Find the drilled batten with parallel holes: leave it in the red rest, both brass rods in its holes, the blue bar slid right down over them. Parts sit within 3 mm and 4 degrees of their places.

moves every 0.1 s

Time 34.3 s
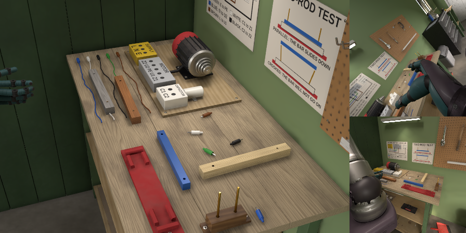C536 R394649504579509560561497420096t515488623i521606624m504606625r487607622l472604602e348564478

R500500499
hold
Ri501500500r500489501l500498501
Ri502500500m501500500r500458494l502476507
Rm502500500r502437467l506446496
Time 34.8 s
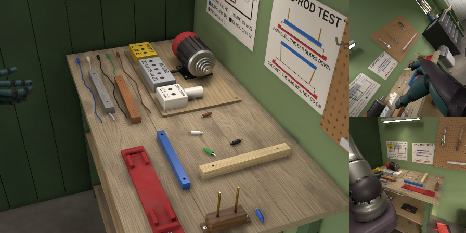C536 R394649504579509560561497420096t515488623i523605624m505606625r487575619l473587608e348564479

Rr503451448l507440468
Ri501500500r502479458l505463455
Rl501490466
hold
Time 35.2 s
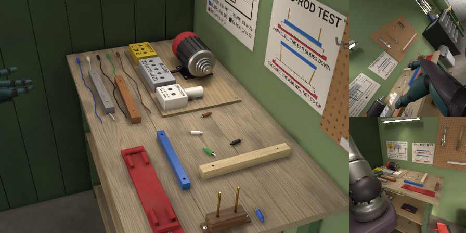C536 R394649504579509560561497420096t515488623i524605624m506606625r490539570l478538564e348564479

Rr500500498l500502495
Rr500500498l500501497 B498504500
Rr500500498l501500498 B494514500
Rr500500498l501500499 B487528500
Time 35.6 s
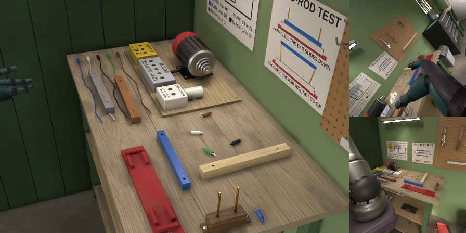C536 R394649505579509560561497421096t515488623i524605624m506606625r490539568l478539560e347564481

R499500502 B481541501
B477550501
Rr500501499 B475555501
B475555501
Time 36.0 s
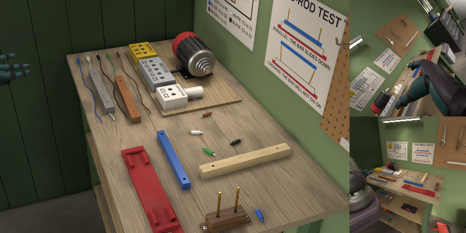C536 R385649529579509560561497421096t515488623i524605624m506606625r490540567l479539560e340564501

B477551501
B481543501
B486531500
B492517500
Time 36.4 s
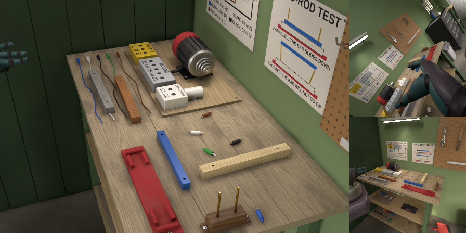C536 R378649546579509560561496421096t515488623i524605624m506606625r490540567l479539560e333564519

hold
hold
hold
hold
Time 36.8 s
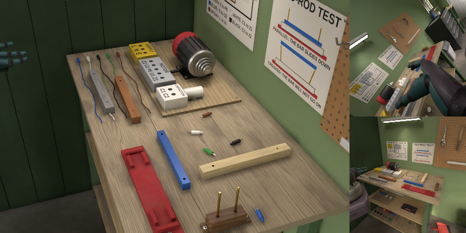C536 R378649545579509560561497421096t515488623i524605624m506606625r490540567l479539560e332564521

hold
hold
hold
hold
R502501501506502501500t500511501i500485501m500488500e507503505
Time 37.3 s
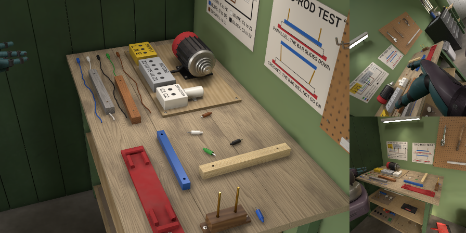C536 R378649546579509560561497421096t515488623i524605624m506606625r490540567l479539560e332564521

R504503503513505501500e513506510
R508506506523509502500t500513501i500488500m500488500e515509513
R510508508529511503500t500512500i500489500m500488500
R512509510534513503500t500512500i500490500m500488500
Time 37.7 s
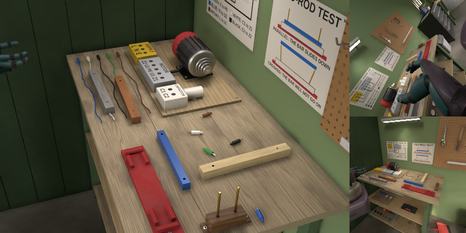C536 R380650547583501556556510418075t515501625i524589625m506592625r490540567l479539560e336566524

R512510510535513503500t500510500i500496500m500494500
R512510511536514502500t500504500i500497500m501495500
R512510511536514502500t500499500i500499500m500499500
R512511511537515501500t500506499i500495499m500496499r500500498l500500499
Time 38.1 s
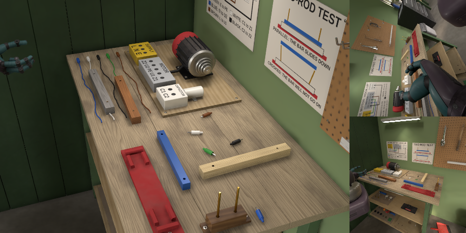C536 R384653551591483537541548422055t515511625i524581626m506582625r490540567l479539560e338569528

R513511510537515500500t500502500i500499500m500498500r500500499l499500500
R513512510536515499500t500507500i500497500m500496500r500500499l500500499
R513512511536515498500t500499500i500502500m500500501r500500501l500500501
R513512511536516498500t500498500m500501500
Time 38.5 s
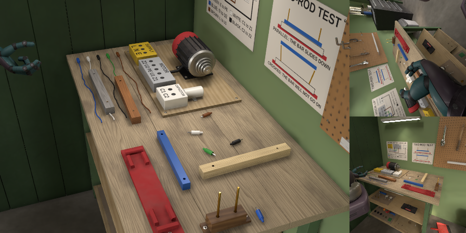C536 R389656554595472511530576442047t515516624i524578625m506579625r490540566l478539559e340572531

R513512512536516497500i500502500
R513513513535516497500
R514513513535516496500
R514514514535517496500
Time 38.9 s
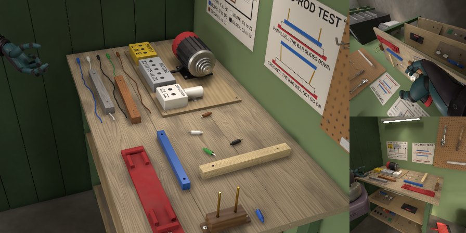C536 R392660557594469485525591468052t515514624i524580625m506580625r490540566l478539560e343575533

R514513514535517495500
R515514515535517495500
R515514516534517494500
R516514517534518494500
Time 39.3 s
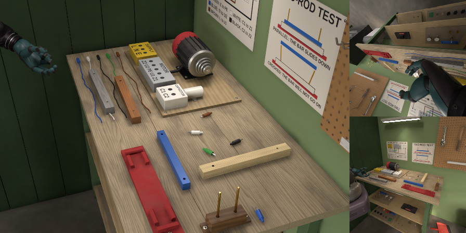C536 R397666561586477453528596504052t515514624i524580625m506580625r490540566l478539560e345578535

R516513518534518493500
R517513519534519493500
R517512520534519493500
R517512521533519493500e504511508
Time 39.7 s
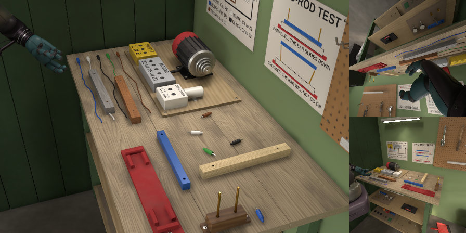C536 R402671566572494431539586532052t515514624i524580625m506580625r490540566l478539560e348581538

R518511522533519492500e502511508
R519511523533519492500
R520510523533519492500
R521509524533519492500
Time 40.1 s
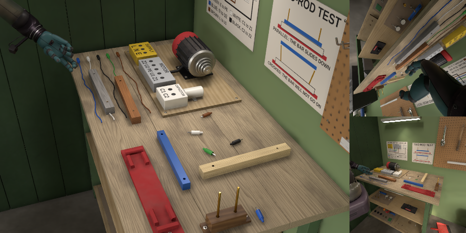C536 R407675573557513419553569549052t515514624i524580625m506580625r490540566l478539560e349585540

R521508525533520492500
R522507526533520492500
R522506527533520492500
R524504527533520492500
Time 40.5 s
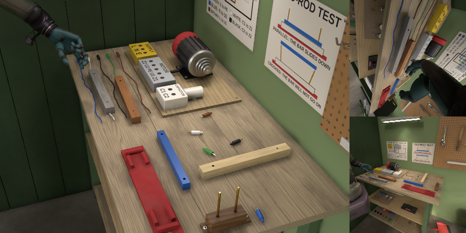C536 R414679582539543419572541556052t515514624i524580625m506580625r490540566l478539560e353588542

R525503527533520492500
R525502528533520492500
R526504526532520492500
R525516520530518493500
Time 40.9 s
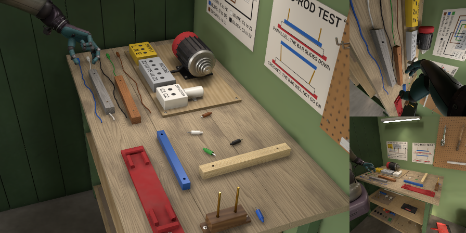C536 R422681592527568432587514548052t515514624i524580625m506580625r490540566l478539560e356592543

R524531511525515494500
R518541500517510497500
R512542492
R506532490
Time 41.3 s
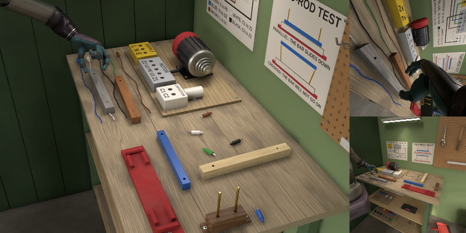C536 R428693595521581445593501537052t515514624i524580625m506580625r490540567l478539560e359598546

R502522491
R500512495
R500506497500500499500
hold
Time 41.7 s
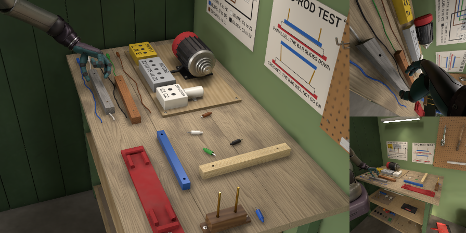C536 R429699593521581446593500537052t515514624i524580625m506580625r490540566l478539560e359601547

hold
hold
hold
R499500498
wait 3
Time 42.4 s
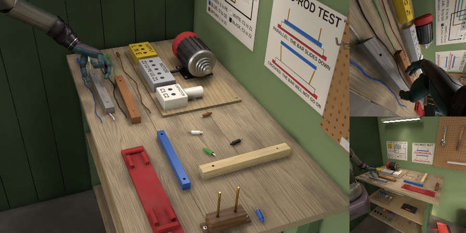C536 R429700593522581445593500537052t515514624i524580625m506580625r490540567l478539560e359601547

hold
hold
R499498498
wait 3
R503507498
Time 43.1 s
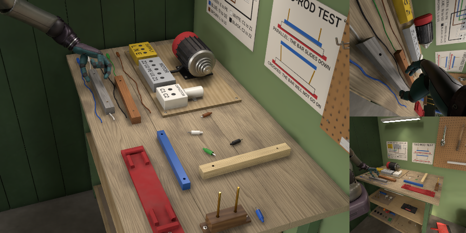C536 R429699593522581445593500537052t515514624i524580625m506580625r490540566l478539560e359601547

R506516497
R507524496500501500500
R506527497
R503522498
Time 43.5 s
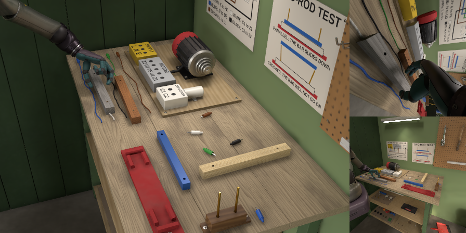C536 R431707592521581445593500536052t515514624i524580625m506580625r490540567l478539560e360605548

R501517498
R500510499
R500506499
hold
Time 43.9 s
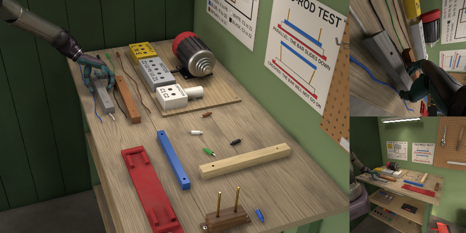C536 R431710592521581445593500536052t515514624i524580625m506580625r490540567l478539560e361609549

hold
hold
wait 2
Rt500512500i500488500m500488500
hold
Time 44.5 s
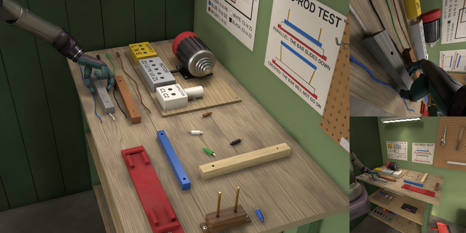C536 R432711592521581445593500536040t515519624i524574625m506574625r490540567l478539560e361609549

Rt500512500i500488500m500488500
Rt500510500i500492500m500493500
Rt500499500i500499500m500499500
Rt501510497i499495498m500495497r500500498l501500498
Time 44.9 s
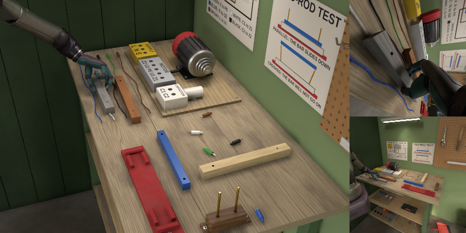C536 R432711592521581445593500536030t515524625i524568626m506568626r490540566l478539560e361609549

Rt502522492i498490496m500490495r500500497l501500497
Rt503529489i498487495m499487494r500500497
R499491499t503528490i498487496m499487495r500500497l501500497
R499476499t502528490i498485496m499486495r500500497
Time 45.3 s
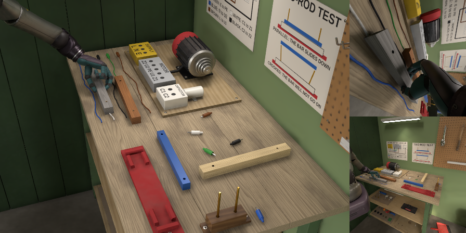C536 R431710592521581445593500536026t516526624i523568625m506567625r490540562l479539556e361609549

R501459493r500500497l501500498
R506448483r500500497l500500498
R512452467
R519467451r500501497l500500498
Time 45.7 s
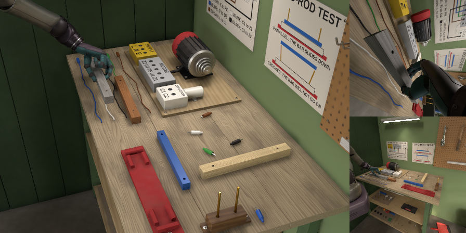C536 R434695586521581445593500536026t515526624i523568625m506567625r490540559l479539554e360597545

R523484438e507465479
R526494431
R527497429500501500500r500501499l500501499
R527498429
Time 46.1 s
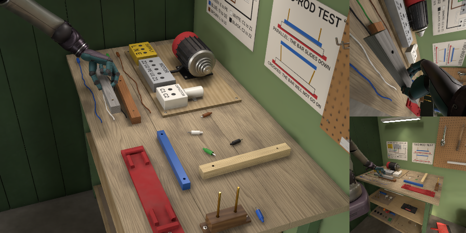C536 R443693564521581445593500536026t515526624i523567625m506567625r490541557l479540552e362586538

R527498429
R527498429r499501499l500501499
R527498428
R526498428500501500500
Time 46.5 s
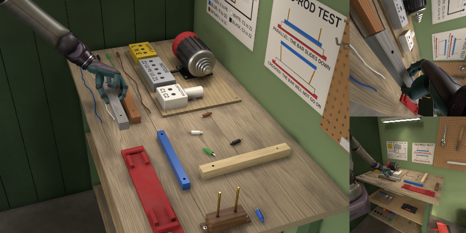C536 R452693542521581445594500535026t515526624i523567625m506567625r490542556l478541551e364582534

R526498429r500502499l500501500
R527498429
R527498429
R527498428
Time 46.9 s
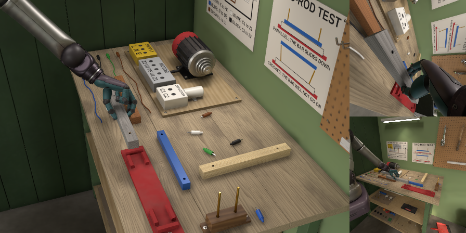C536 R460693522520581445594500535026t515526624i523567625m506567625r490543556l478542551e367582534

R526499428
R526499428500501500500t501527491i499485496
R526497430e505575535
R527495431e519571522
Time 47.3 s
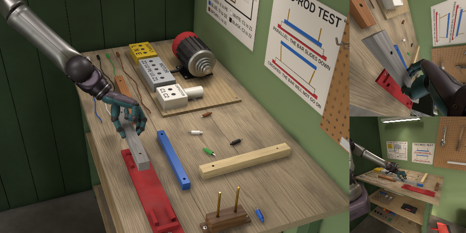C536 R470693496519581445594500534026t515526624i524567625m506567625r490543556l478542551e368598543

R527495431e531558508
R527497430e543545494
R526500431e548536485
R525505434e549533480
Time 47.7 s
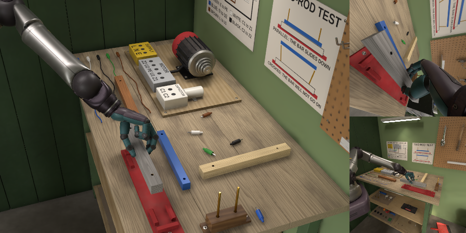C536 R479693474519581445594500534026t514526624i524567625m506567625r490543556l478542551e380615543

R520513447e541532481
R512523465e528534487
R505528483e515532494
R500524494e506525498
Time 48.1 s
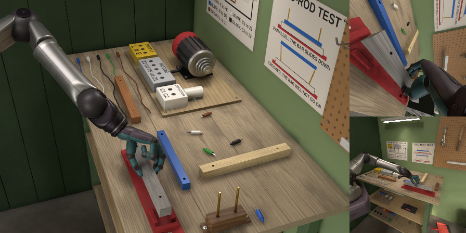C536 R484699463520581445594500534026t514526624i524567625m506567625r490543556l478542551e391625539

R499516498e502515500
R499509499e502510501
R499503498
hold
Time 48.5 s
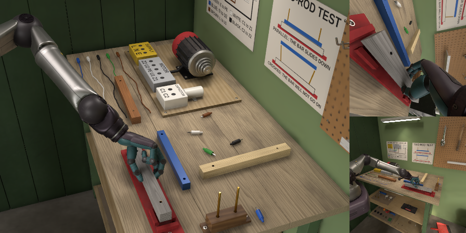C536 R484703462520581445594500534026t514526624i524567625m506567625r490543556l478542551e391630538

R499500499
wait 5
R499499500
R500500500502501499500
R500502501
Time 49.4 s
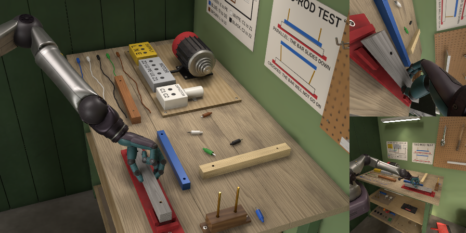C536 R484703463520581445594499533026t514526624i524567625m506567625r490543556l478542551e391630538

R500504500
R500505500
R499505499
R499505499
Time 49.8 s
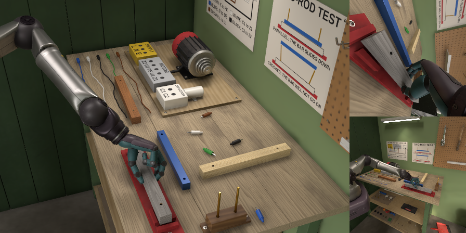C536 R484705463520582446594499533026t514526624i524567625m506567625r490543556l478542551e392631538

R499505499
R499506500
R499506500t503528490
R499506499
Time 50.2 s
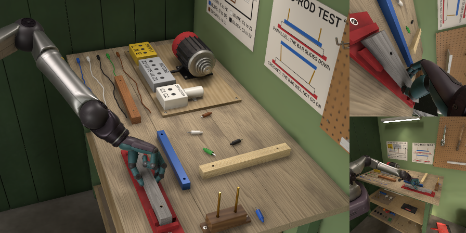C536 R484707463520582446594499533026t514526624i524567625m506567625r490543556l478542551e392633538

R499505499
R499504499
hold
hold
R499499499
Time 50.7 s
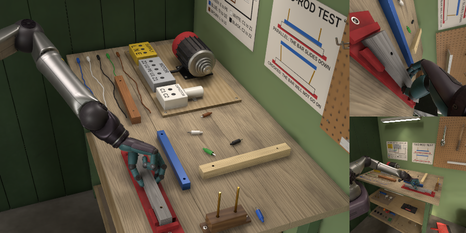C536 R484708463520582446594498533026t514526624i524567625m506567625r490543556l478542551e392634538

hold
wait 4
Rt502516496i499492498m500492498
Rt500501500i500499500m500499500
Rt500498500i500502500m500502500
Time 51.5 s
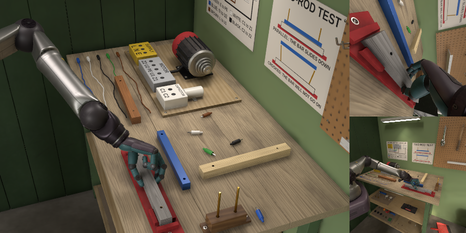C536 R484708463520582446594499533029t514524624i524568626m506568625r490543556l478542551e392633538

Rt500496500i500504500m500504500
Rt500492500i500509500m500509500r500499502l500499501
Rt501489500i500511500m500511500r500498503l501498503
Rt501493500i500507500m500507500r500498507l501498506
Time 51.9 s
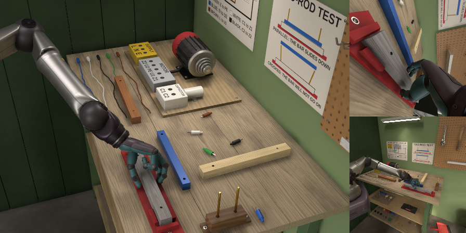C536 R484708463520582446594499533045t514517624i524576626m506577625r490542558l478541552e392633538

Rr500500504l500499504
Rr500500502l500500502
Rr500500502l500500502
R499495499t500501500
R499487499r500500502
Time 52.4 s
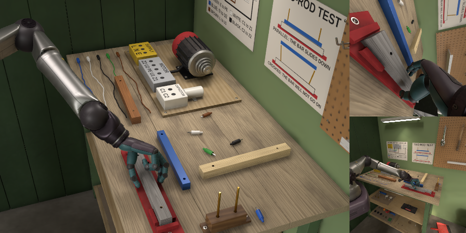C536 R484708463520582446594499533051t515514624i524579626m506579625r490541563l478540558e392633538

R499477499r500500502l501500501
R499470499
R499471499r500499501e498475500
R499480499r500499501l500499501
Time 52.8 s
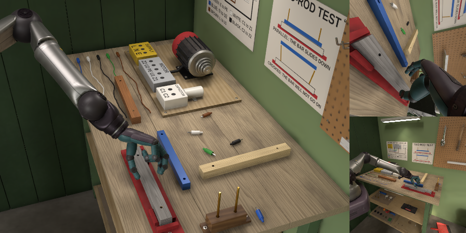C536 R484699463520582446594499533050t515514624i524579626m506579625r490541565l479540559e392625538

hold
R499496499
hold
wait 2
Rt500498501i499504501m500496499
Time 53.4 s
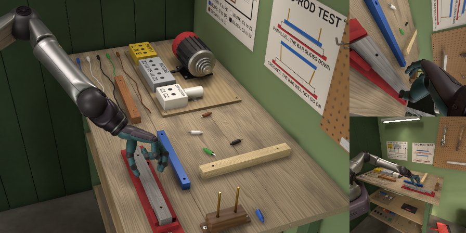C536 R484698463520582446594499533050t515514624i524579626m506579625r490540566l479539560e391624538

Rt500490501i497512501m499483490
Rt500481501i495520500m499469472
Rt500478498i494520497m500471457
Rt500484497i494513497m501484463
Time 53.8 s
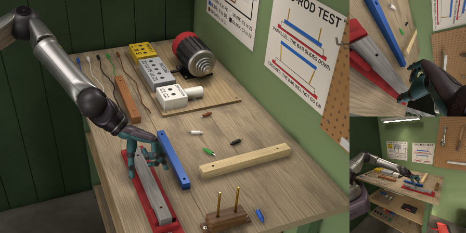C536 R484698463520582446594499533064t515495625i519601626m505548596r490540566l479539560e391624538

Ri498505498m501496480
Ri499504498m501500493
hold
Rm500500499
hold
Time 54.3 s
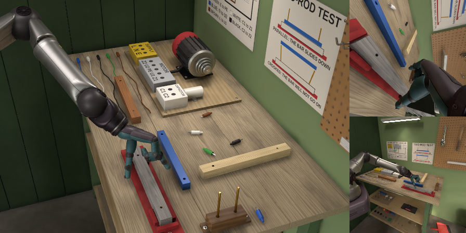C536 R484698463520582446594499533070t515488623i516602625m506544575r490540566l479539560e391624538

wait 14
R499487499t500505501i499498500
R500473498t500516501i499489500
R507459494500498499500t500516501e503468492
R515454487500496499500t500512500i500493499e510470486
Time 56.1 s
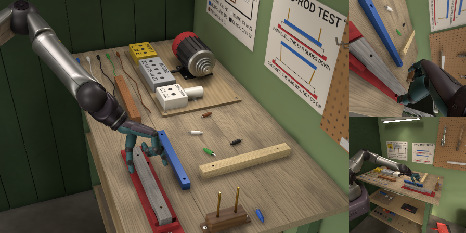C536 R485691463520582446594498533051t515501624i515591626m506544575r490540566l479539560e391618537

R528463477500493499500t500513500i500491499e524484477
R539475468500491498500t500514500i500488500e536495467
R547486462500490498500t500512500i500488500e544506459
R550491459501489497500t500510500i500488500e546511453
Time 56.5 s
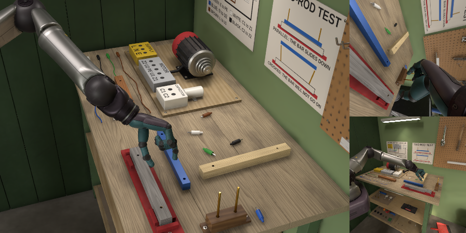C536 R497681454526581448591497541030t515517624i515579625m506544575r490540566l479539560e401614528

R551492459501488497500t500508500i500488500e544512449
R550493459501488497500t500508500i500495500e542513445
R551493460500488497500t500503500i500495500
R550495460500489497500t500503500i500496500
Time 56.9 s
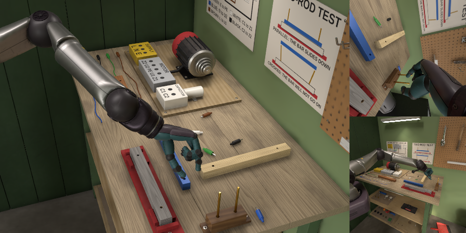C536 R514679442534581452585495553016t515526624i515569625m506544575r490540566l479539560e415618511

R546500463500489496500t500503499i500495499m500500499
R539507468501491497500t501512497i502488497m500500497r500500498l501501498
R526516478501493497500t500503499i500496499m500500499r499500500l500501500
R514522488t501506499i501493499m500500499r500500498l500501498
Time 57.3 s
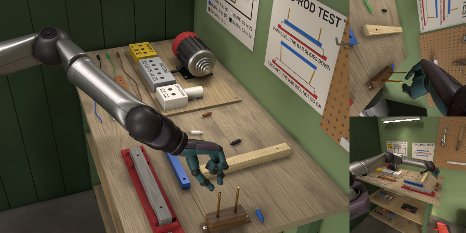C536 R527680432541580456579493561004t515533623i516560624m506544572r490540565l479539559e423622493

R505522496t500495502i499506502m500500502r500500501l500500501
R501517499
R500511500t499495501
R499506499e501509499
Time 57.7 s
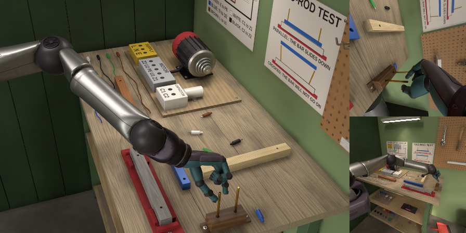C536 R529687430543580457578492563010t515529624i515564626m506544574r490540566l479539559e424625490

R499503499
hold
hold
hold
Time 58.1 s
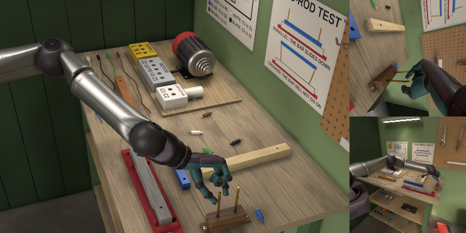C536 R530688430543580457578491562011t515528624i515565626m506544574r490540566l479539560e425627490

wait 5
R498499500
hold
hold
hold
hold
R499499500
hold
hold
hold
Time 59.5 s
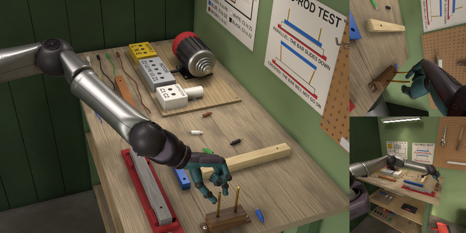C536 R529688430543580457578492562011t515528624i515565626m506544574r490540566l479539560e424627491

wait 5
Rt500505500i500494500
hold
Rt500505500i500494500
Rt500504500i501494500
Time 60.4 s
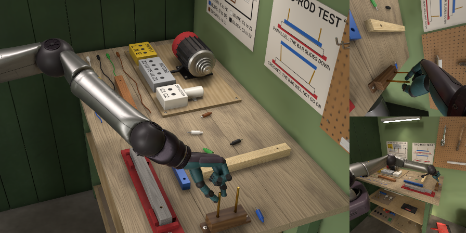C536 R529688430543580457578492563003t515533624i516559626m506544574r490540566l479539560e424627491

Rt500504500i501494500
Rt500504500i501493499
Rt500504500
Rt500502499
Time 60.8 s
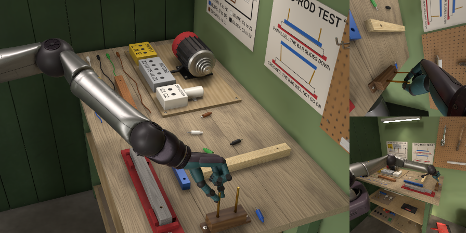C536 R529688430543580457578492562000t515536625i516554626m506544574r490540566l479539560e424627491

Rt501507498i501493498m500500498r500500498l500500498
Rt501509497i502491497m500500497r500500497
Rm500500497r500500497l501500497
Rt501509497i501490497m500500497r500500497
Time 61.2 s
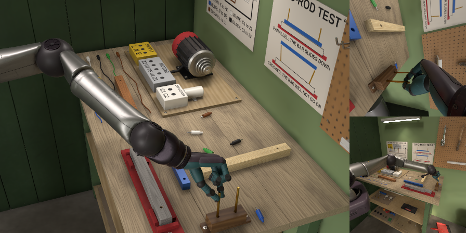C536 R529688430543580457578492562000t515537624i517553626m506544571r490540563l479539557e424627491

Ri501491497m500500497r500500497l501501498
Rm500500497r500500497l501501498
hold
Rm500500497r500501497l500500498
R499497500
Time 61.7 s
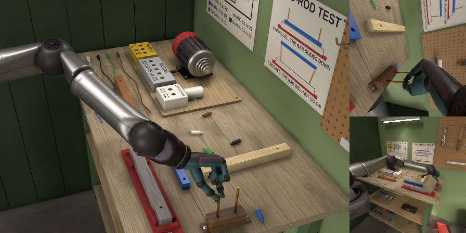C536 R529688430543580457578491562000t515536624i517553626m506544567r490541559l479540554e424627491

R498488500m500500497r500501497l500500498
R498476500
R496464500m500501498r500501498l500501498
R491458501500501500500
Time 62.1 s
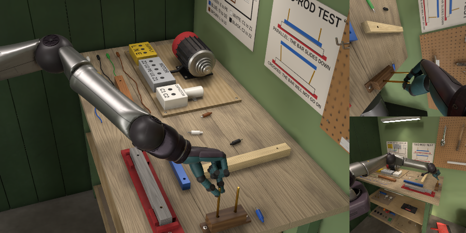C536 R529682431543580457578491563000t515536624i517553626m506544564r490542556l479541552e424624492

R476464503500502501500
R461473507500504501500e485478533
R447484510500505500500e480482543
R440491512500506500500e477484545
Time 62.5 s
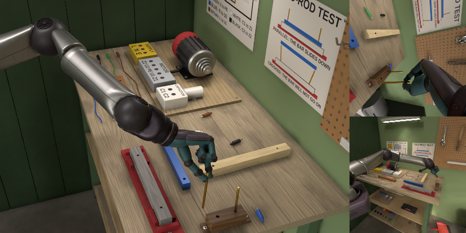C536 R519673433541580456580492560000t515537624i517553626m506545564r490542556l478541551e420616500

R437495512500506500500e474485545
R438498512500506501500e474486540
R446504510500505501500e478492533
R458508507500504501500e483497525
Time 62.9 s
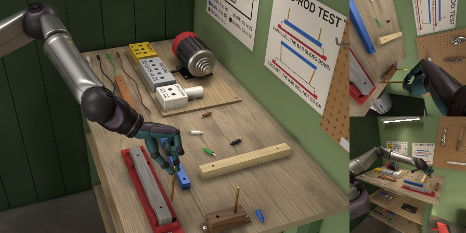C536 R500672437539580454583492555000t515537624i517553626m506545564r490542556l478541551e411611514

R474512503
R487512500
R495509500
R498506499
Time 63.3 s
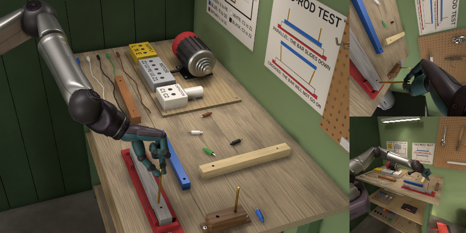C536 R494675438537580453584492553000t515537624i517553626m506545564r490542556l478541551e409612517

hold
Rt503509498m500500499r499501500l500501500
hold
hold
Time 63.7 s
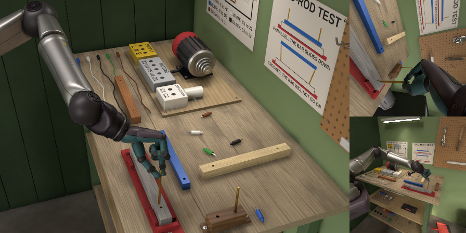C536 R494676438537580453584492553000t515536624i517552626m506545563r490542556l478542551e409613517

hold
R499500499501500499500
R499501499502500498500
R499503498504500497500
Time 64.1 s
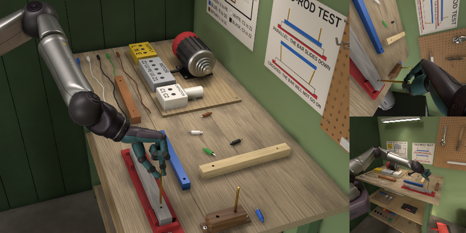C536 R494676438538580453584491553000t516536625i517553626m506545563r490543556l478542551e410613517

R499504498504500497500
R499504498504500497500
R499503498503500498500
R499501498502500498500
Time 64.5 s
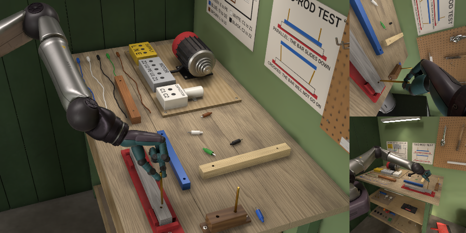C536 R494678437540581456584487553000t516536625i517553626m506545563r490543556l478542551e411613516

hold
hold
hold
hold
R499499500499500501500
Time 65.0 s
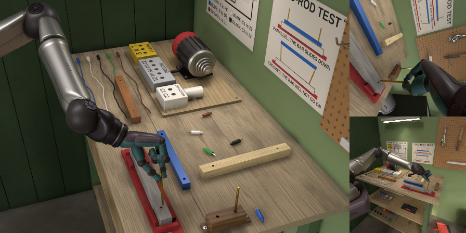C536 R494678437541581457584485552000t516536625i517553626m506545563r490543556l478542551e411613516

R499499500498500501500
R499499500497500502500
R498499500497500502500
R499499500497500502500
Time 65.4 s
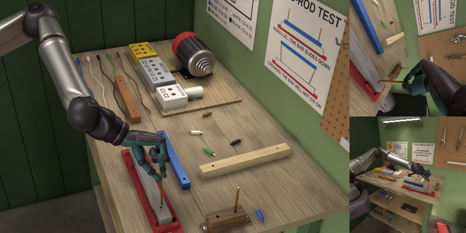C536 R494678437539580455584489553000t516536625i517553626m506545563r490543556l478542551e410613516

R499499500497500501500
hold
hold
Rt501510497i501492497
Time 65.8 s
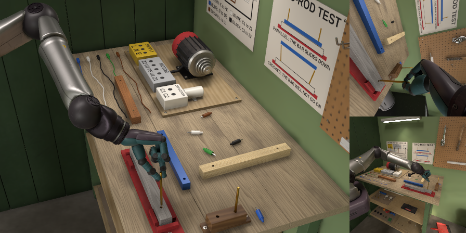C536 R494678438539579453584490553000t516536625i517553626m506545563r490543556l478542551e410613517

hold
hold
R498500498
R498502497
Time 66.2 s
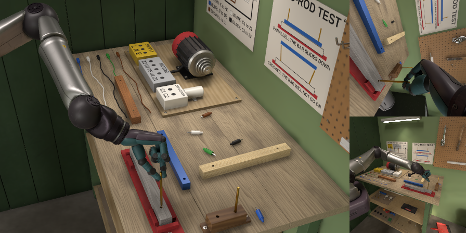C536 R494678437539579453584490553000t515537625i517553626m506545563r490543556l478542551e410614517

R498503497
R499503498
R499502499
R499502499
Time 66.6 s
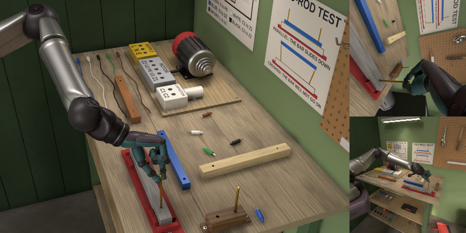C536 R494679437539579453584491553000t515537625i517553626m506545563r490543556l478542551e410614517

R499502499
R499502499
hold
hold
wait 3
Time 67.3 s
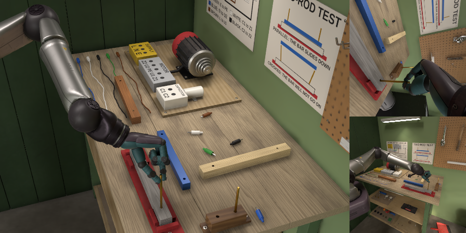C536 R494680437539579453584490553000t515537624i517553626m506545563r490543556l478542551e410615517

R499499499
R499496499
R499494499e499499501
R499491499e499498501
R499492499e499498501
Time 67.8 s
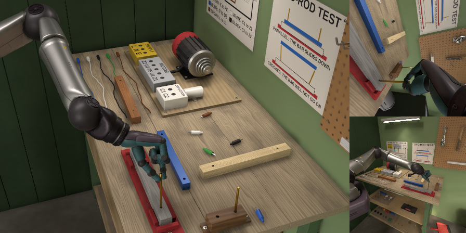C536 R494678437539579453584491553000t515537625i517553626m506545563r490543556l478542551e410614517

R499492499e499498501
hold
hold
hold
hold
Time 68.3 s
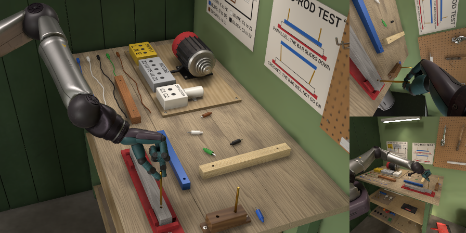C536 R494677437539579453584490553000t515537625i517553626m506545563r490543556l478542551e410614517

hold
R499500500
R499501500
R499502501
R499502501
R499502500
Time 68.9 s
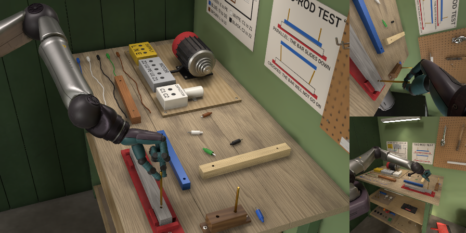C536 R494677437539579453584490553000t515537625i517553626m506545563r490543556l478542551e410614518

R499501500
hold
hold
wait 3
R498501499
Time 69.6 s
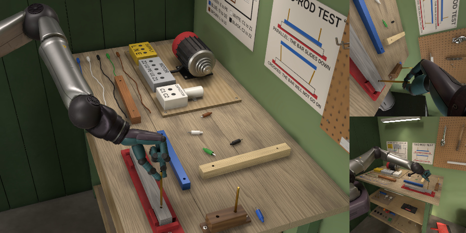C536 R494678438539579453584490553000t515537625i517553626m506545563r490543556l478542551e410614518

R498503498
R498504498
R499503498
R499502499
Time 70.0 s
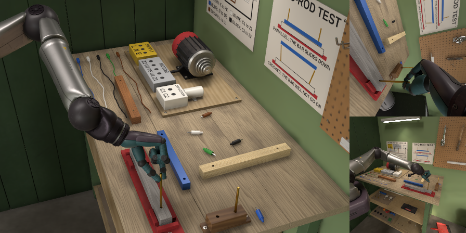C536 R494679437539579453584490553000t515537625i517553626m506545563r490543556l478542551e410615518

R499502500
R499502500
R499502499
hold
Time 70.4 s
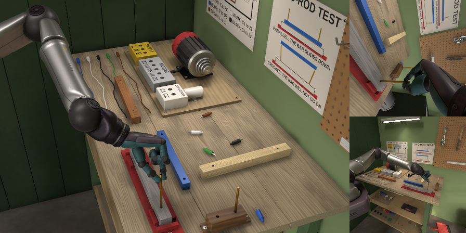C536 R494680438539579453584490553000t515537625i517553626m506545563r490543556l478542551e410615518

R499501499
hold
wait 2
R499500499
R499501498501500500500
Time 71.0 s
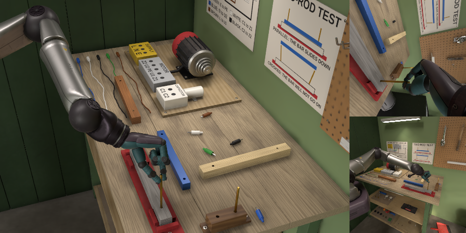C536 R494680438539579453584490553000t515537625i517553626m506545563r490543556l478542551e410616518

R498503498
R498505498
R498507499
R499509499
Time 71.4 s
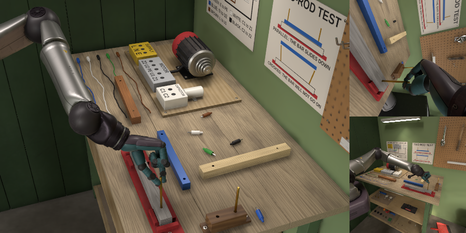C536 R494682437539580454584490553000t515537625i517553626m506545563r490543556l478542551e411616517

R499511499
R499511499
R499510499
R499507499
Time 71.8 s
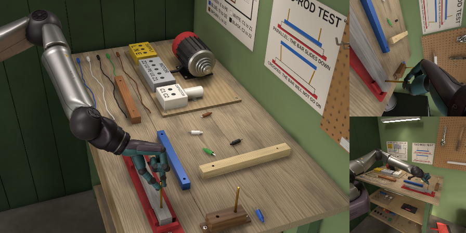C536 R494686437539580453584490553000t515537625i517553626m506545563r490543556l478542551e411618517

R499505499
R499503499
hold
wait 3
Rt501505499i500496499
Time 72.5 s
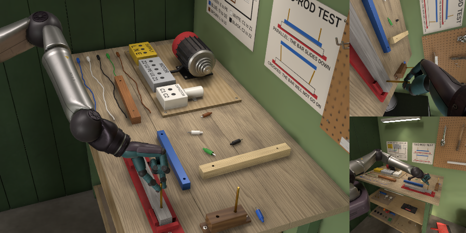C536 R494687437539580453584490553000t515537624i516553626m506545563r490543556l478542551e412619517

Rt501500500i500499500
Rt500497500i500502500
Rt500495500i500503499
Rt500490500i499512499m500500502r500499502l500499501
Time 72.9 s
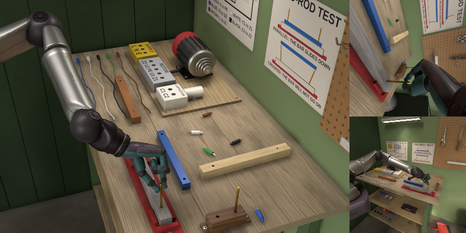C536 R494687437539580454584490553000t515535625i516555626m506545563r490543556l478542551e412619517

Ri499512500m500497504r501497503l501498505
Rt500496500i499508500m500500505r500498506l500499503
Rm500500504r500499504l501499505
Rm500502505l501499504
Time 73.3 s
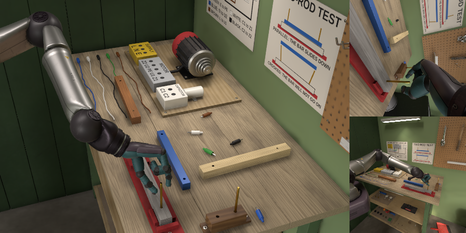C536 R494687437539580454584490553013t515527625i515566625m506544568r490540561l478540555e412619517

Rt500501500m500500506r500500502
R499493499r500500502l500499502e499499501
R499481499r500500502e497491502
R507472498500499500500m500500501r500500502l500500501e499487498
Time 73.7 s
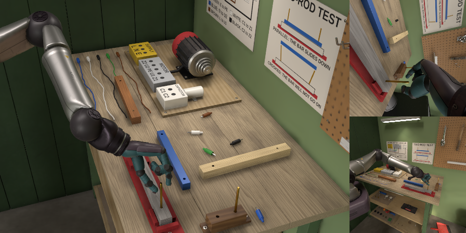C536 R494686437539580453584490553012t515528625i515566625m506544573r490540564l478539559e411619517

R523469497500498500500r500500502
R540476496500496500500
R553486495500496500500
R560494495499495500500e521509466
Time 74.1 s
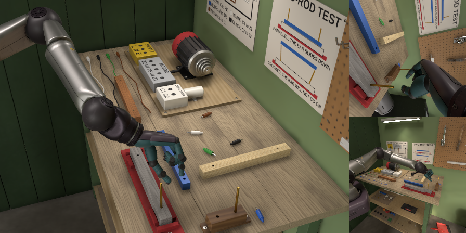C536 R504678437540580455583491556012t515528625i515566625m507544574r490540566l478539559e414615511

R563498496499495500500e522514462
R563500496499494500500e522520459
R563501495499494500500
R559504495500494499500
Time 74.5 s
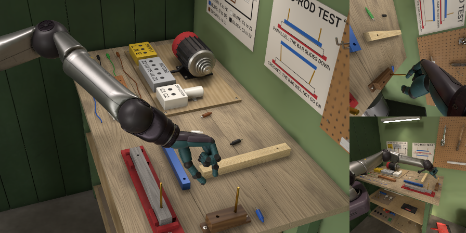C536 R525677435542580456579492560012t515528625i515566625m507544574r490540566l478539559e421620499

R553510496500495499500
R540517497500496499500
R524523499
R510524499
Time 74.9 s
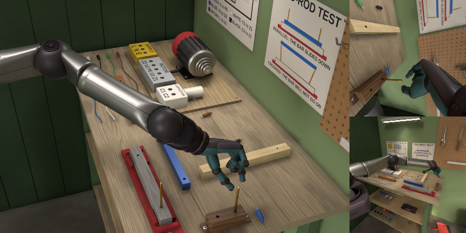C536 R540682434543580458576492564012t515528625i515566625m507544574r490540566l478539559e426626484

R502521500
R499515499
R499509500
hold
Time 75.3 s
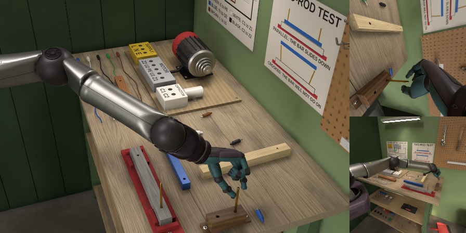C536 R541688434544579458576492564012t515528625i515566625m507544574r490540566l478539559e426629483

hold
hold
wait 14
Rt500506500i500495500
hold
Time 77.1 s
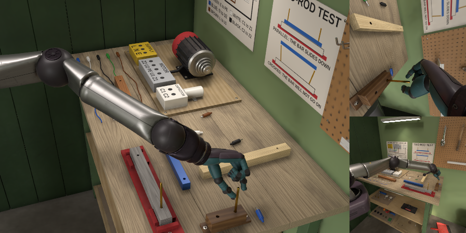C536 R541688435544579458576492564011t515529625i515565626m507544574r490540566l478539559e426630483

Rt500506500i500495500
Rt500505500i501495500
Rt500505500i501495500
Rt500506500i501494500
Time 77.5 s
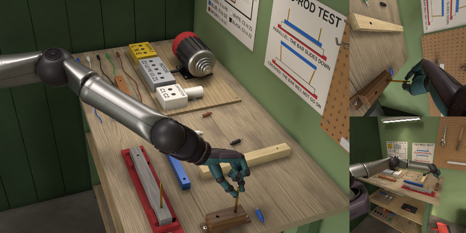C536 R541688435544579458576492564000t515536625i516558626m507544574r490540566l478539559e426630483

Rt500506500i500495500
Rt500502499i500497499
Rt501505498i501494498m500500499l501500499
Rt502509496i502491496m500500497r500500497l501500497
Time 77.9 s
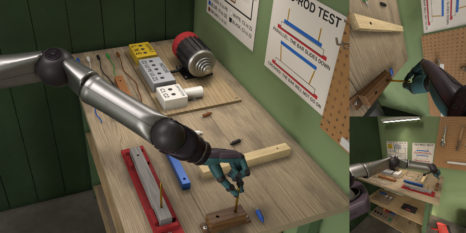C536 R541688435544579458576492564000t515538625i516556626m507544574r490540566l479539559e426630483

Rt501510497
Ri501491497m500500497r500500497l501500497
Rm500500497r500500497l501500498
Rm500500497l500500498
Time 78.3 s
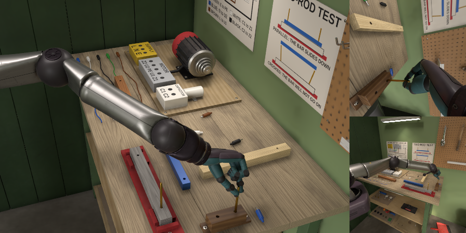C536 R541688435544579458576492564000t515540624i516556625m507544570r490540562l479539556e426630483

Rm500500497r500500497l500500498
hold
Rm500500497r500501497l500501498
hold
R498497499m500500497l500501498
R498494499
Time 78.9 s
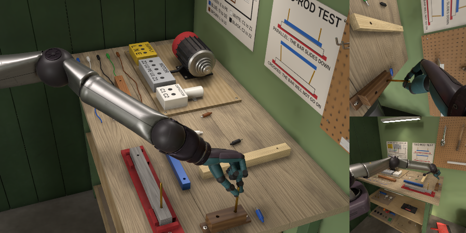C536 R541688435544579458576492564000t515539625i516555626m507544565r490541557l479540552e426630483

R498491499m500501498r499501499l500501499
R498489499
R498489499
R499490499r500502499
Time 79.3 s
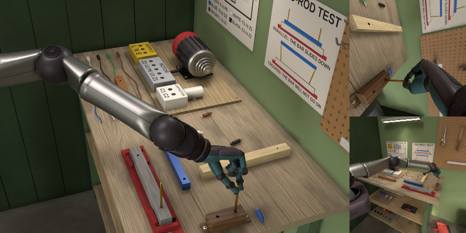C536 R541685434544579458576492564000t515539625i516555626m507545563r490541557l478541551e426628483

R499493499
hold
hold
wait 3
R499495500
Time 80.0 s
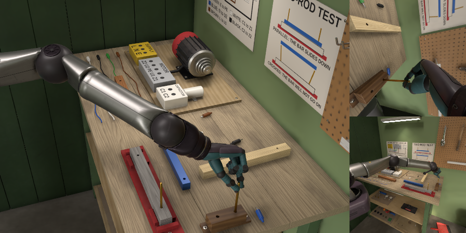C536 R541684434544579458576492564000t515539625i516555626m507545563r490543556l478541551e426627483

R499490500
R499483500
R498479500
R497476500e499493503
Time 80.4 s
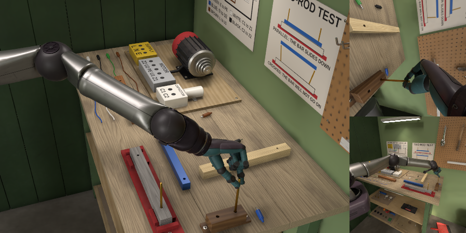C536 R541680434544579458576492565000t515539625i516555626m507545563r490543556l478541551e426625484

R494476502
R487481509
R478486517500501500500
R466491528500502500500
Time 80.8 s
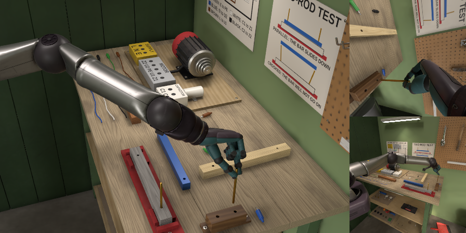C536 R538674437544579458576492564000t515539625i516555626m507545563r490543556l478541551e424622489

R456496535500503500500
R448498541e471483563
R445500544500503501500e465485564
R443500545500503501500e461488562
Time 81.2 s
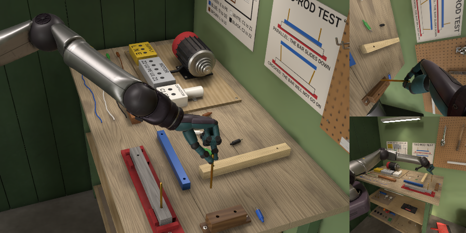C536 R523672449544579457578491562000t515539625i516555626m507545563r490543556l478541551e416616509

R443500545500503501500e457487558
R442499545501503500500e454488554
R442499545501503500500e450488551
R443500545500503501500e447490548
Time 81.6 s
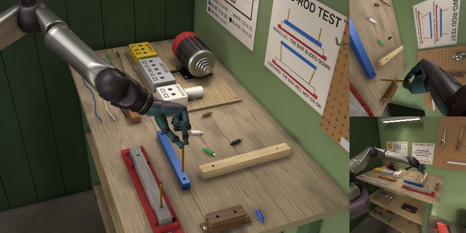C536 R505672464542579456580491560000t515539625i516555626m507545563r490543556l478541551e401612527

R444500545500503501500e444490544
R446500543500503501500e443491539
R449500539500503500500
R455500534500503500500
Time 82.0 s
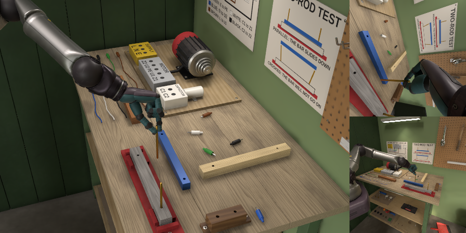C536 R490673477541579455581491558000t515539625i516555626m507545563r490543556l478541551e383609540

R462501529
R470502523500502501500
R477503517e473498510
R485504511
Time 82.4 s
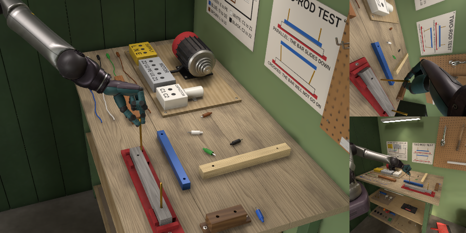C536 R478673486540579454583491556000t515539625i516555626m507545563r490543556l478541551e370607546

R490505506
R495506503
R497506501
R499506500
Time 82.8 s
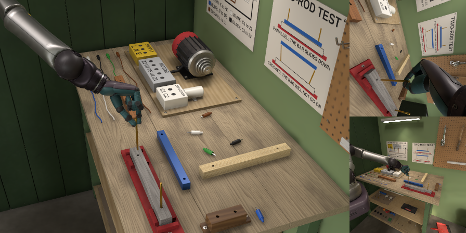C536 R475675489539580454583492555000t515539625i516555626m507545563r490543556l478541551e368608547

R499505499
R499504499
hold
R499501499
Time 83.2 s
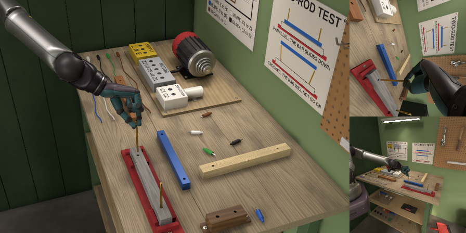C536 R475677489539580454583492555000t515539625i516555626m507545563r490543556l478541551e368610548

hold
hold
hold
R499501499
R499503498
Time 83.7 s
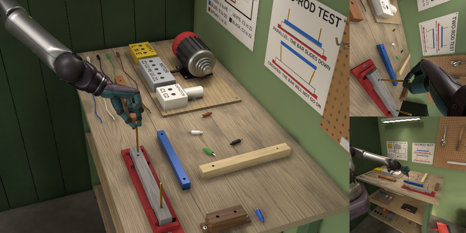C536 R475677489539580454583492555000t515539625i516555626m507545563r490543556l478541551e368610548

R499505498
R499505498
R499504498
R499503499
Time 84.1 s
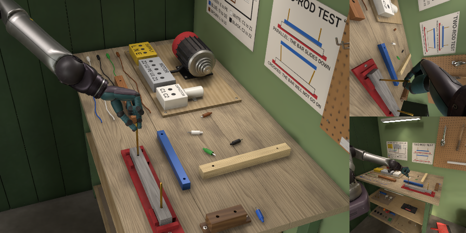C536 R475679489539580454583492555000t515539625i516555626m507545563r490543556l478541551e369611548

R499503499
hold
R499502499
R499502499
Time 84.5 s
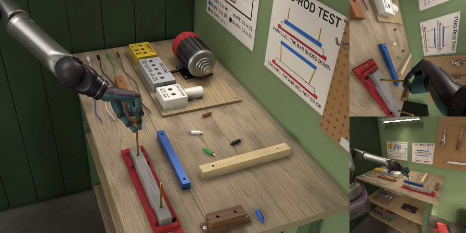C536 R475680489539580454583492555000t515539625i516555626m507545563r490543556l478541551e369612548

hold
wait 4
R498500499
R498501498
R498503498501500499500
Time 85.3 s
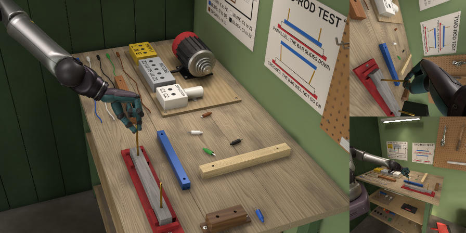C536 R475681489539580454583492555000t515539625i516555626m507545563r490543556l478541551e369613548

R499505498
R499507499
R499509499
R499511499e500512503
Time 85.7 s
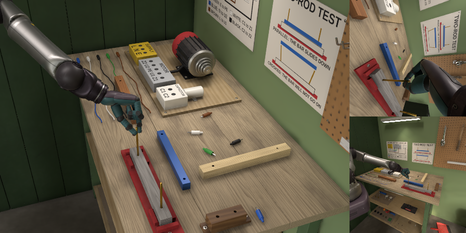C536 R475683488540580454583491555000t515539625i516555626m507545563r490543556l478541551e369615548

R498512499e501514502
R499510499e501514502
R499508500
hold
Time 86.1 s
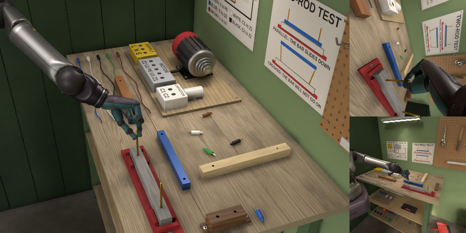C536 R475687488540580454583491555000t515539625i516555626m507545563r490543556l478541551e370620549

R499503499
hold
hold
R499500499
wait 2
Rt500505499i501495499
Rt501500500i500499500
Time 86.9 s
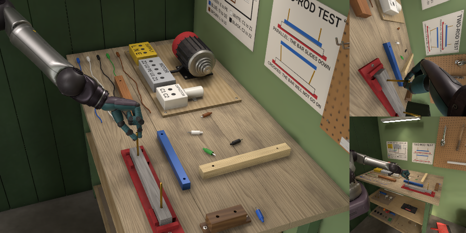C536 R475687488540580454583490555000t515540625i516555626m507545563r490543556l478541551e370620549

Rt500498500i500502500
Rt500496500i499504500
Rt500489499i499510499m500500502r500499502l500499501
Rm500501504r500497503l500499504
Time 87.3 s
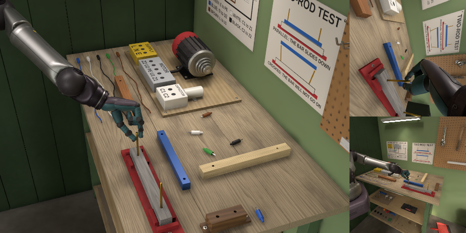C536 R475688488540580454583490555001t514536625i516559626m507545563r490543556l478541551e370621549

Rt501493500i500505500m500499504r500498506l500499503
Rm500498507r500499504l501499505
R499494499l500500503
R499486499m499501504r500500502l500500503
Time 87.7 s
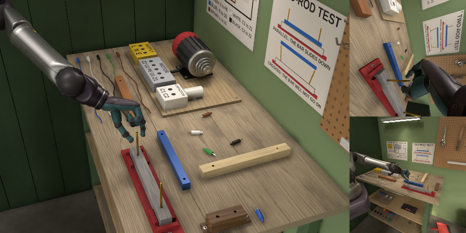C536 R475688488540580454583490555013t515527625i515566626m507543570r490540562l478540556e370620549

R499477499m499500502r500500502
R499471499m500500502r500500502
R498473499r500500502l501500501
R498482499m500500501r500500502e497485497
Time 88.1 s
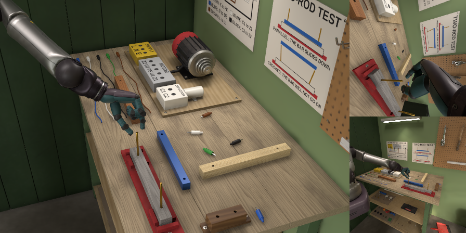C536 R475680488540580454583490555013t515527625i516566626m506543573r490540564l478540558e369612548

Rm500500501r500500502
R499497499l500499501
hold
hold
Rt500499500i499502500m500500501
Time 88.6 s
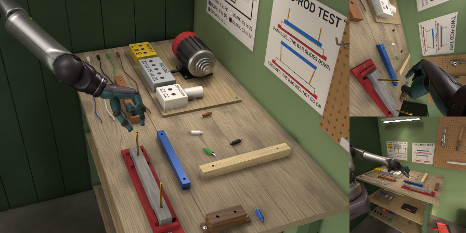C536 R475678488540580454583490555013t515527625i516566626m507543574r490540566l478539560e368611548

Rt500491502i500512502m499501510
Rt500477502i503524502m498509532
Rt500467499i506532499m497543547
Rt500471496i505525497m498558537
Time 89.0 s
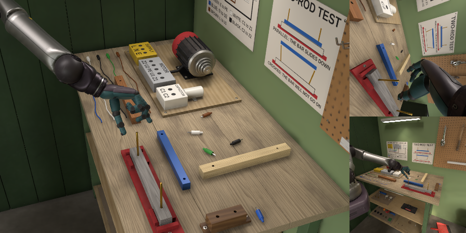C536 R475678488540580454583490555068t515500626i519596627m504569619r490540566l478539560e368611548

Ri506515496m502543515
Rm503525501
Ri502503499
Rt500499500
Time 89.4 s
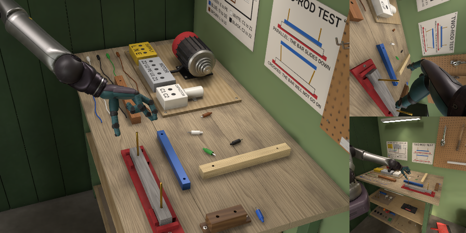C536 R475678488540580454583490555096t515488623i524603625m506605625r490540566l478539560e368611548

hold
hold
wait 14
R506497503500503501500t500513501i500491500m500491500
R515497508500505502500t500517501i500488500m500488500
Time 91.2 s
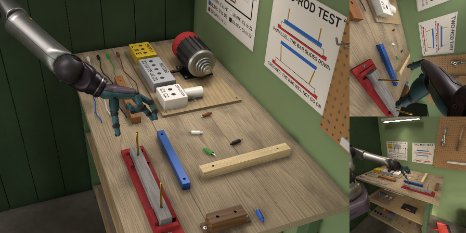C536 R475678489539580454583491555096t515491624i523602625m506604625r490540566l478539560e369610548

R529502515499509504500t500515501i500488500m500488500e514475487
R539510520499512505500t500513500i500488500m500488500e526468478
R541513522499513504500t500513500i500487500m500488500e531468473
R539511521499511502500t500506500i500488500m500488500e529483479
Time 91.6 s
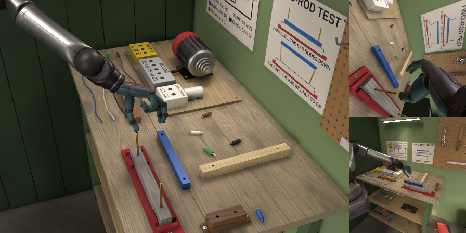C536 R483680493530581450589496546064t515509624i523586625m506589625r490540566l478539560e375601542

R535509519499510501500t500504500i500495500m500490500e520517496
R531515514499508501500t500503500i500497500m500495500e515548509
R528528509499508502500m500497500e516565511
R522537501499507502500i500498500e517559505
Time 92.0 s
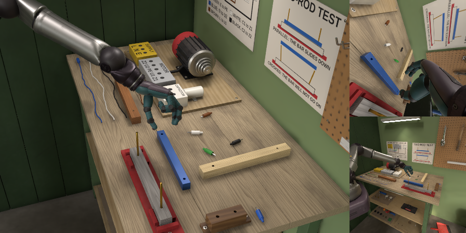C536 R495684499523581446593498536048t515516624i523578625m506578625r490540566l478539560e382611542

R514539495t501506499i500495499m500496499r500500497l501500498e518541498
R506533492t500502500i500499500m500499500r500500499l501500500e513523496
R502524493t500499500i500501500m500501500r500500501e509512496
R500515495l500500501e506506497
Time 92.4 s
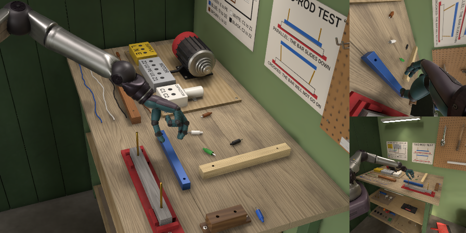C536 R500697498518581444595500531042t515519624i523576625m506576625r490540565l479539559e386621541

R500508497e504504498
R499504498e502502499
Re501503500
hold
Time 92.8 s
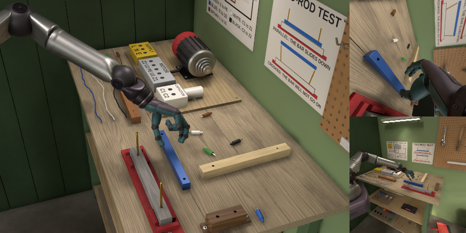C536 R500699497518581444595500531045t515517624i523576625m506577625r490540566l479539560e387622541

hold
R499499499
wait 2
R500508494
R501517490
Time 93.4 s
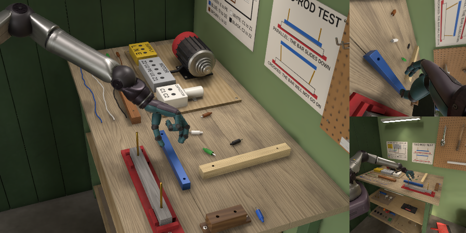C536 R500700497519581444595500532045t515517624i523576625m506577625r490540566l479539560e388622541

R502525489
R501527492
R500523495
R499518498
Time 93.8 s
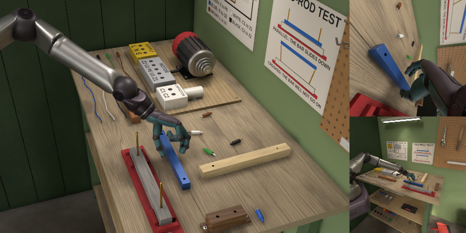C536 R501708494518581444595500531045t515517624i523576625m506577625r490540566l479539560e391626539

R499510498
R499506499
hold
R499501499
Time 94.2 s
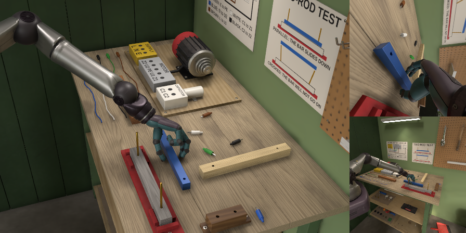C536 R501711494518581444595500532045t515517624i523576625m506577625r490540566l479539560e392627538

hold
hold
hold
Rt500506500i500495500m500495500
Rt500512500i500489500m500488500
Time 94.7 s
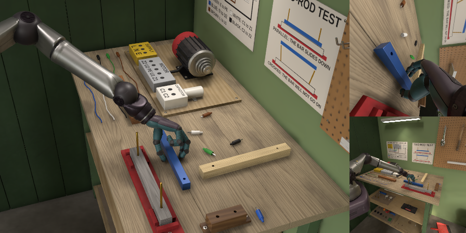C536 R501712494518581444595500532043t515518624i523575625m506576625r490540566l479539560e392628538

Rt500512500i500489500m500489500
Rt500510500i500489500m500488500
Rt500507500i500490500m500490500
Rt500505498i500499499m500499499r500500499l500500499
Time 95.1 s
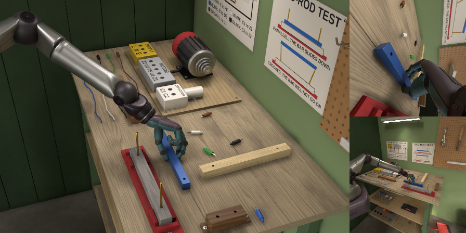C536 R501711495519581444595500532020t515527625i524563626m506563626r490540566l479539560e392627538

Rt502517494i499495497m500495496r500500497l500500498
Rt503528488i498490495m499490493l501500497
R499496499t503526490r500500497
R499485499t503527490i498486496m499486495r500500497l501501497
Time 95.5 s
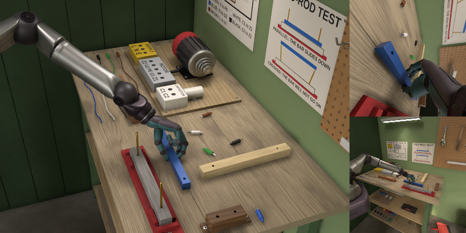C536 R501712494518581445595500532019t516531623i524564625m506564624r490540563l479539557e392627538

R499470498r500500497
R497452495t502526490i498485495r500500497l500500498
R493440490r500500497l500500498
R487439478
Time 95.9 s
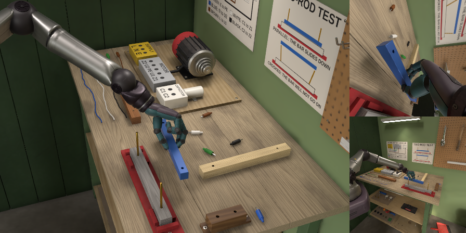C536 R500697493519581444595500532018t516530624i524564625m506563625r490540559l479540554e390620539

R480445466500499500500t501526490m500487494r500501498l500501498
R475454454
R472459448e498443477
R470462446500499500500r500501499l500501499e495459483
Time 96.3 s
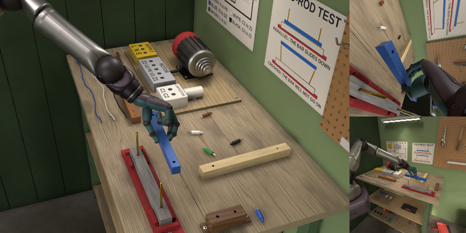C536 R493682479519581445595500532018t516530624i524564625m507563625r490541558l479541552e389599533

R470465447500499500500e495474489
R474475455
R480486464r499501499
R488498478
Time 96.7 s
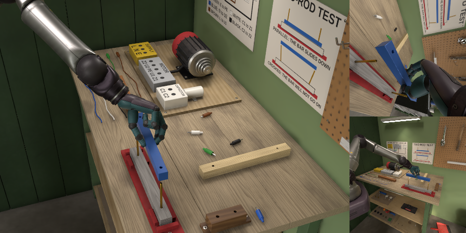C536 R485675465520581445594499533018t516530624i524564625m507563625r490542556l478541551e387593530

R493505488
R496507496
R498505498
hold
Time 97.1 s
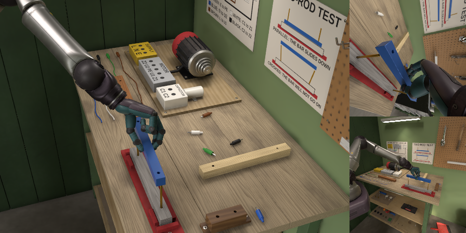C536 R484677463520581445594500533018t516530624i524564625m507563625r490542556l478541551e388595531

hold
hold
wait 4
R498499499500499500500t500526490i498486495m499486493r500501499
hold
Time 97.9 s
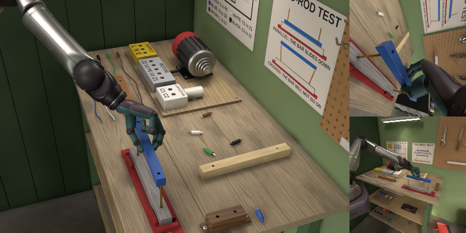C536 R484678463520581445594500534018t516530624i524564625m507563625r490543556l478541551e389595531

R498499499500498500500
R499498499500498500500
R499498499500497500500
R499499498499497500500
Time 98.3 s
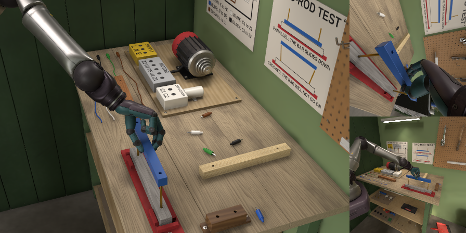C536 R484678463521581445593500536018t516530624i524564625m507563625r490543556l478541551e389596531

R498499498
R498499499500498500500
hold
hold
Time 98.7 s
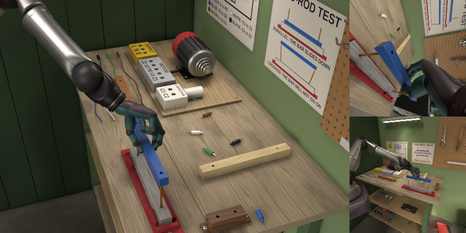C536 R484678463522581446593500538018t516530624i524564625m507563625r490543556l478541551e389597531

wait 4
R499499499
hold
R499500499500501500500
R499501499
R498501499500501501500
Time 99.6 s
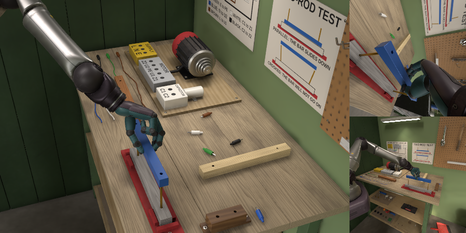C536 R484678463522581445593500537018t516530624i524564625m507563625r490543556l478541551e389597531

R498501499
R499501499
R499502500
R499504500
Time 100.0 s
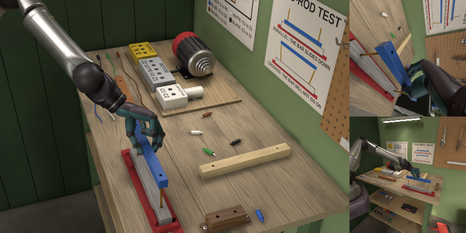C536 R484679463521581445593501537018t516530624i524564625m507563625r490543556l478541551e390597531

R499504500
R499504499
R498503499
R498502499
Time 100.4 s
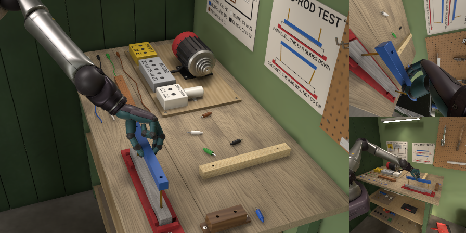C536 R484681463521581445593501537018t516530624i524564625m507563625r490543556l478541551e390599531

hold
hold
hold
hold
R499505499e501510504
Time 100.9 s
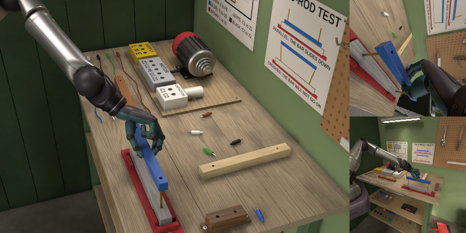C536 R484682463521581445593501537018t516530624i524564625m507563625r490543556l478541551e390599532

R499512499e504519505
R499518499e505523506
R499520500t499526490e505522505
R498520499500500499500e505521504
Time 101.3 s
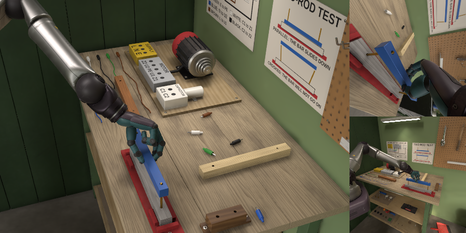C536 R484688463521581445593501537018t515530624i524563625m507563625r490543556l478541551e392605533

R498520499e504521504
R498520499e504522504
R499520499
R499519499
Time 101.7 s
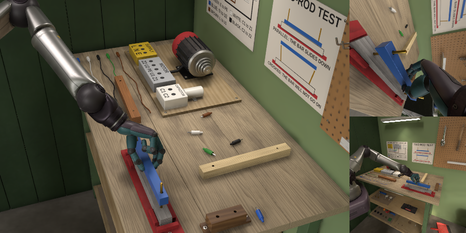C536 R484694463521581445593501537018t515530624i524563625m507563625r490543556l478541551e393612535

R499519499
R499517499
R499514500
R499509500
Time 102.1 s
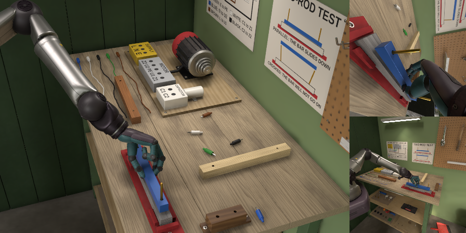C536 R484701463521581445593501537018t515530624i524563625m507563625r490543556l478541551e394618535

R499504500
hold
R498500499
hold
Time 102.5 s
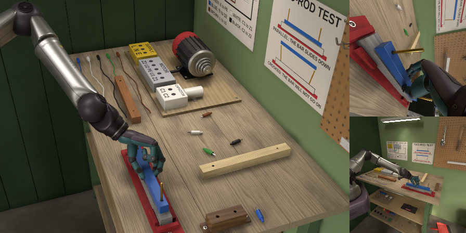C536 R484701463521581445593501537018t515530624i524563625m507563625r490543556l478541551e394619535

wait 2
R499500499t500513496i499493498m499493497
Rt501500500i500499500m500499500
Rt500498500i500502500m500502500
Rt500497500i500504500m500504500
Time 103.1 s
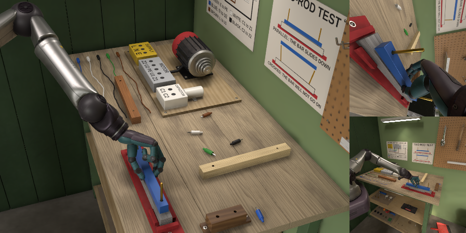C536 R484701463521581445593501537023t515528624i524565625m507565625r490543556l478541551e394619536

Rt500490500i500511500m500511500r500499502l500499502
R499500499t500487500i500513500m500513500r500497503l500499504
Rt500491500i500509500m500509500r500498506l500499503
Ri500503500r500499504l501499505
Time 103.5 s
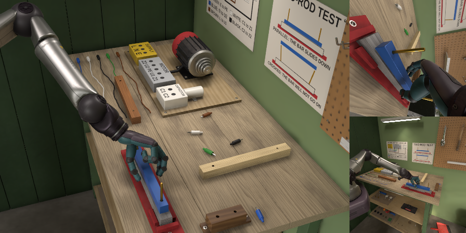C536 R484702463521581445593501537047t515516624i524578625m507578625r490540561l478540555e394620535

hold
Rr500500502l501499504
R499491499r500500502l500500502
R499476499r500500502e497480498
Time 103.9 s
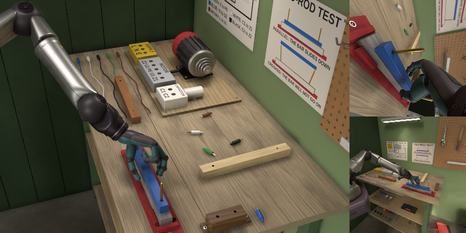C536 R484701463521581445593501537047t515516624i524578625m507578625r490540564l478539559e394619535

R499457499r500500502l500500501e493459495
R499441499r500500502e489444491
R492434500e482434489
R481433499e472434491
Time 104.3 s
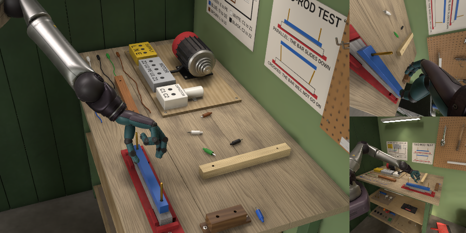C536 R484683463522581445593500537047t515516624i524578625m507578625r490540566l478539560e391604533

R469442500e465442495
R462455500e462455499
R464470500e467468501
R472482500e476480501
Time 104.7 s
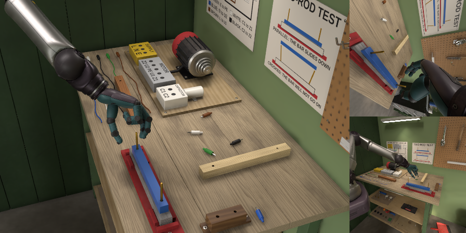C536 R474669463522581445593500537047t515516624i524578625m507578625r490540566l478539560e380588533

R482490499
R490495499
R495497499
hold
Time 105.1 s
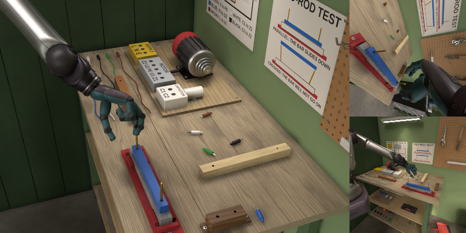C536 R470667464521581445593501537047t515516624i524578625m507578625r490540566l478539560e376585533

hold
hold
hold
hold
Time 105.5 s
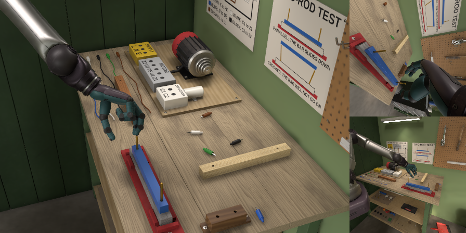C536 R469667464521581445593501537047t515516624i524578625m507578625r490540566l478539560e376585533

hold
hold
hold
hold
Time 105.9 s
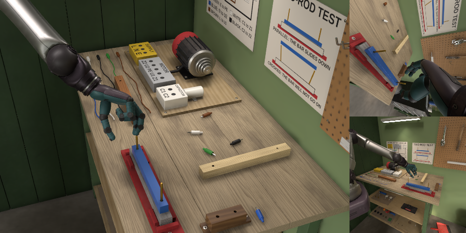C536 R469667464521581445593501537047t515516624i524578625m507578625r490540566l478539560e376585533

done
